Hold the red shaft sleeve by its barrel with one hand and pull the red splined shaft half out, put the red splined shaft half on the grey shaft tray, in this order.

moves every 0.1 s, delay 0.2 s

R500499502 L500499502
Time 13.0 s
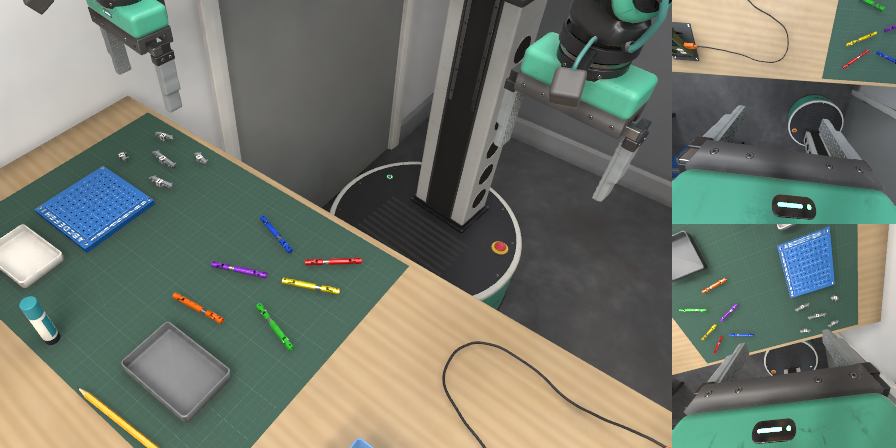C548 R437612408501600500429501570110e434579500 L559603360501600500428501569110e646526386

hold
L502498500
L505498498499499500500
L508498497499499501500
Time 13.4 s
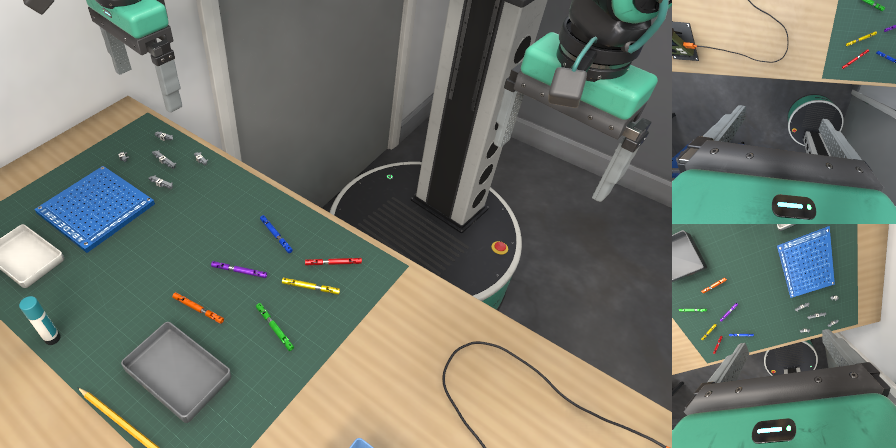C548 R437612408501600500429501570110e434579500 L559603360501600500428501569110e646527386

L510498496499499501500e507502503
L513498495498499501500e509500505
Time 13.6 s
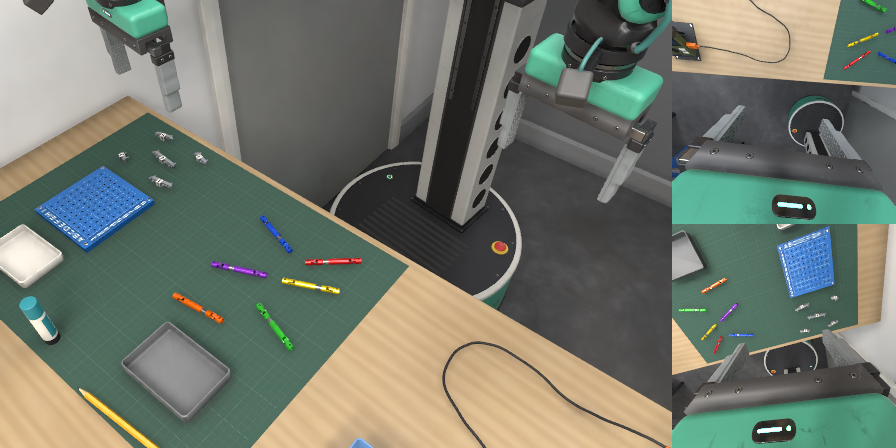C548 R437612408501600500429501570110e434579500 L561603359500600499427501569110e648528387

L515499494498498502500e511502506
L517500493498498502500e514505507
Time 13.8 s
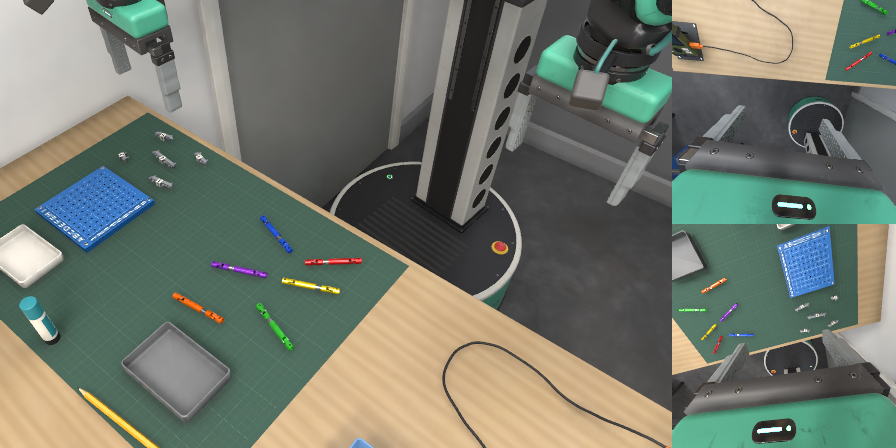C548 R437612408501600500429501570110e434579500 L563602358500600498427501568110e649528387

L518501492498498502500e516508507
L519502493498498503500e517510508
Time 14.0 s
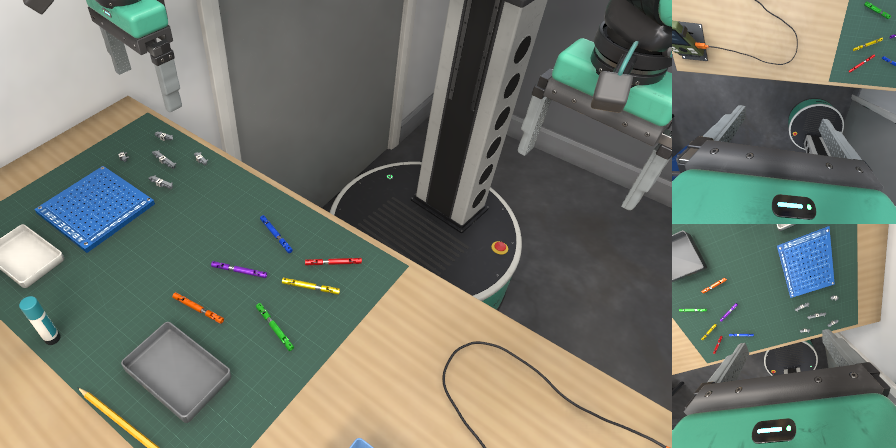C548 R437612408501600500429501570110e434579500 L566603356498600497426500567110e652529389

L519504494499498503500e517512508
L518506495499499503500e517515508
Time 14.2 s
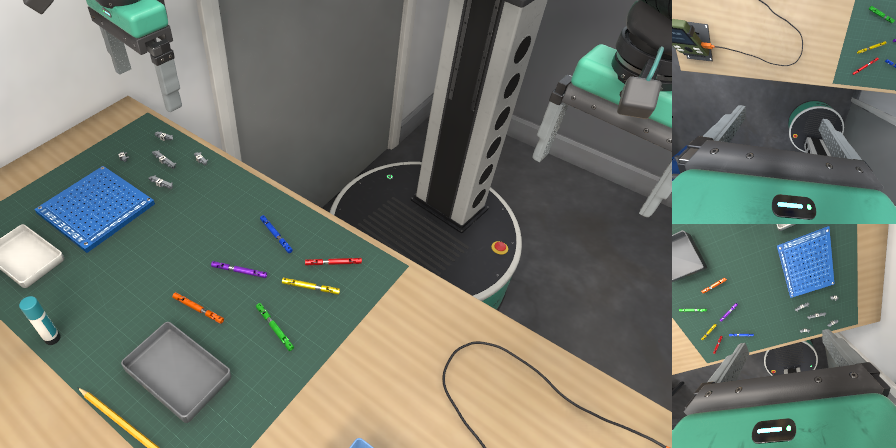C548 R437612408501600500429501570110e434579500 L570603354496600496425500566110e656531390

L516508496499500504500e515518507
L513510497499500505500e514519507
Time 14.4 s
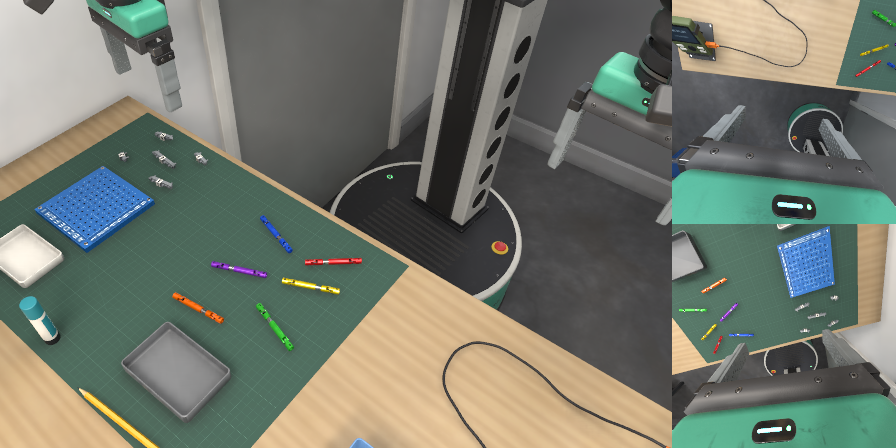C548 R437612408501600500429501570110e434579500 L574605353493600495424498565110e661534393

L510512499499501505500e512522506
L505514501499502505500e511526505
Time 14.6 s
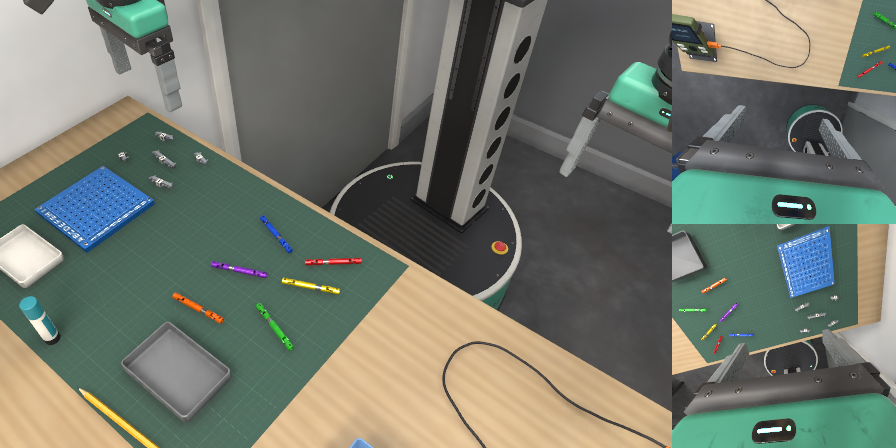C548 R437612408501600500429501570110e434579500 L577607352490599495425496566110e665539394

L500516503500503505500e508527503
R500499501 L495517505500503505500e505531501
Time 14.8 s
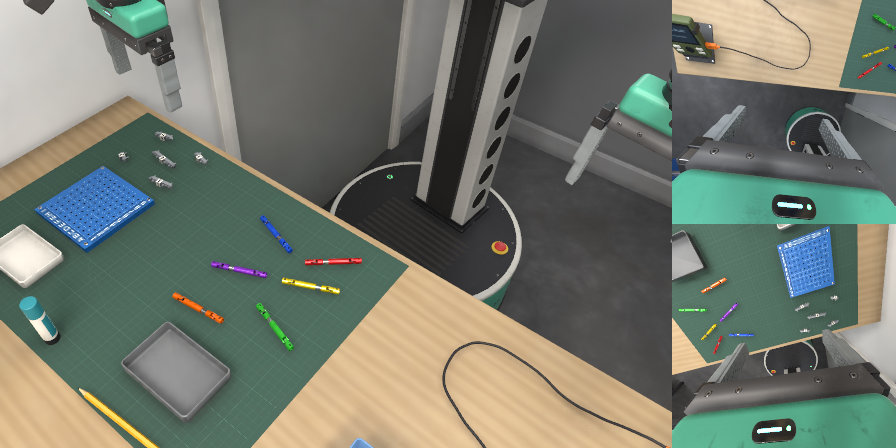C548 R437612408501600500429501570110e434579500 L578611351485599494426492567110e669548397

Re502499496 L490517507500505506500e501534500
L484517509499507506500e498536498
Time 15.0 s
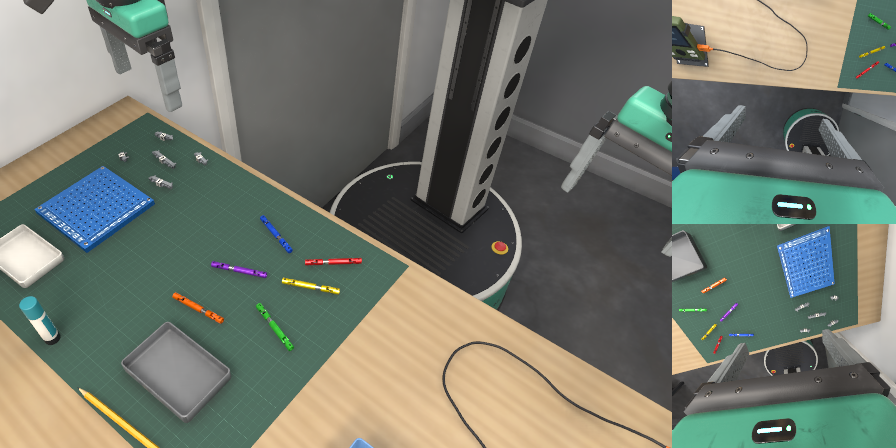C548 R437612408501600500429501570110e434579500 L577614351482598495428490568110e670551397

L478516511499508506500e494537496
L470512511498509506500e487540492
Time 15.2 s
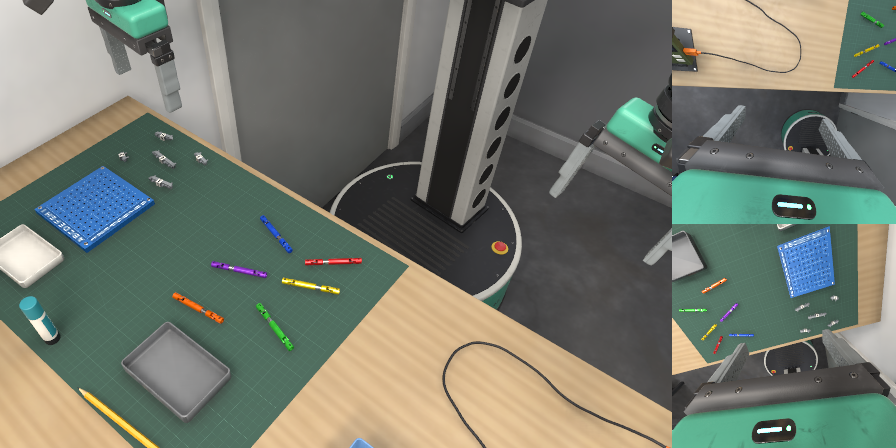C548 R437612408501600500429501570110e434579499 L573619353476597496432486572110e670561397

L465512513499510506500e483538490
L462509513498511506500e480533489
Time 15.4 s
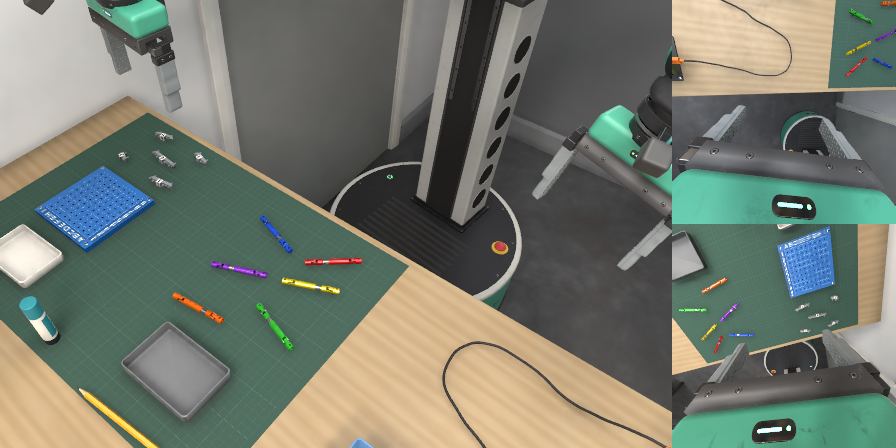C548 R438612408501600500429501570110e434579499 L567622355471596497438484577110e668568395

L460505514497511506500e476530488
L459502515496512505500e474526487
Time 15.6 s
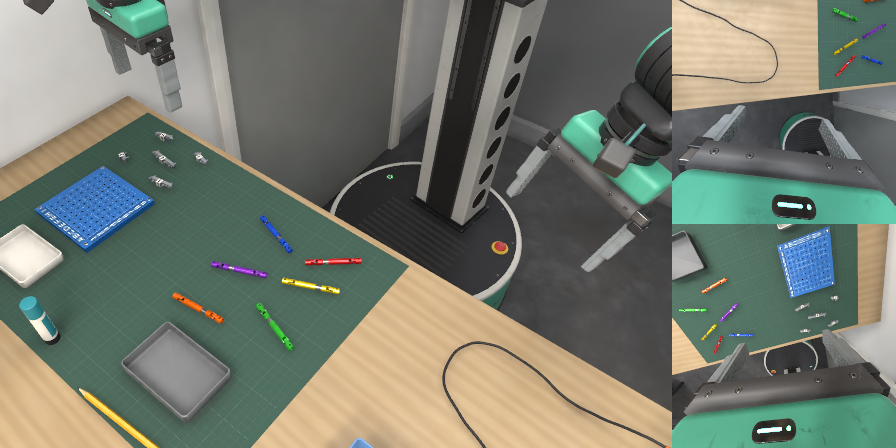C548 R437612408501600500429501570110e434579500 L561624357468595498443482580110e666572394

L458500516496512505500e471522486
L457497517496512504500e470517485
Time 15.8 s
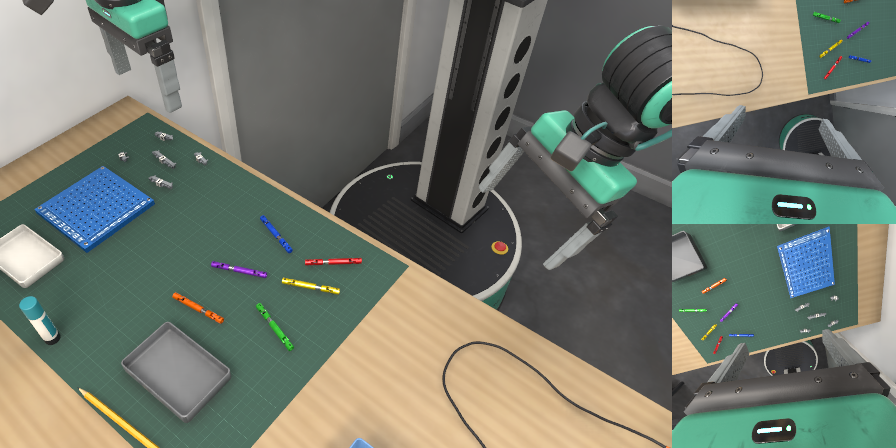C548 R437612408501600500429501570110e434579500 L550625360464593499453483587110e659580390

L459495517495512504500e469512485
L461493517494512504500e469509486
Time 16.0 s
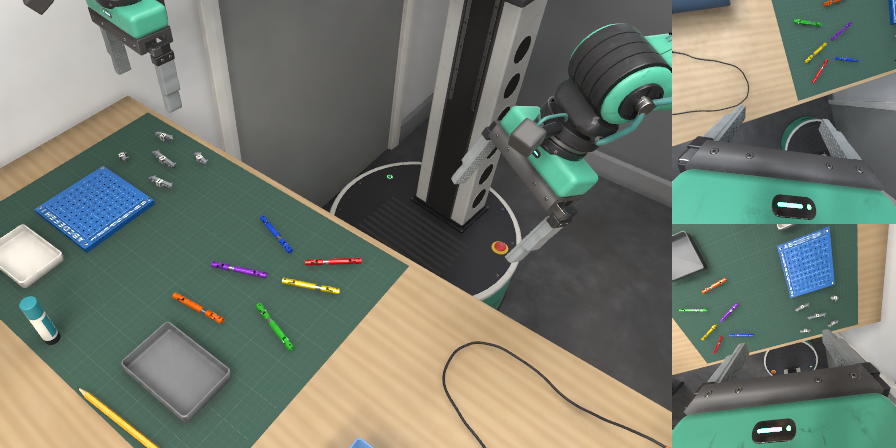C548 R437612408501600500429501570110e434579500 L543625363461592500460483590110e656582389

L464492517494511503500e471507487
L467491517495511503500e472504488
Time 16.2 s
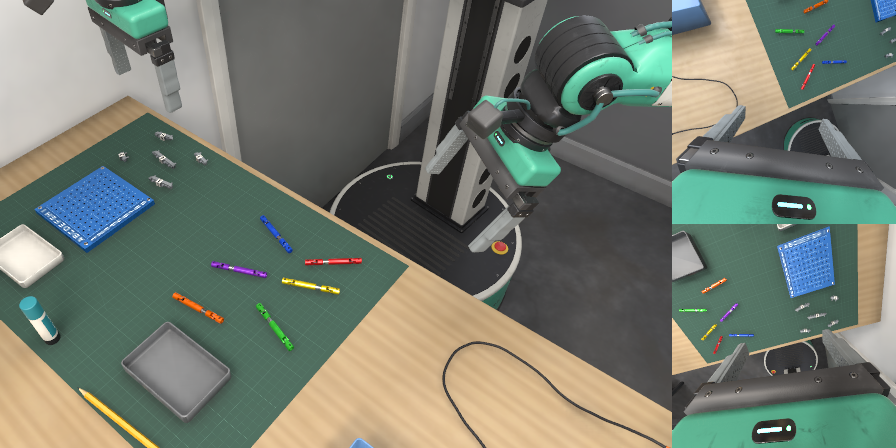C548 R437612408501600500429501570110e434579500 L532624367458591499471487595110e646585384

L471491515495510502500e474501489
L474492513495508502500e476501491
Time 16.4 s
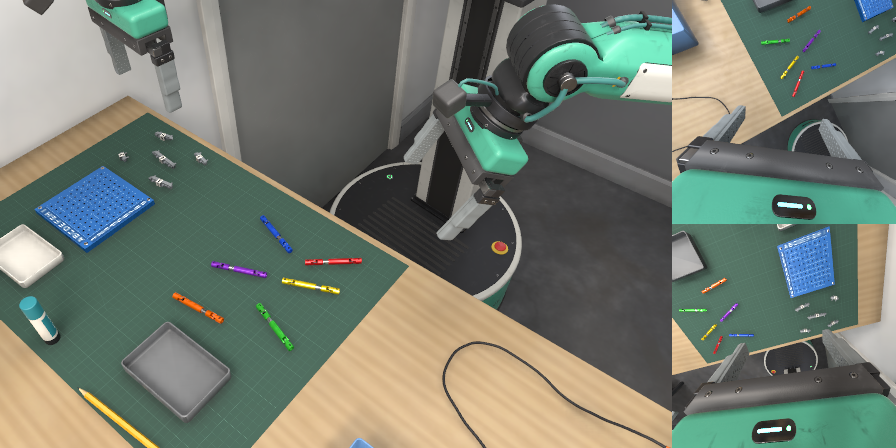C548 R437612408501600500429501570110e434579500 L526622369457590499477490597110e643586383

L478492513495508502500e478499492
L482493512496507501500e482499493
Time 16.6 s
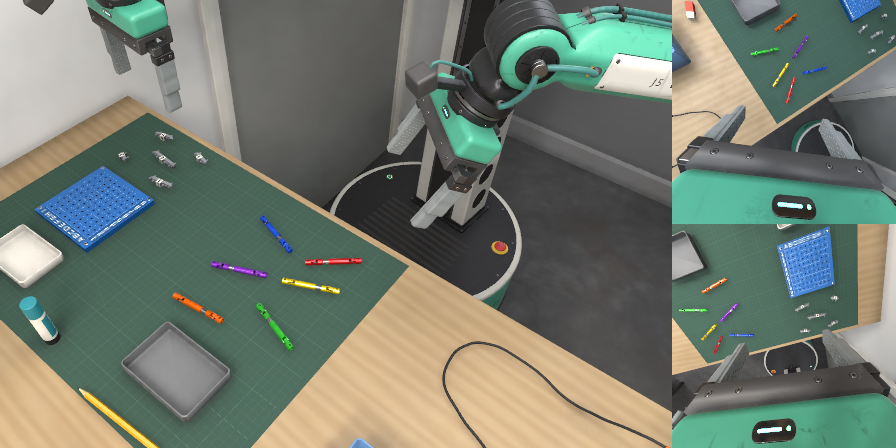C548 R437612408501600500429501570110e434579499 L519620373456590499485494599110e636586380

L485493509497505501500e484498494
L489494507497504501500
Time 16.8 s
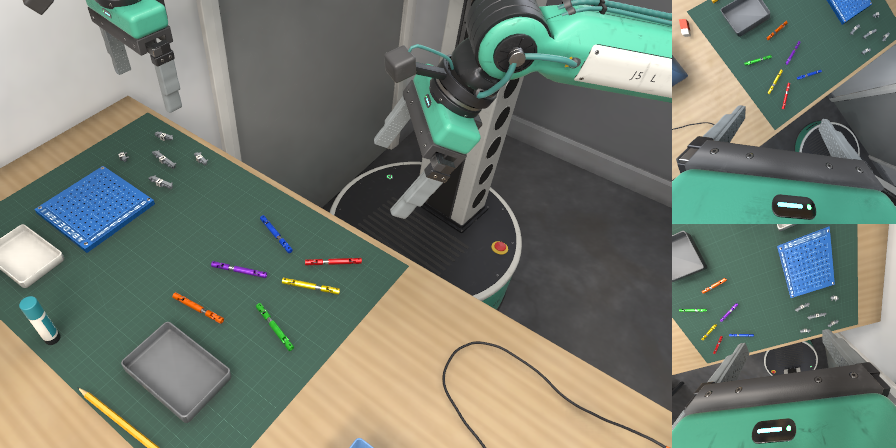C548 R437612408501600500429501570110e434579499 L515619375455589498491497600110e632585378

L493496505
L497498504499501500500
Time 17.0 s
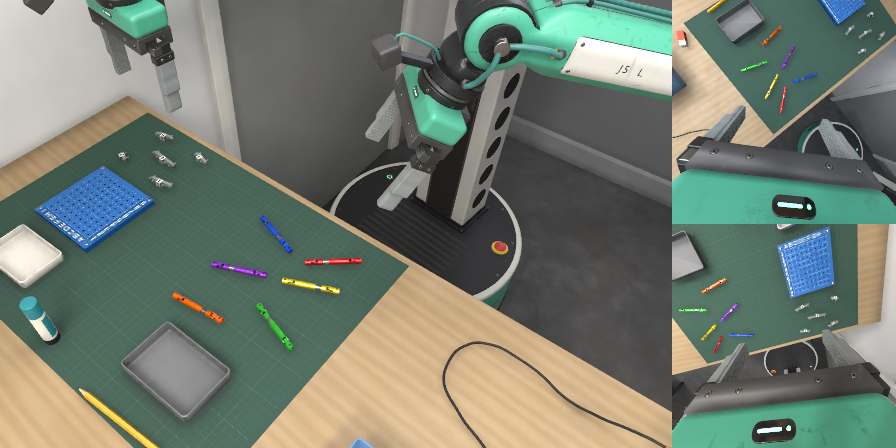C548 R437612408501600500429501570110e434579499 L512618376454589498494499600110e630585378

hold
hold
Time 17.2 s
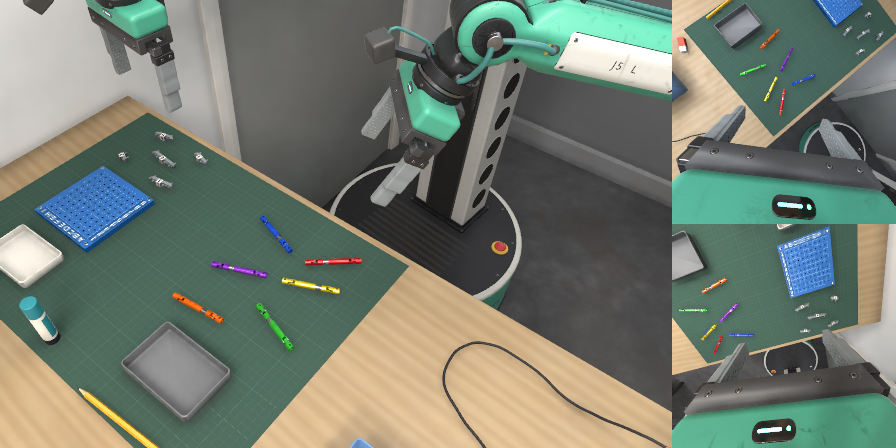C548 R437612408501600500429501570110e434579499 L511618377454589498494500600110e629585377

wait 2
L500498502
L500498503
hold
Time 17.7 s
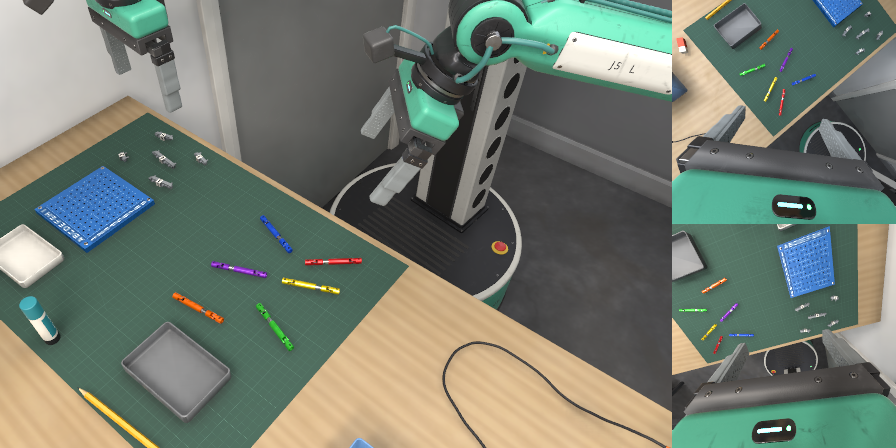C548 R437612408501600500429501570110e434579499 L511618377454589498495500600110e629585377

hold
R507501499500503499486e502495495 L499500502500500500486
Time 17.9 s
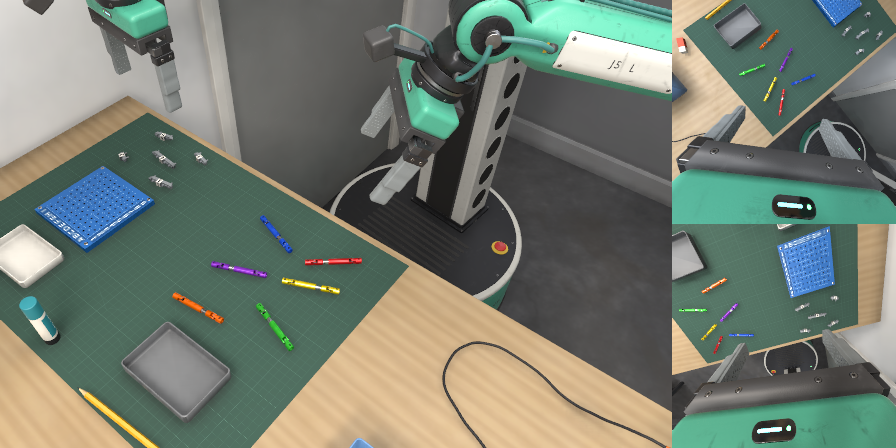C548 R437612408501600500429501570110e434579499 L511618377454589498495500600110e629585377

R514504494501506498472e506493490 L498501501500500500472
R523507489503510497500e514497481 L497503501
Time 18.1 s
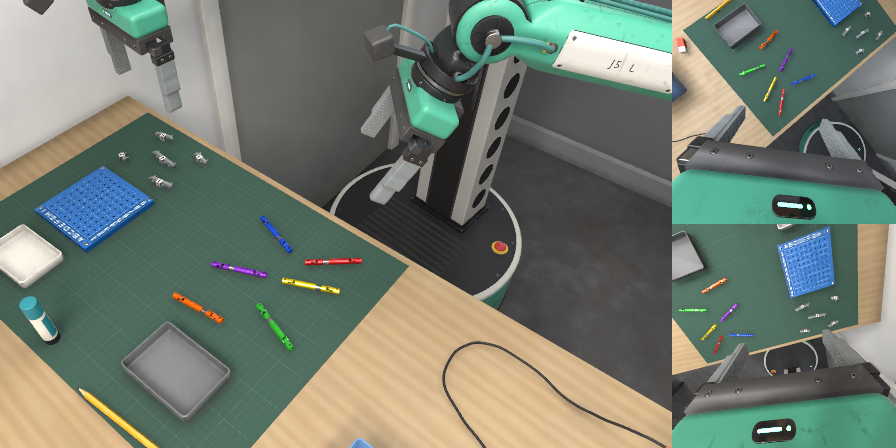C548 R439612408501600500430501571110e434579499 L511618377454589498495500600107e629585377

R532511484504514496460e521502475 L497506501500500500483
R538512481504516495460e525504473 L496508501
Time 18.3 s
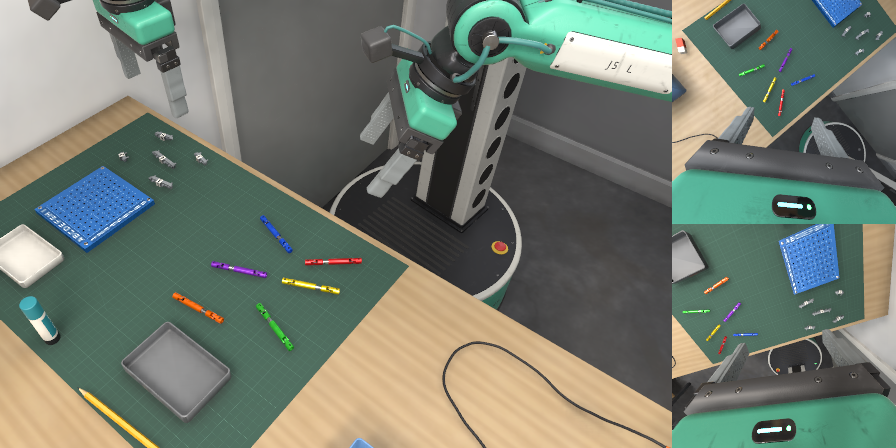C548 R443614405504600502435501576110e436578496 L511618377454589498495500600082e628586377

R539512480504516494460e528506474 L495508501500500500486
R539513480503517494471e529508475 L493508502
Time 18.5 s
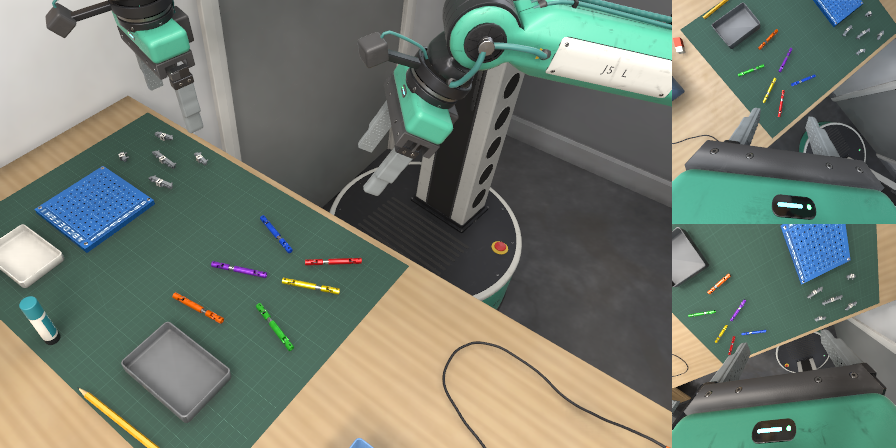C548 R451617401508600505444500583083e441578490 L510620377454589498495500600068e628587377

R539513480502517494475 L492509502499500501486
R540512480502517493500 L492510501
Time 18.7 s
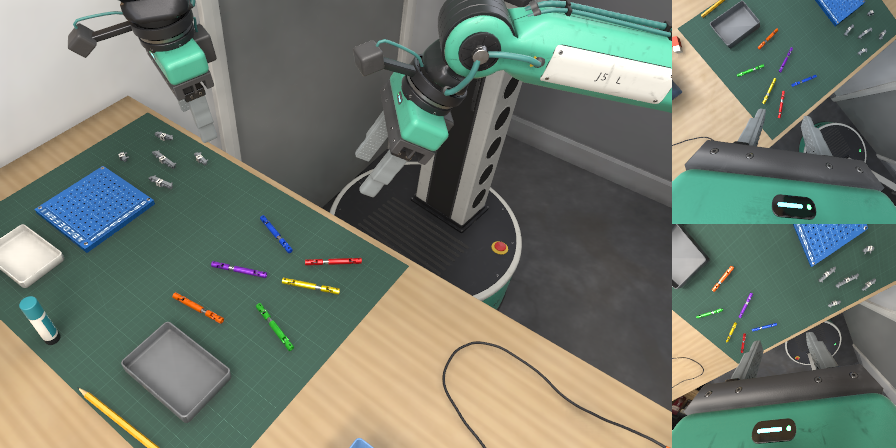C548 R457619397512599506452500588056e444579488 L509622377454589498495499600054e627587377

R540512480502517493492 L493510501500500500492
R540513479501517493500 L494509501
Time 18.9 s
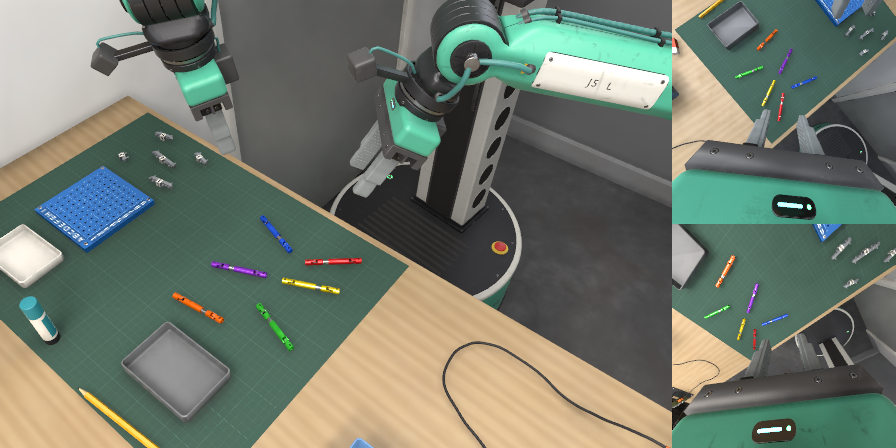C548 R466622392517598506464500593040e450581483 L507624377454589498495500600040e626588377

R538512479501516493500 L494508501
R536511481500513494500 L495507501
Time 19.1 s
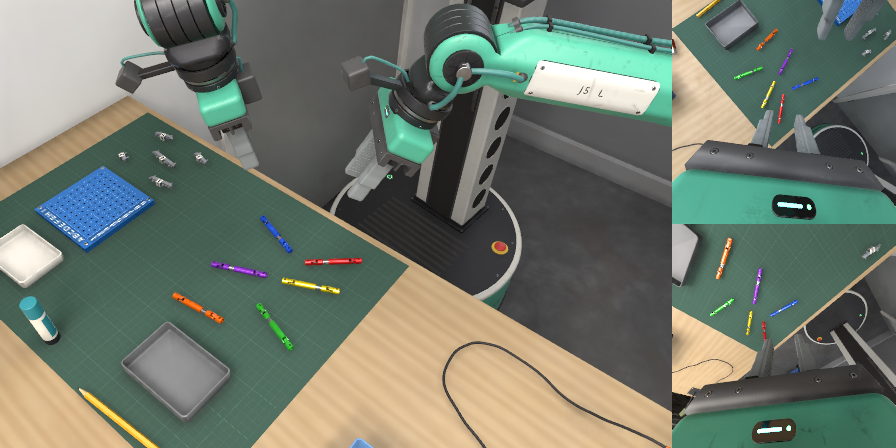C548 R476626386525597505479500598032e459583477 L505627377454589498495500600031e624590378

R533510483500510496500 L496506501
R527508486500506498500 L496505502
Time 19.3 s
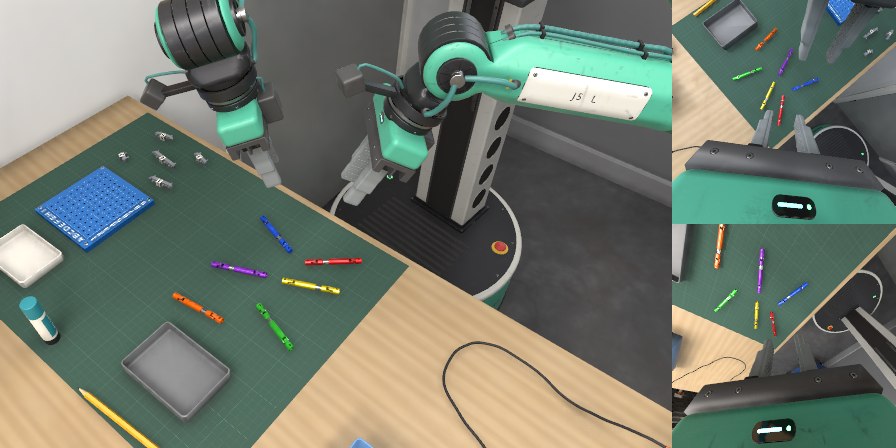C548 R482628382529596504488500599032e462583475 L504629377454589498495500600031e623591378

R521506490 L496504502
R511503495499500500500
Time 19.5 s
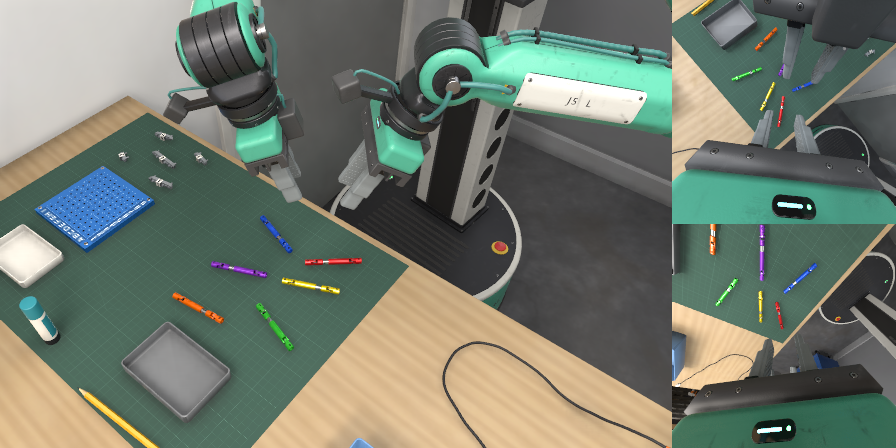C548 R489630379532595502494499600032e467584472 L503630377454589498495500600031e622592378

R503500500
hold
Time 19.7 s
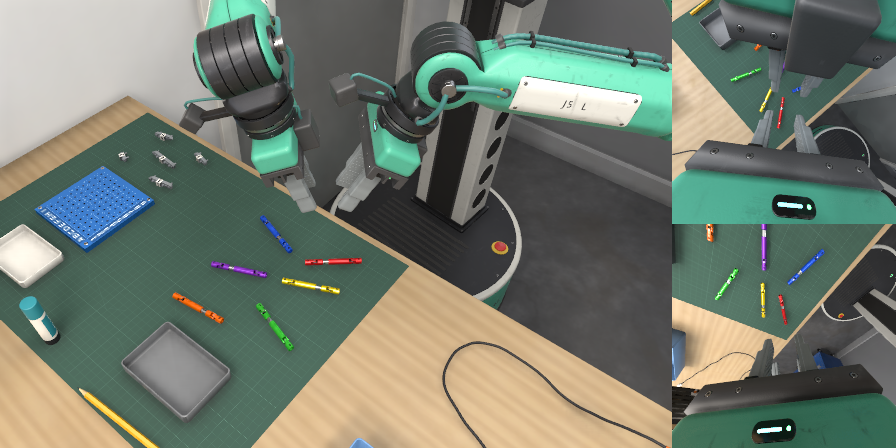C548 R493632376532595502495500600032e473583469 L503631377454589498495500600031e621592378

hold
hold
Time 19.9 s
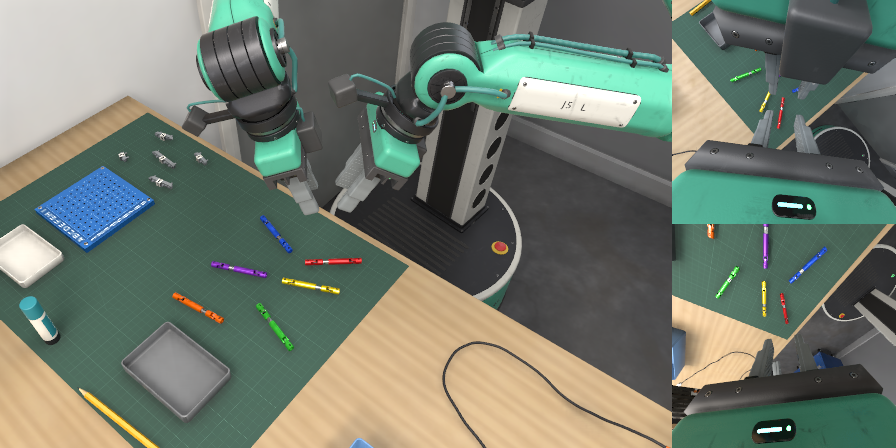C548 R493632376532595502495500600032e472583469 L503631377454589498495500600031e621592378

hold
R501498503
R501498504
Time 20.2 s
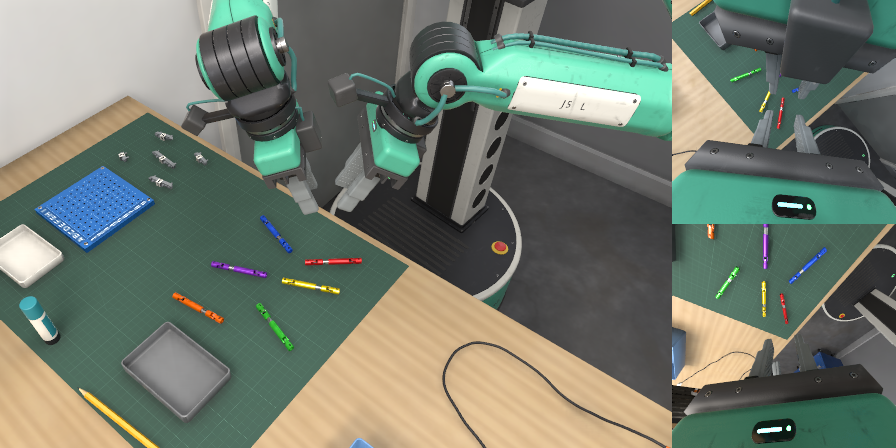C548 R493632376532595502495500600032e472583469 L503631377454589498495500600031e621592378

R500498504
hold
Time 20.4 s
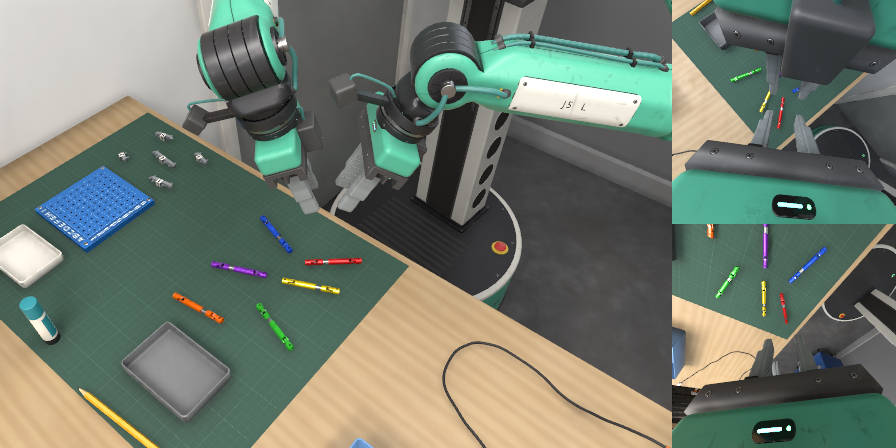C548 R493631376532595502495500600032e472584469 L503631377454589498495500600031e621592378

hold
hold
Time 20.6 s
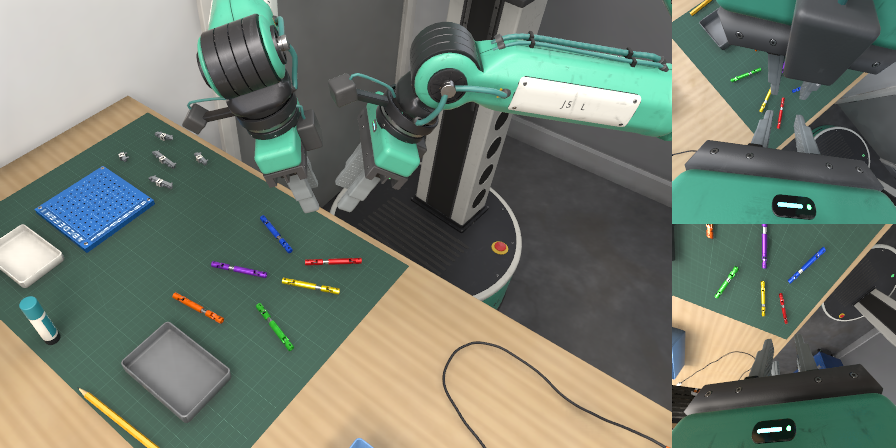C548 R493631377532595502495500600032e472584470 L503631377454589498495500600031e621592378

R501501502e506503498 L500502501
R500507502e506509498 L500508502e499507499
R500516502e504515498 L500516502e499515499
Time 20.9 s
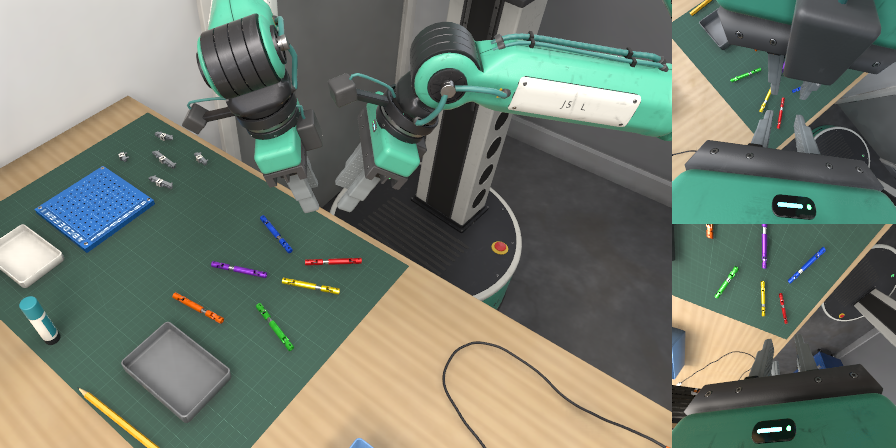C548 R493631377532595502495500600032e472584470 L503631377454589498495500600031e621592378

R500522502e504520498 L500521501e499522500
R500526502e505522498 L500526501e499525501
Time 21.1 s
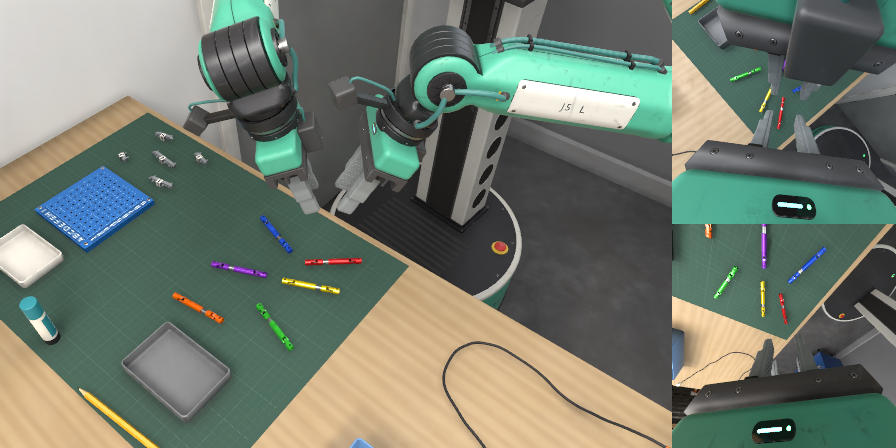C548 R494633377532595502495500600032e472586470 L503633377454589498495500600031e621594378

R501523502e504520498 L500523501e499523501
R500521502e504519498 L500521502e498522500
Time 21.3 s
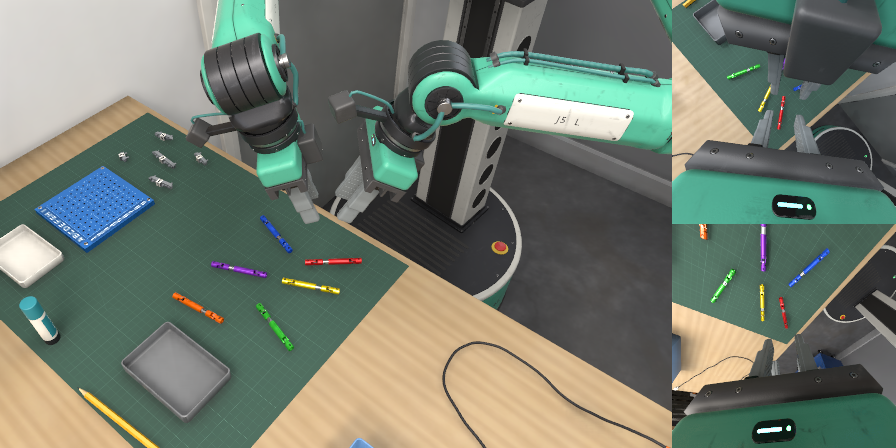C548 R493638377532595502495500600032e472591470 L503638377454589498495500600031e621598378

R500519502e504519498 L500519502e498522500
R500518502e504519498 L500519502e498522500
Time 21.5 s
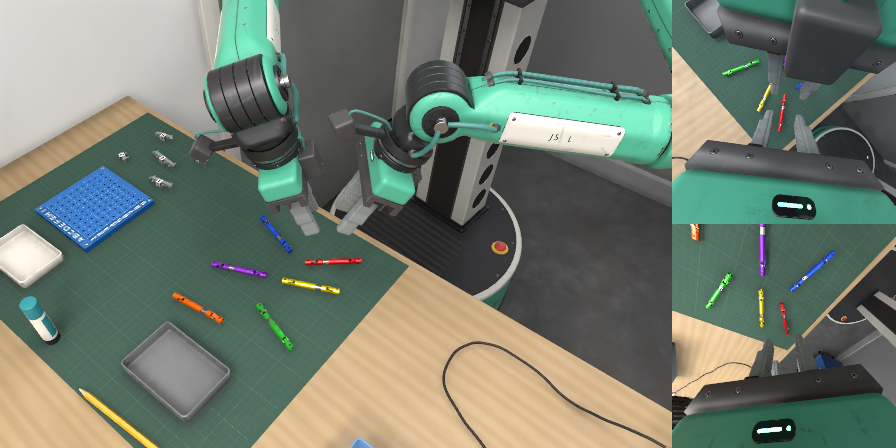C548 R494644377532595502495500600032e473595470 L503643377454589498495500600031e621603378

R500520502e503519498 L500520501e498522500
R500520502e503520498 L500520501e498522500
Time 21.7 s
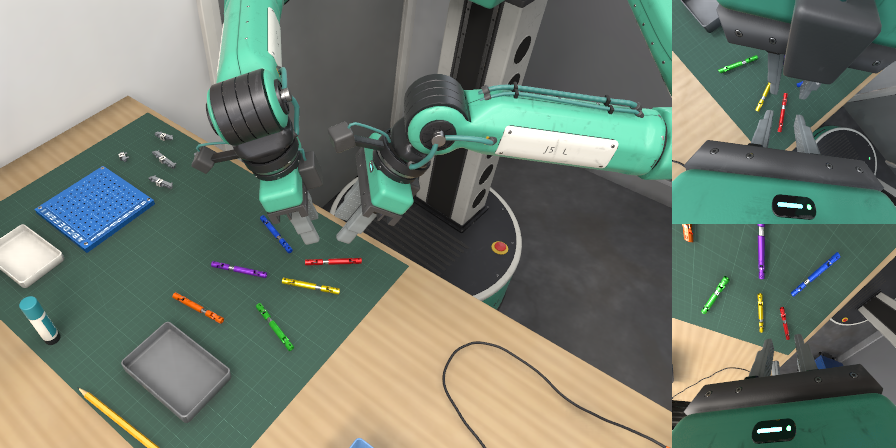C548 R493648377532595502495500600032e473600470 L503648377454589498495500600031e621608378

R500521502e503520498 L500521501e499523500
R501518502e503520498 L500519501e498522500
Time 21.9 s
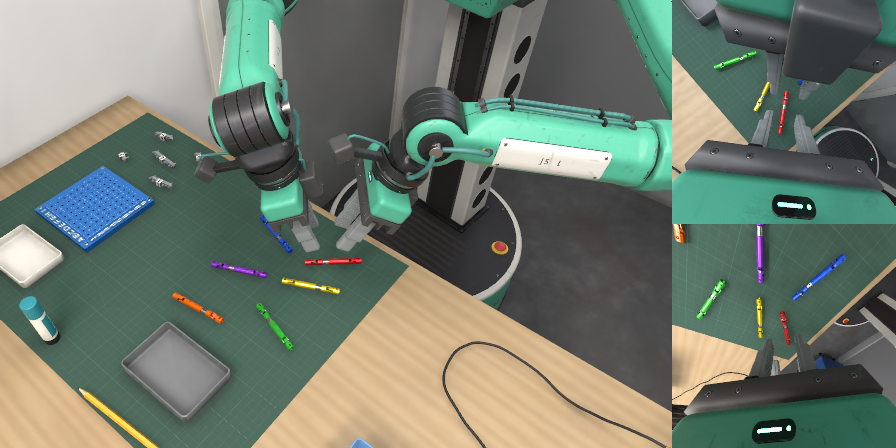C548 R493653377532595502495500600032e473605470 L503653377454589498495500600031e621612378

R500513502e502517498 L500513501e498519499
R500505502 L500505502
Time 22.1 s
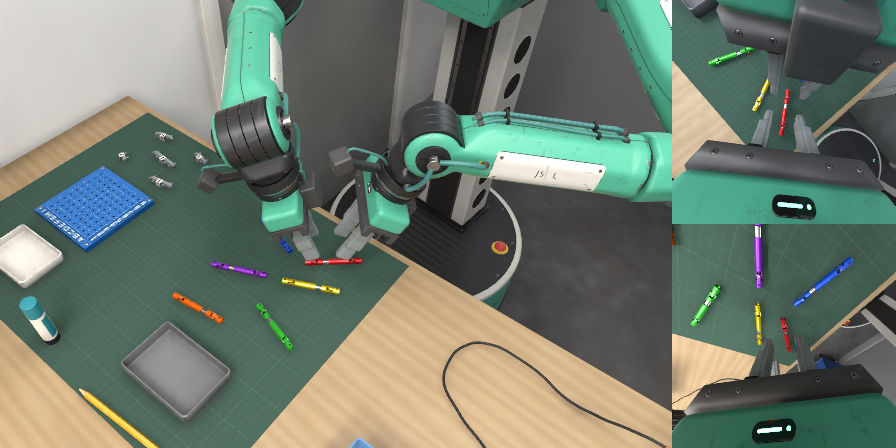C548 R493659377532595502495500600032e472612470 L503659377454589498495500600031e621619378

L500500502
hold
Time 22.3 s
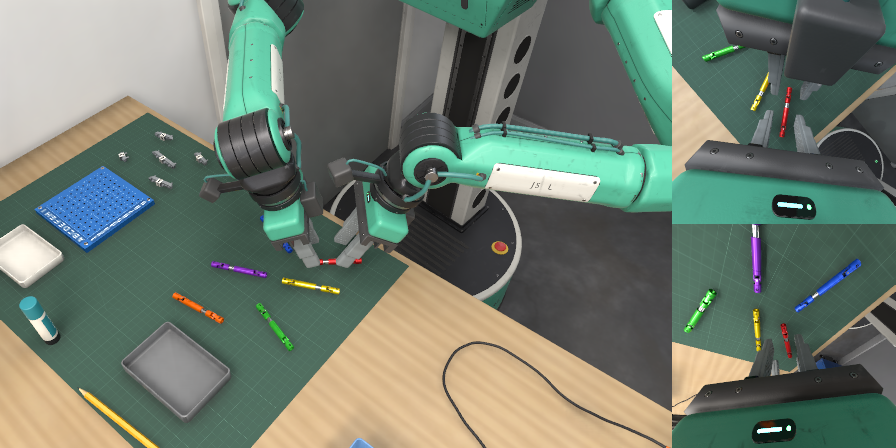C548 R493661377532595502495500600032e472614470 L503661377454589498495500600031e621622378

hold
hold
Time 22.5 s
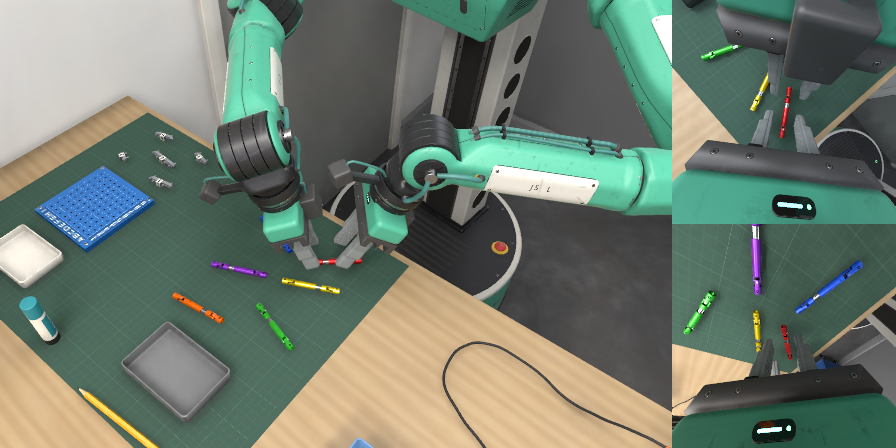C548 R493661377532595502495500600032e472614469 L503661377454589498495500600031e621622378

R504503503 L497503502
R507506504 L495506504
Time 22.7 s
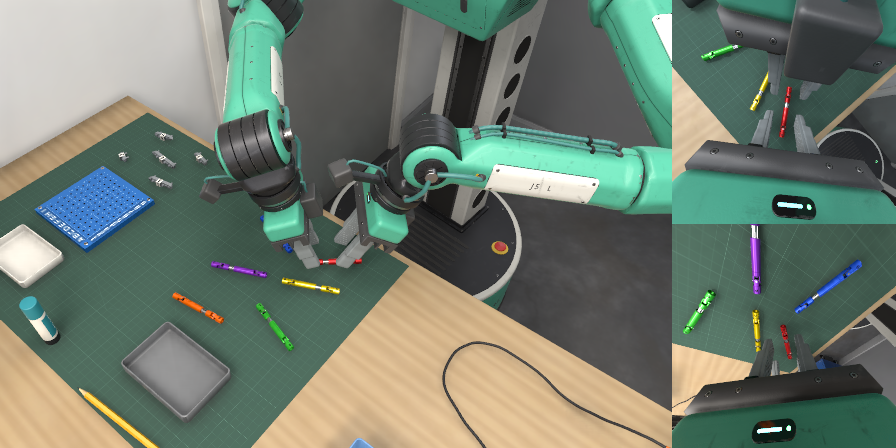C548 R493661377532595502495500600032e472614469 L503661377454589498495500600031e621622378

R506509504 L495509504499500499500
R505510503 L497510502
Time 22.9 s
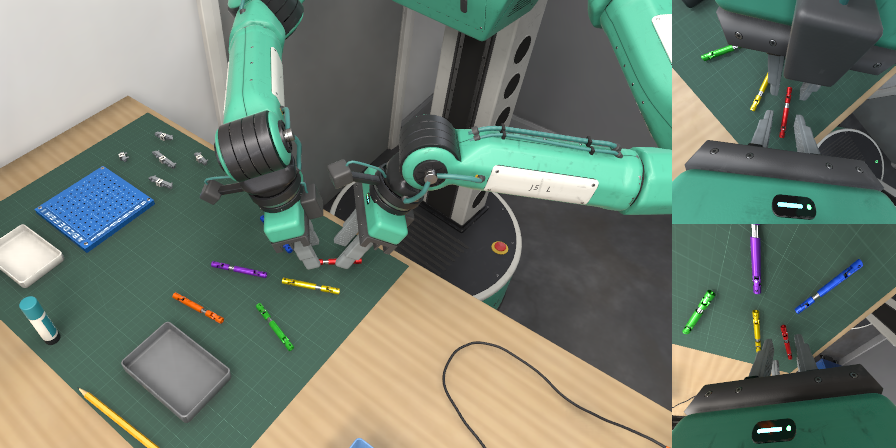C548 R494662377532595502495500600032e472614470 L502661377454589498495500600031e621622378

R503509503 L498509502
R501507502 L499507502
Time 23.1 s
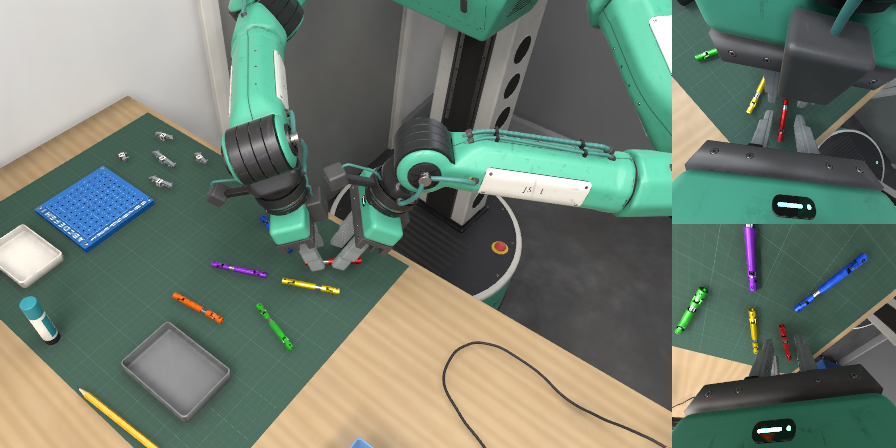C548 R496664377532595502495500600032e473617470 L501664377455589497495500600031e619624378

hold
hold
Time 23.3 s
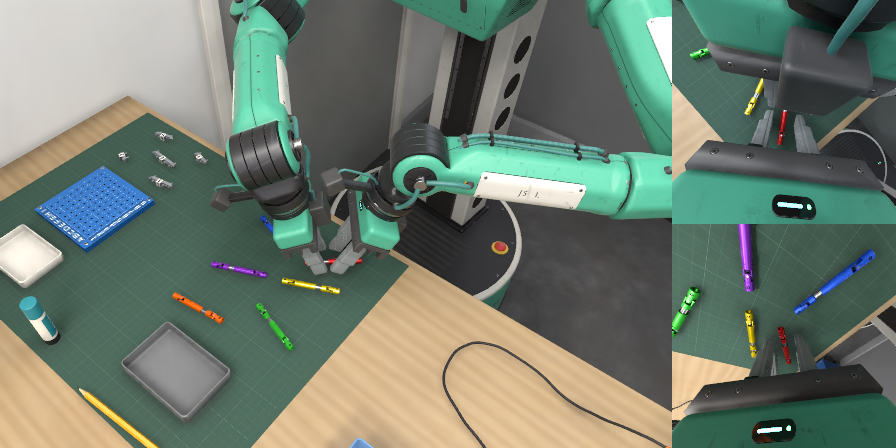C548 R496666377532595502495500600032e473617470 L501666377455589497495500600031e619624378

R500499502500500500468 L500499501500501500468
hold
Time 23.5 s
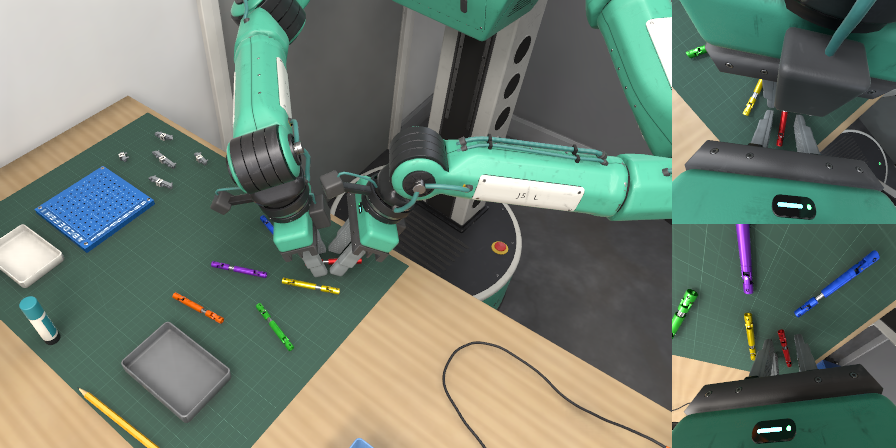C548 R496667377532595502495500600032e473617470 L501667378455589497495500600031e619624378

hold
hold
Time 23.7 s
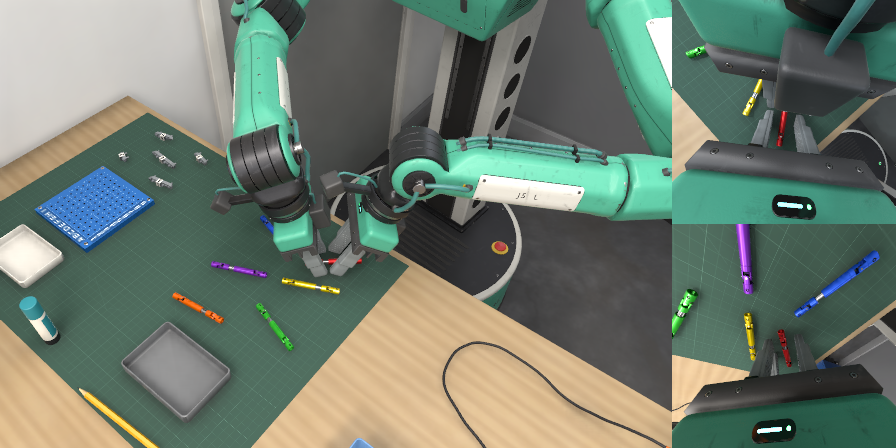C548 R496667377532595502495500600016e473617470 L501667377455589498496500600020e619624378

hold
hold
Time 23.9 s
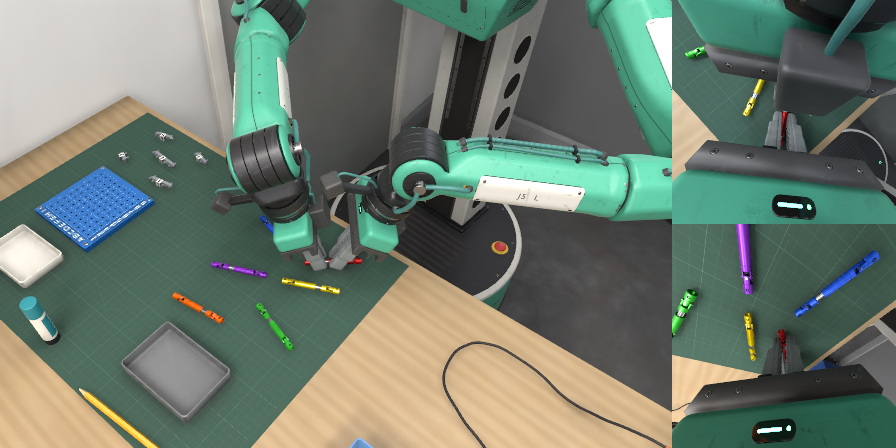C548 R496667377532595502495500600008e473617470 L501667377455589498496500600008e619624378

R497499502
R493499502
R488499501
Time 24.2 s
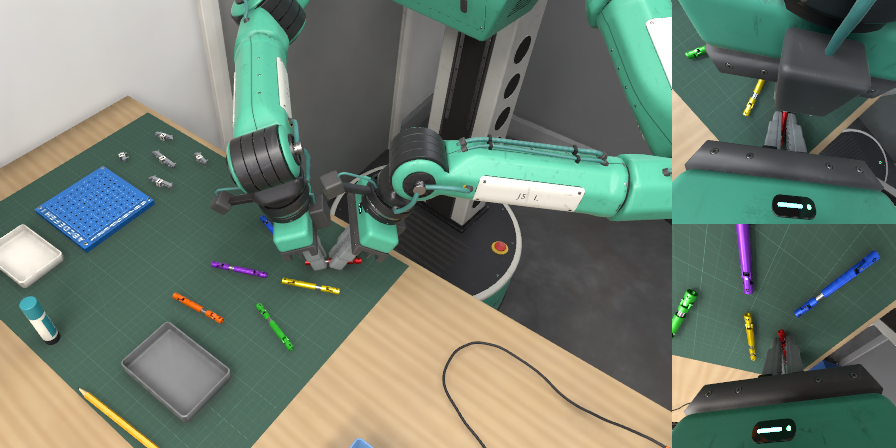C548 R496667377532595502495500600008e473617470 L501667377455589498496500600008e619624378

R486499501
R485499501
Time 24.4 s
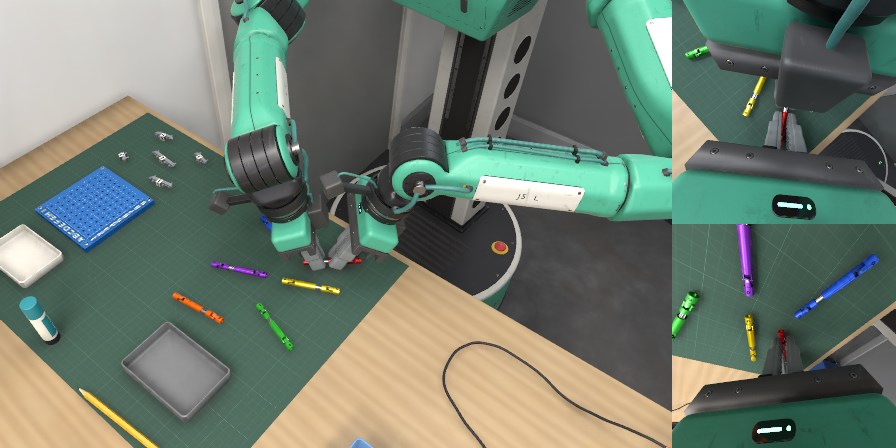C548 R495667377532595502495500600008e473617470 L500667378454589498496500600008e619624378

R487499501
R492499502
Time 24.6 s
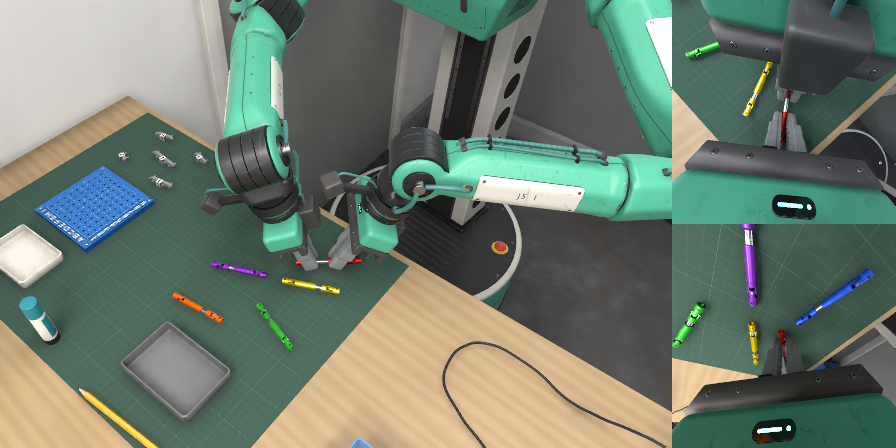C548 R492667377532595502495500600008e472616470 L500667377454589498496500600008e619624378

hold
R500499502
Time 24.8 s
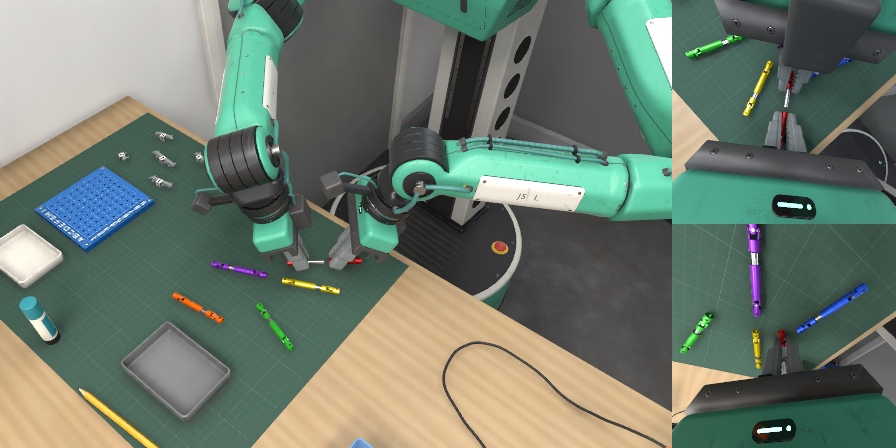C548 R489667377532595502495500600008e472615470 L501667377455589498496500600008e619624378

hold
hold
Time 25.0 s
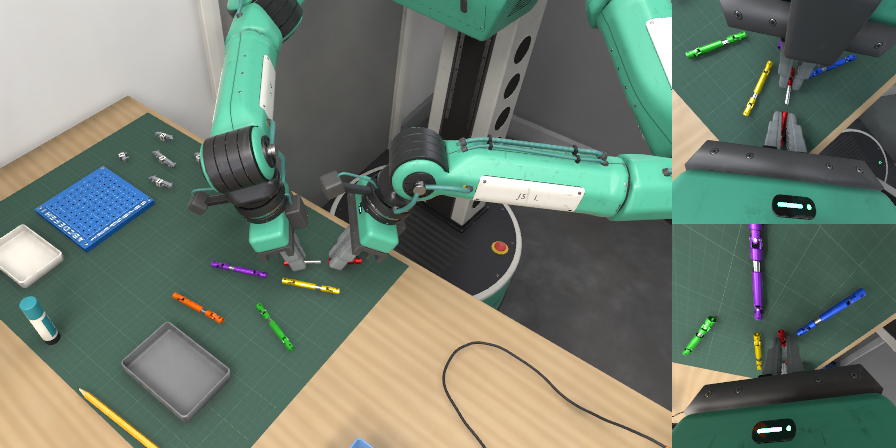C548 R488667377532595502495500600008e472615470 L501667377455589498496500600008e619624378

L500499502500500500514
hold
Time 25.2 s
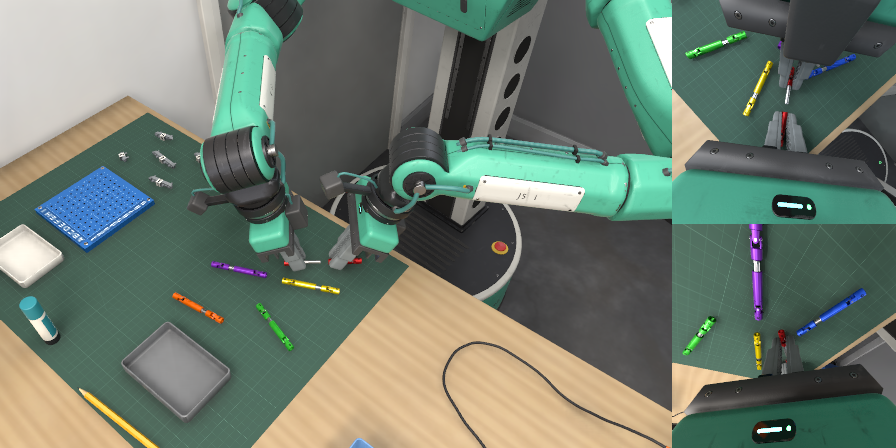C548 R488667377532595502495500600008e472615470 L501667377455589498496500600008e619624378

hold
hold
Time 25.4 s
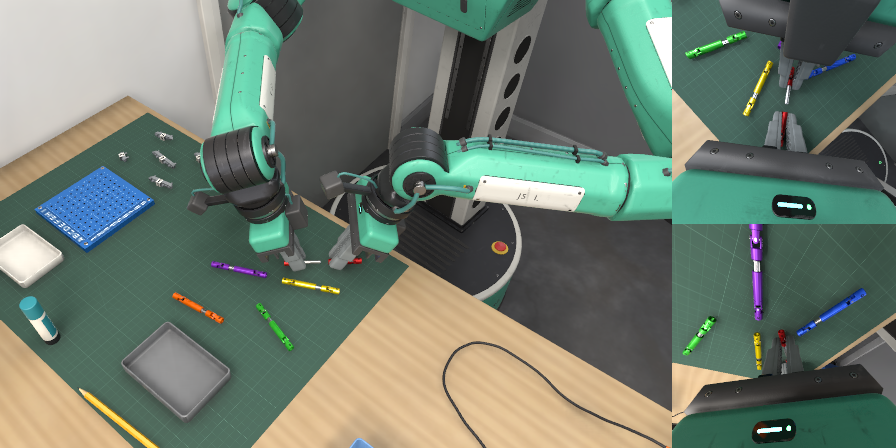C548 R488667377532595502495500600008e472615470 L501667378455589498496500600022e619624378

L499499501
L495498501
L490498501
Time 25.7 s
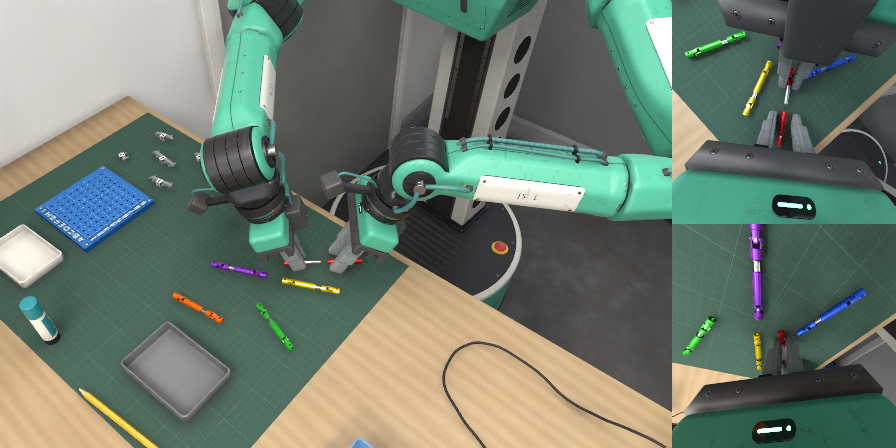C548 R488667377532595502495500600008e472615470 L501667378455589498496500600022e619624378

L486498500
L485499500
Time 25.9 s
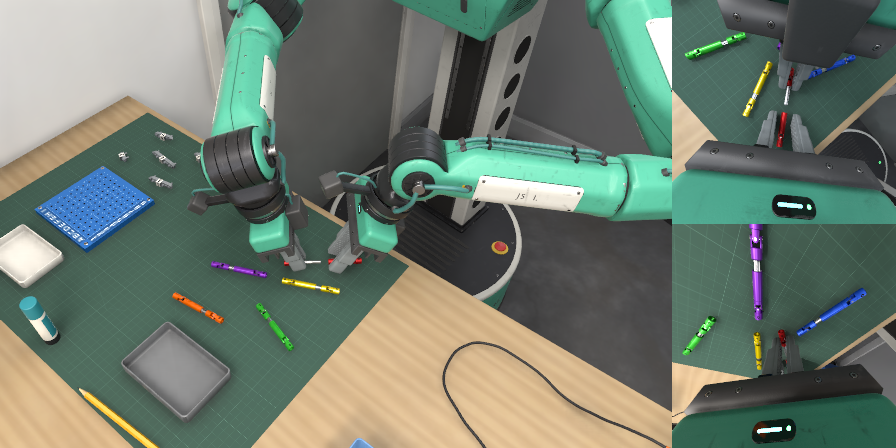C548 R488667377532595502495500600008e472615470 L499667378455589498496500600022e617625378

L487499501
L491500501
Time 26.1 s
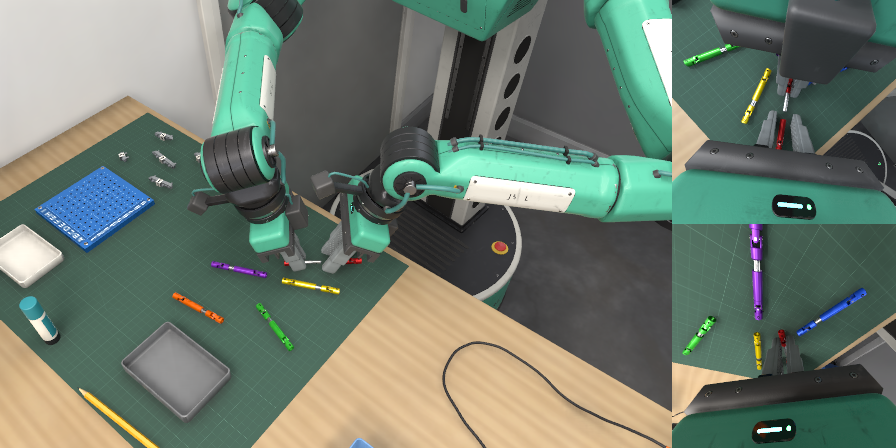C548 R488667377532595502495500600008e472615470 L497667377455589498496500600022e615625378

hold
hold
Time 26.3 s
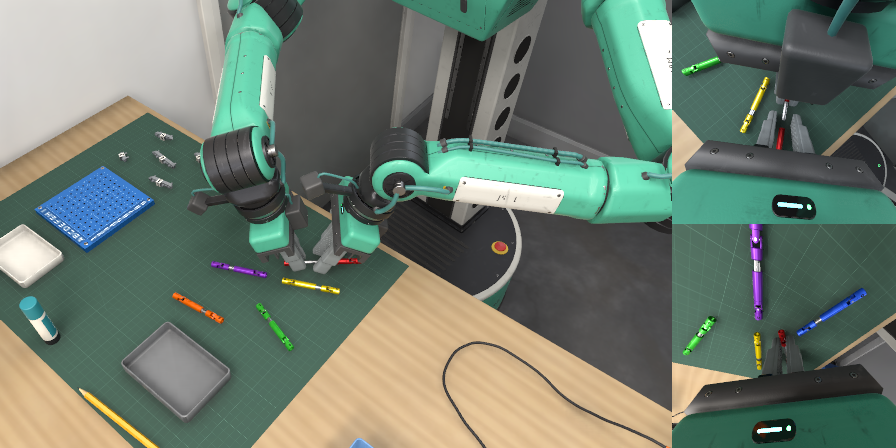C548 R488667377532595502495500600008e472615470 L494667377455589498496500600022e612626378

hold
L500499501500500500478
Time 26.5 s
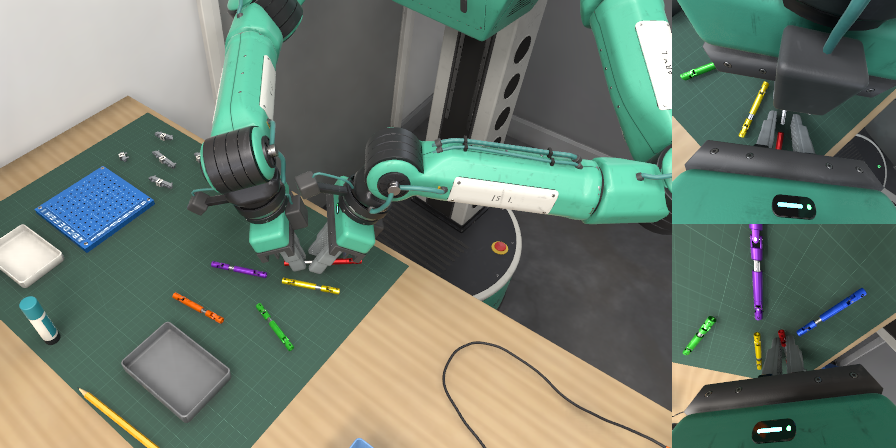C548 R488667377532595502495500600008e472615470 L493667377455589498496500600022e611626378

hold
hold
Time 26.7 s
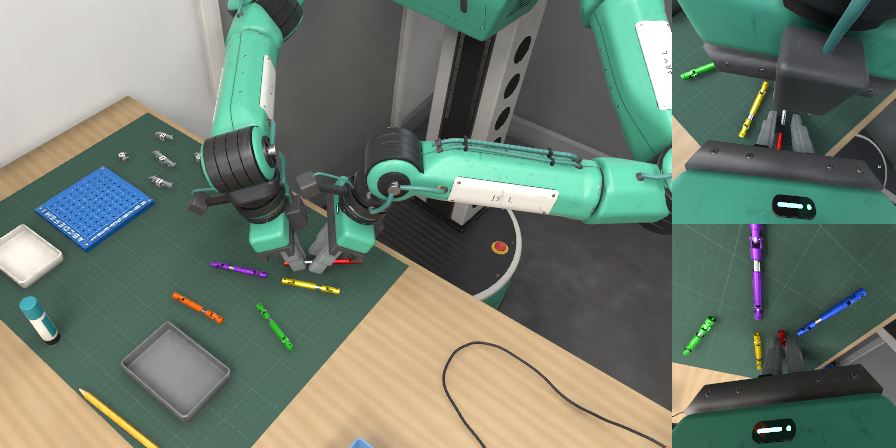C548 R488667377532595502495500600008e472615470 L493667377455589498496500600019e611626378

hold
hold
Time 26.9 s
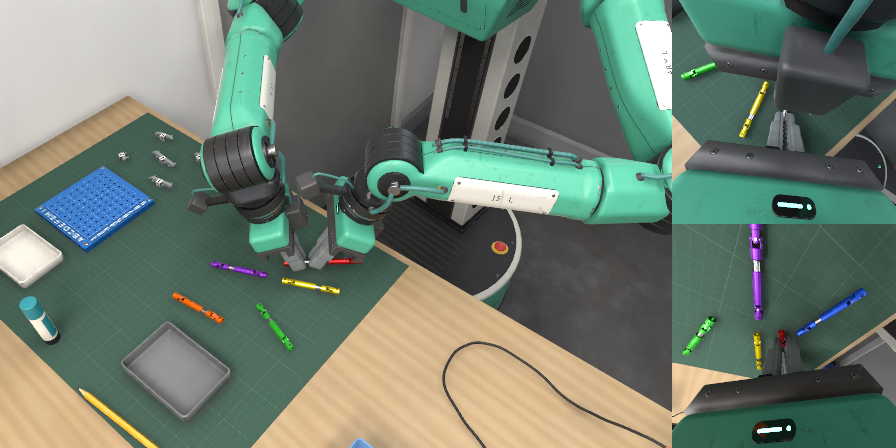C548 R488667377532595502495500600008e472615470 L493667377455589498496500600004e611626378

hold
R500499502500500500510
R500499502500500500507
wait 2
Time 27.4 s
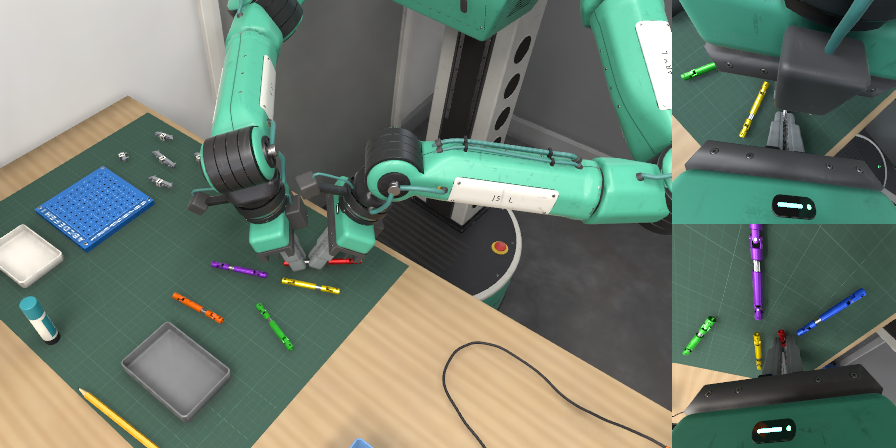C548 R488667377532595502495500600017e472615470 L493667377455589498496500600004e611626378

R499495502
R496489502
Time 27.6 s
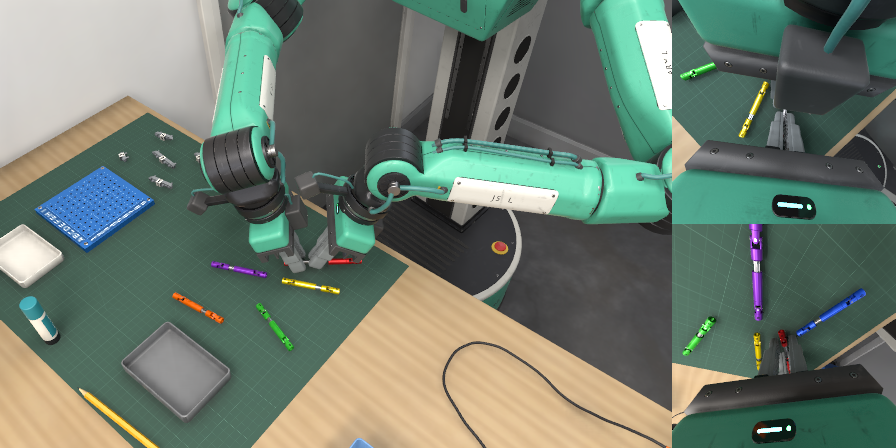C548 R488667377532595502495500600015e472615470 L493667377455589498496500600004e611626378

R491479503500501500517 L500495501
R486469505 L500488501
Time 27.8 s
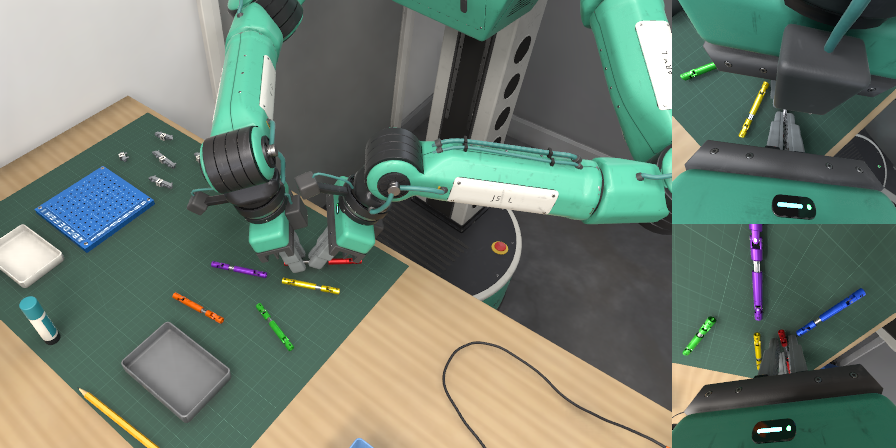C548 R488666377532595502495500600015e472615470 L493667377455589498496500600004e611626378

R479467512 L499478501
R474471521 L498469500
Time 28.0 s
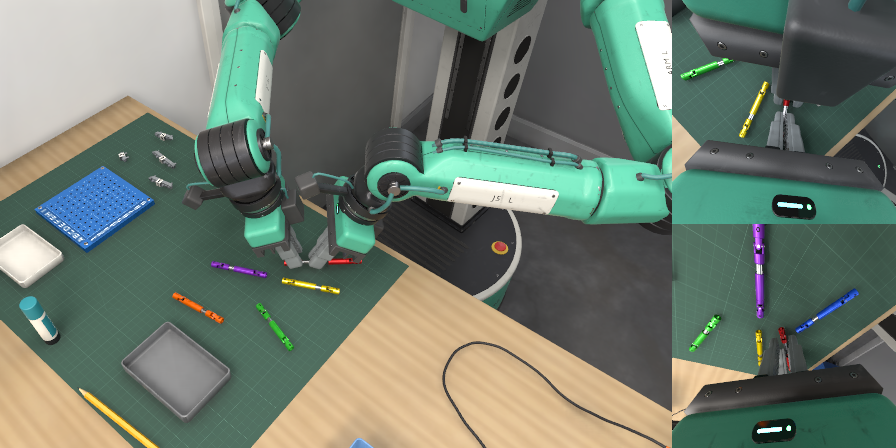C548 R486661377532595502496499600030e469612470 L493666377455589498496500600004e611625377

R469476529500500499500 L490468491500501500500
R468481532e468507524 L478476477
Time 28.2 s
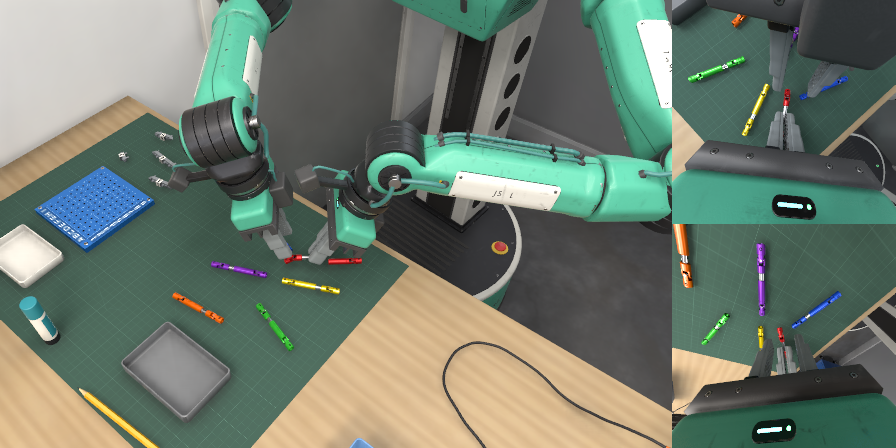C548 R482656379531595502495500600032e466611472 L493662377455589498496500600004e611625377

R469484532 L468486466500501500500
R471485531 L465494461499501500500
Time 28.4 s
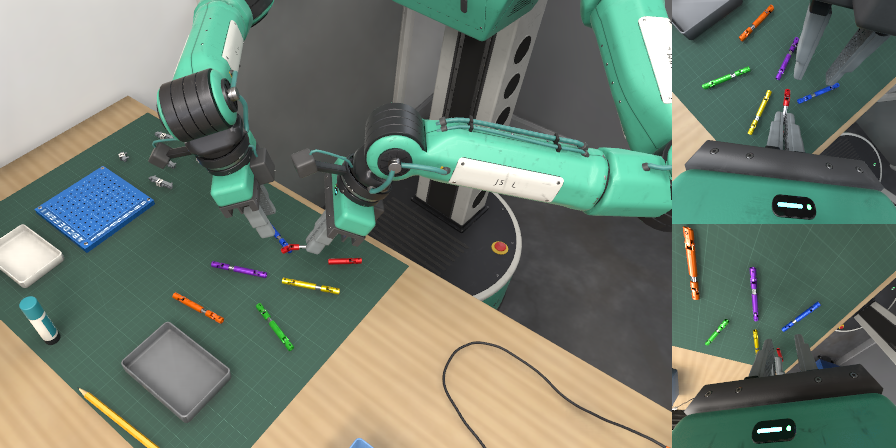C548 R476650385532595501496500600032e458611477 L491655375455589498496500600004e609622376

R475485527 L465498459499501500500
R479488523e480493517 L465499460e456492502
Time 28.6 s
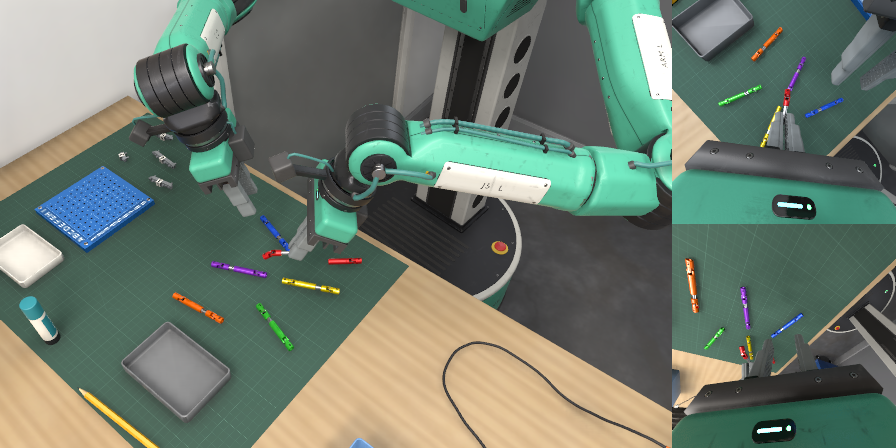C548 R469647391532595501496500600032e451613483 L484652368455589499497499600004e601621375

R486491517e485490512 L464499460499501501500e453490504
L464499459e449490508
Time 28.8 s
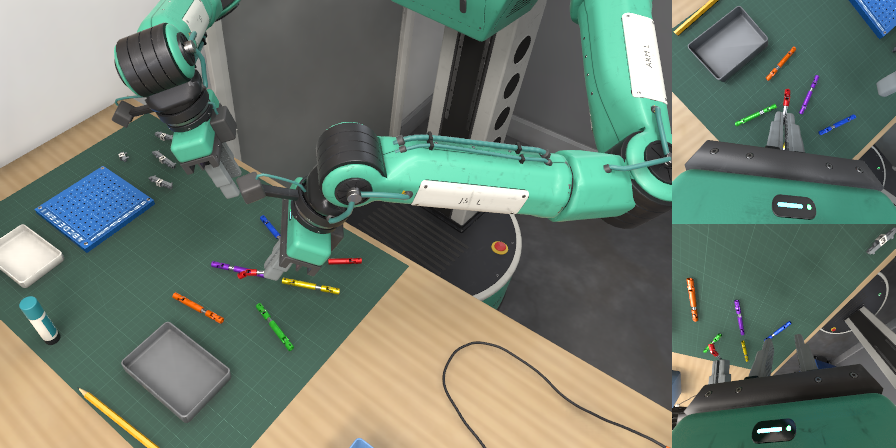C548 R463644397532595501496500600032e445613488 L477652359455589500498499600004e593620376

L465501461e446487511
R501500501 L467502462498500500500
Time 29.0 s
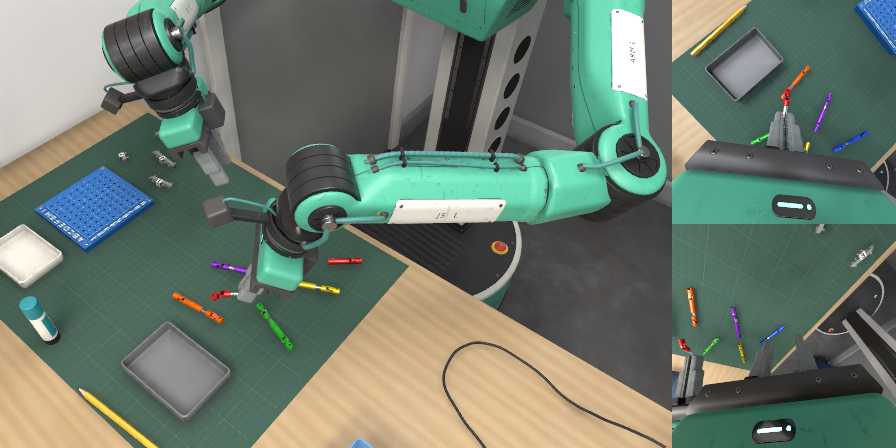C548 R459642401532595501496500600032e441611491 L467652349455589501500499600004e578617377

L474508469
R500499502 L482518480498500500500
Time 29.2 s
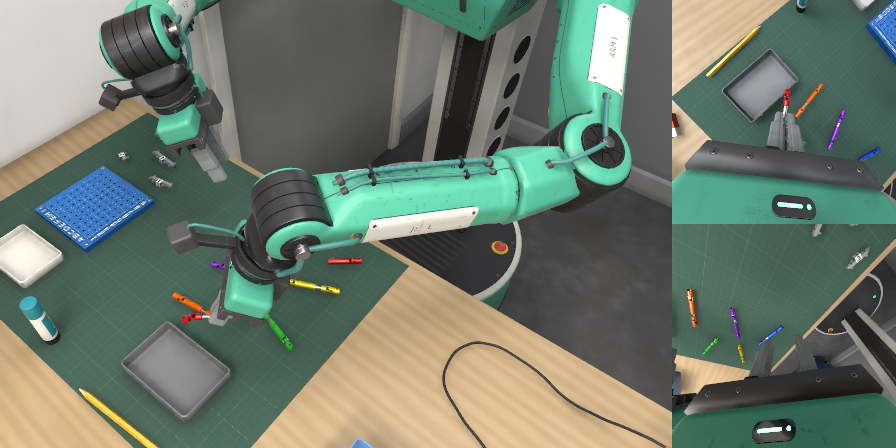C548 R459642401532595502495500600032e441611491 L460652340455589501500499600004e566613380

L491525490
L498524497
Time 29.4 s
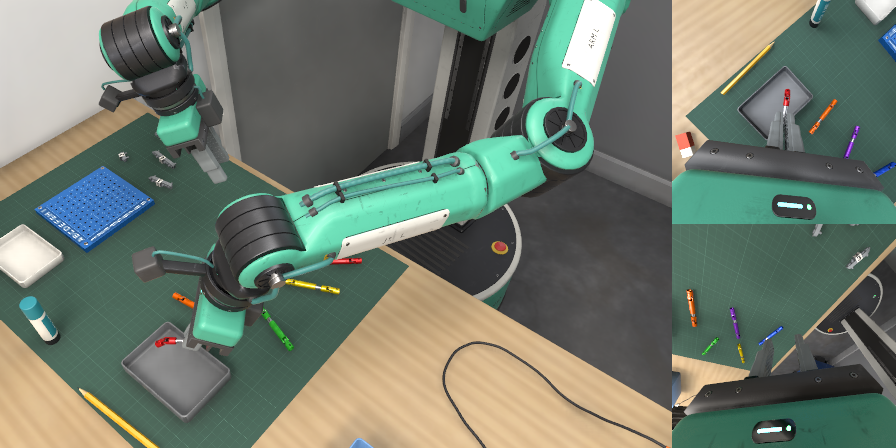C548 R459642401532595502495500600032e441611491 L455653335455589501501499600004e561612382

L501520500
L502514501
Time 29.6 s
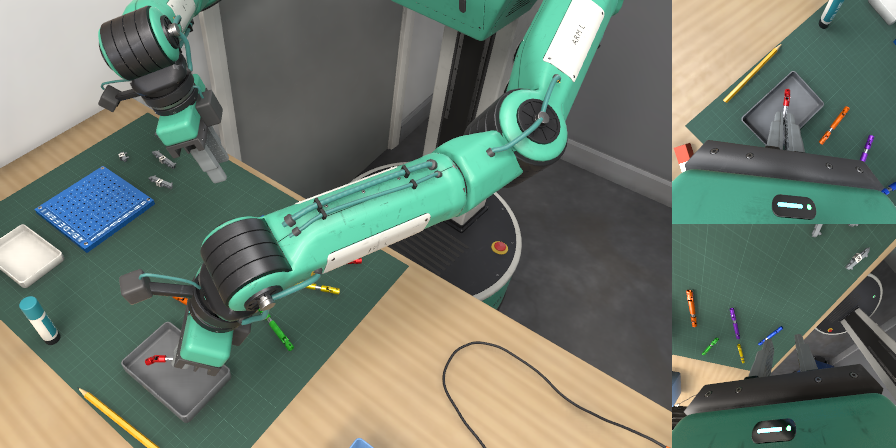C548 R459642401532595502495500600032e441611491 L452659332455589500501500600004e556612385

L501507502
hold
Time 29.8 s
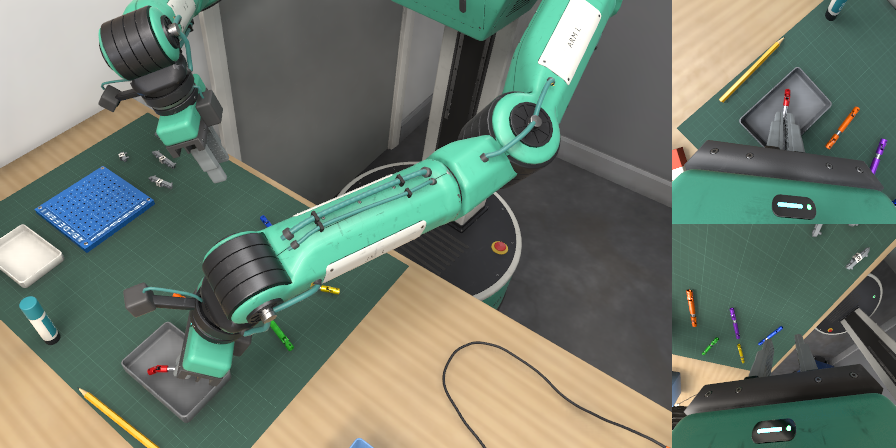C548 R459642401532595502495500600032e441611491 L452664332455589500501500600004e555614386

hold
hold
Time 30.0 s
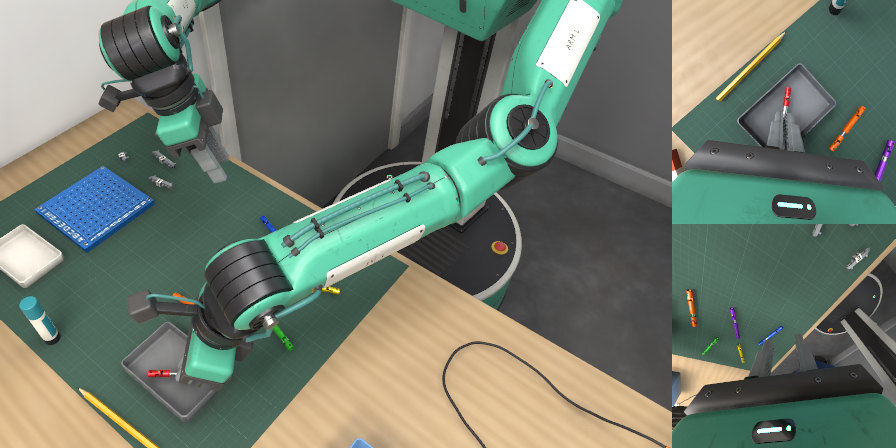C548 R459642401532595502495500600032e441611491 L452665332455589500501500600004e555614386

L501499502
L501498502500500500512
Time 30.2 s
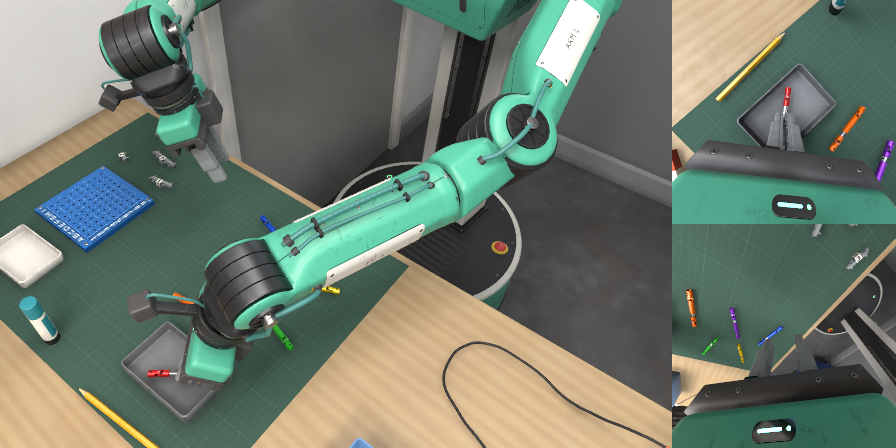C548 R459642401532595502495500600032e441611491 L452665332455589500501500600004e555614386

hold
hold
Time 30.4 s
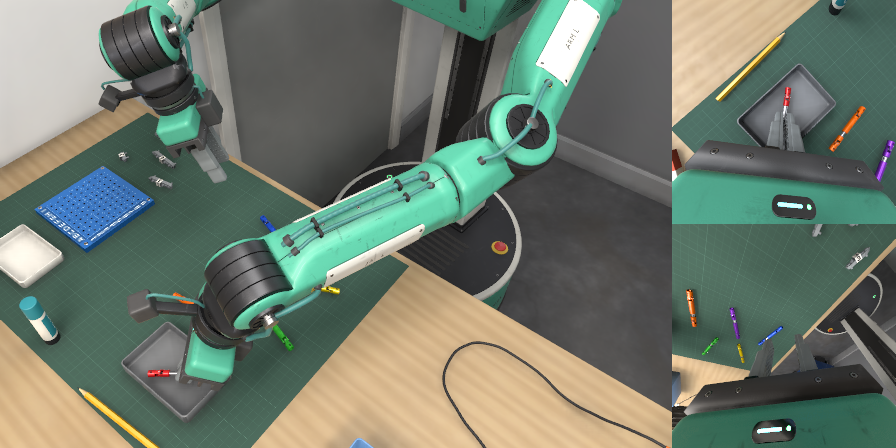C548 R459642401532595502495500600032e441611491 L452665332455589500501500600008e555614386

hold
L501497502
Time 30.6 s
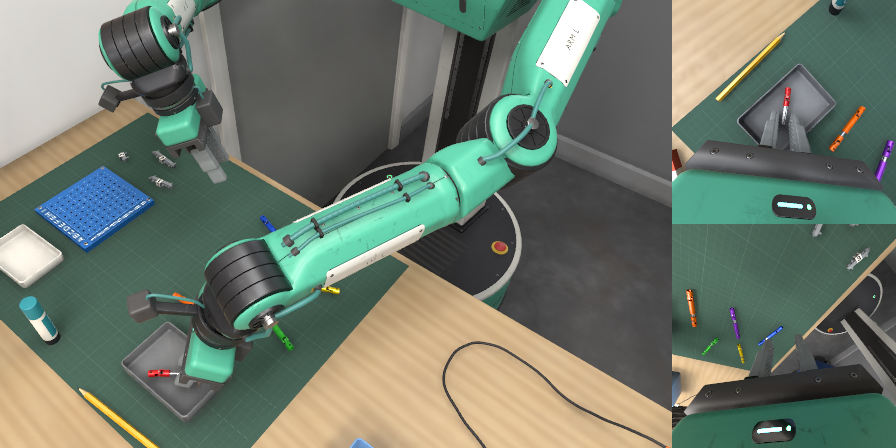C548 R459642401532595502495500600032e441611491 L452665332455589500501500600016e555614386

L501492502
L501485502
L504476502
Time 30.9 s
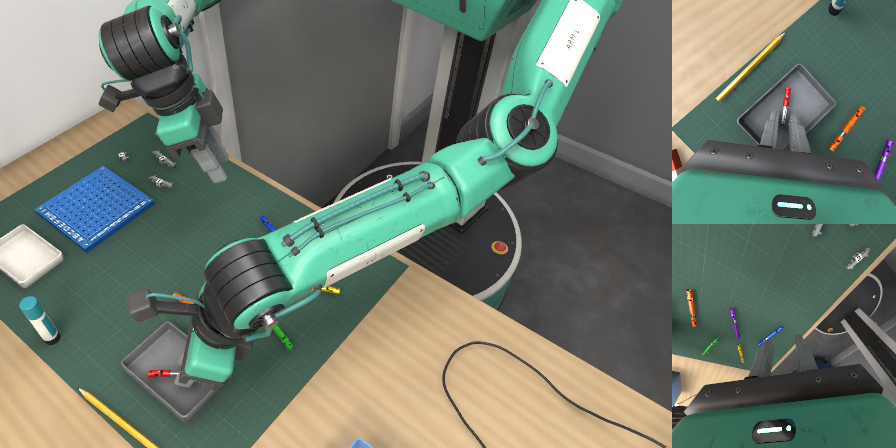C548 R459642401532595502495500600032e441611491 L452665332455589500501500600016e555614386

L507469502
L510465501
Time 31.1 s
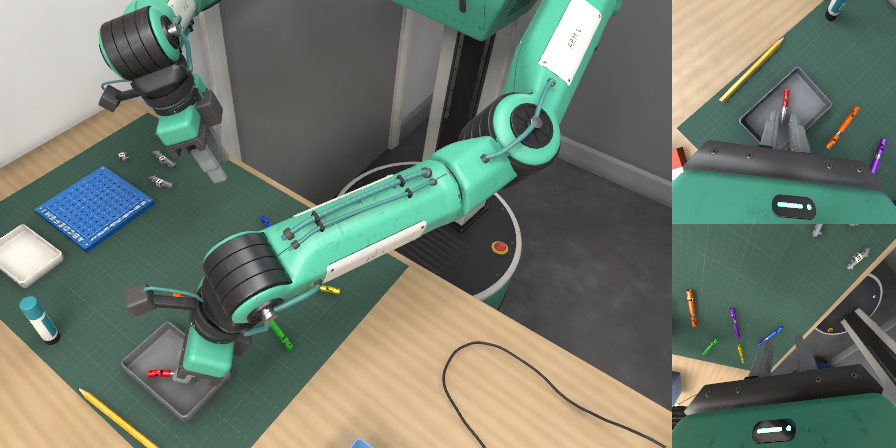C548 R459642401532595502495500600032e441611491 L453660332455589500500500600016e556613384

L513465501e511486491
L514469502
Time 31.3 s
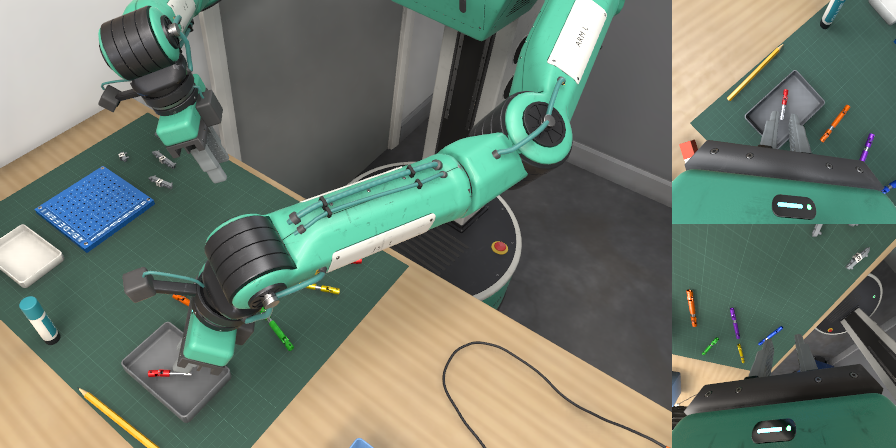C548 R459642401532595502495500600032e441611491 L454654332455589500500501600016e558612383

L514474502
L509485502
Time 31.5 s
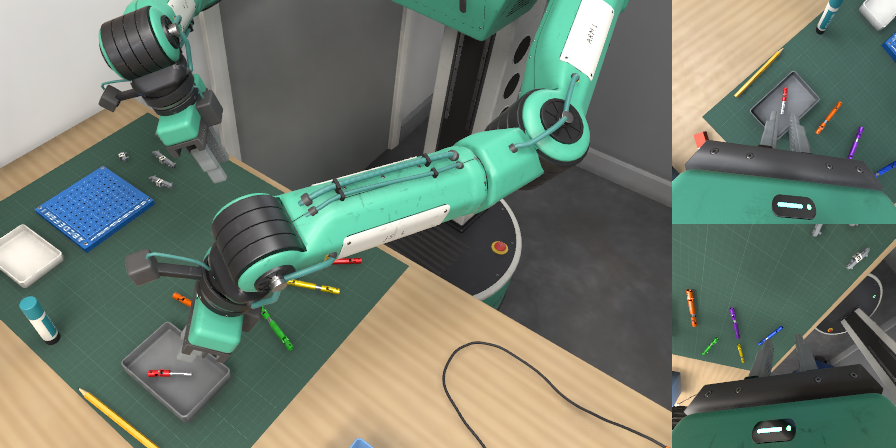C548 R459642401532595502495500600032e441611491 L458646332455589499500501600016e563608380

hold
hold
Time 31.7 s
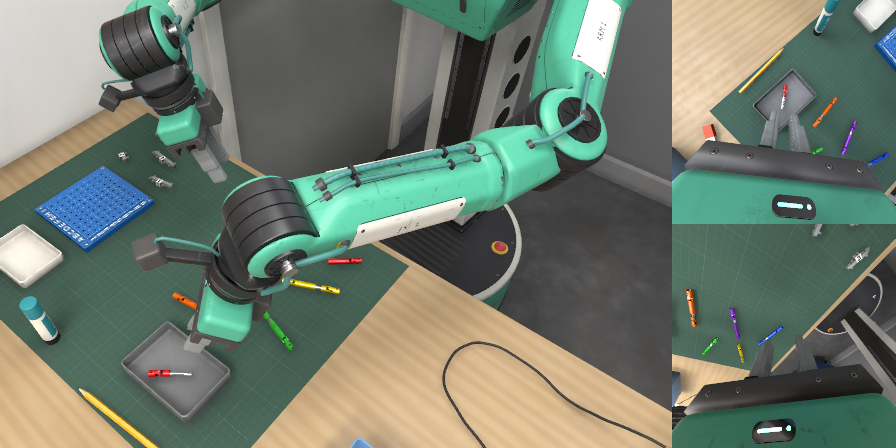C548 R459642401532595502495500600032e441611491 L460642332455589499500501600016e566607379

hold
hold
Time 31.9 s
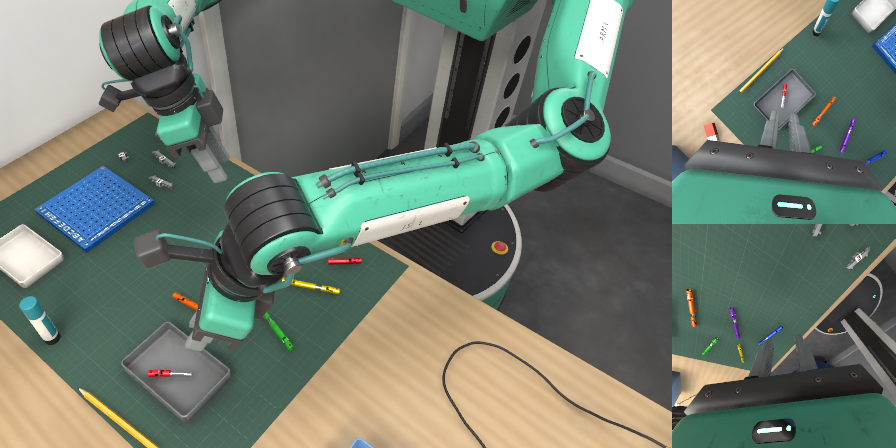C548 R459642401532595502495500600032e441611491 L460642332455589500500501600016e566607379

hold
hold
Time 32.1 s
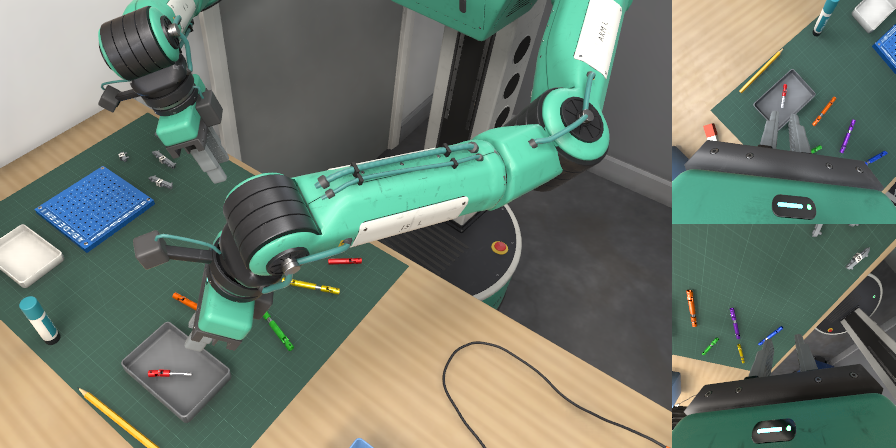C548 R459642401532595502495500600032e441611491 L460642332455589500500500600016e566607379

hold
hold
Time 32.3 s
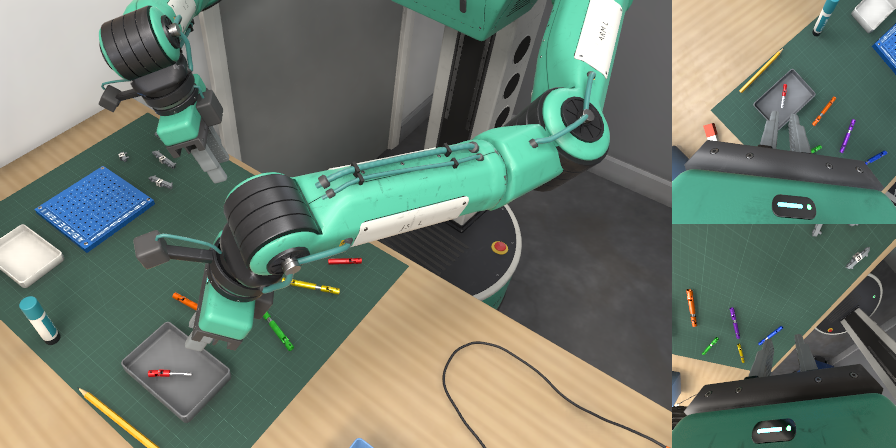C548 R459642401532595502495500600032e441611491 L460642332455589500500500600016e566607379

hold
hold
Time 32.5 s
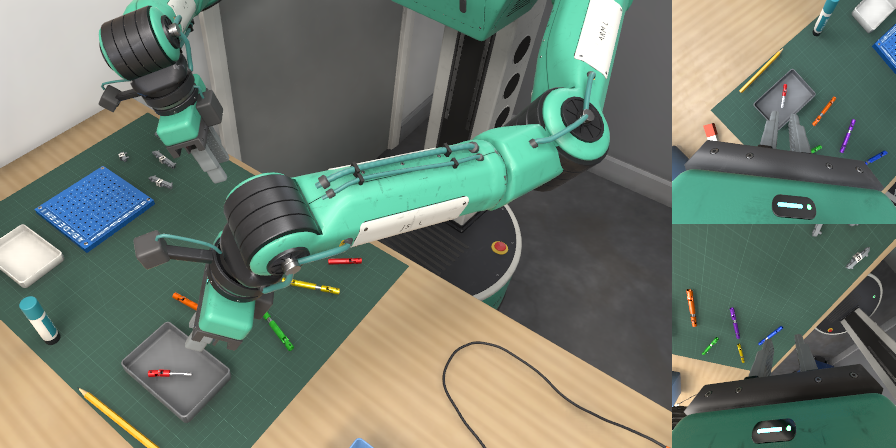C548 R459642401532595502495500600032e441611491 L460642332455589500500500600016e566607379

hold
hold
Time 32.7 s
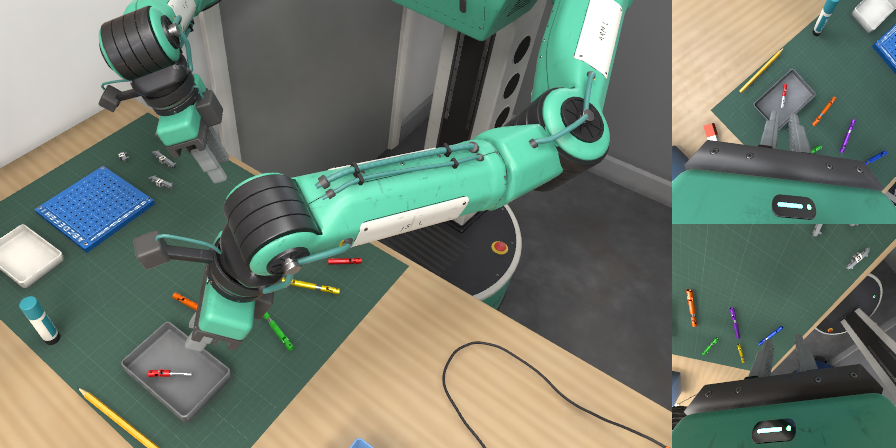C548 R459642401532595502495500600032e441611491 L460642332455589500500500600016e566607379

done
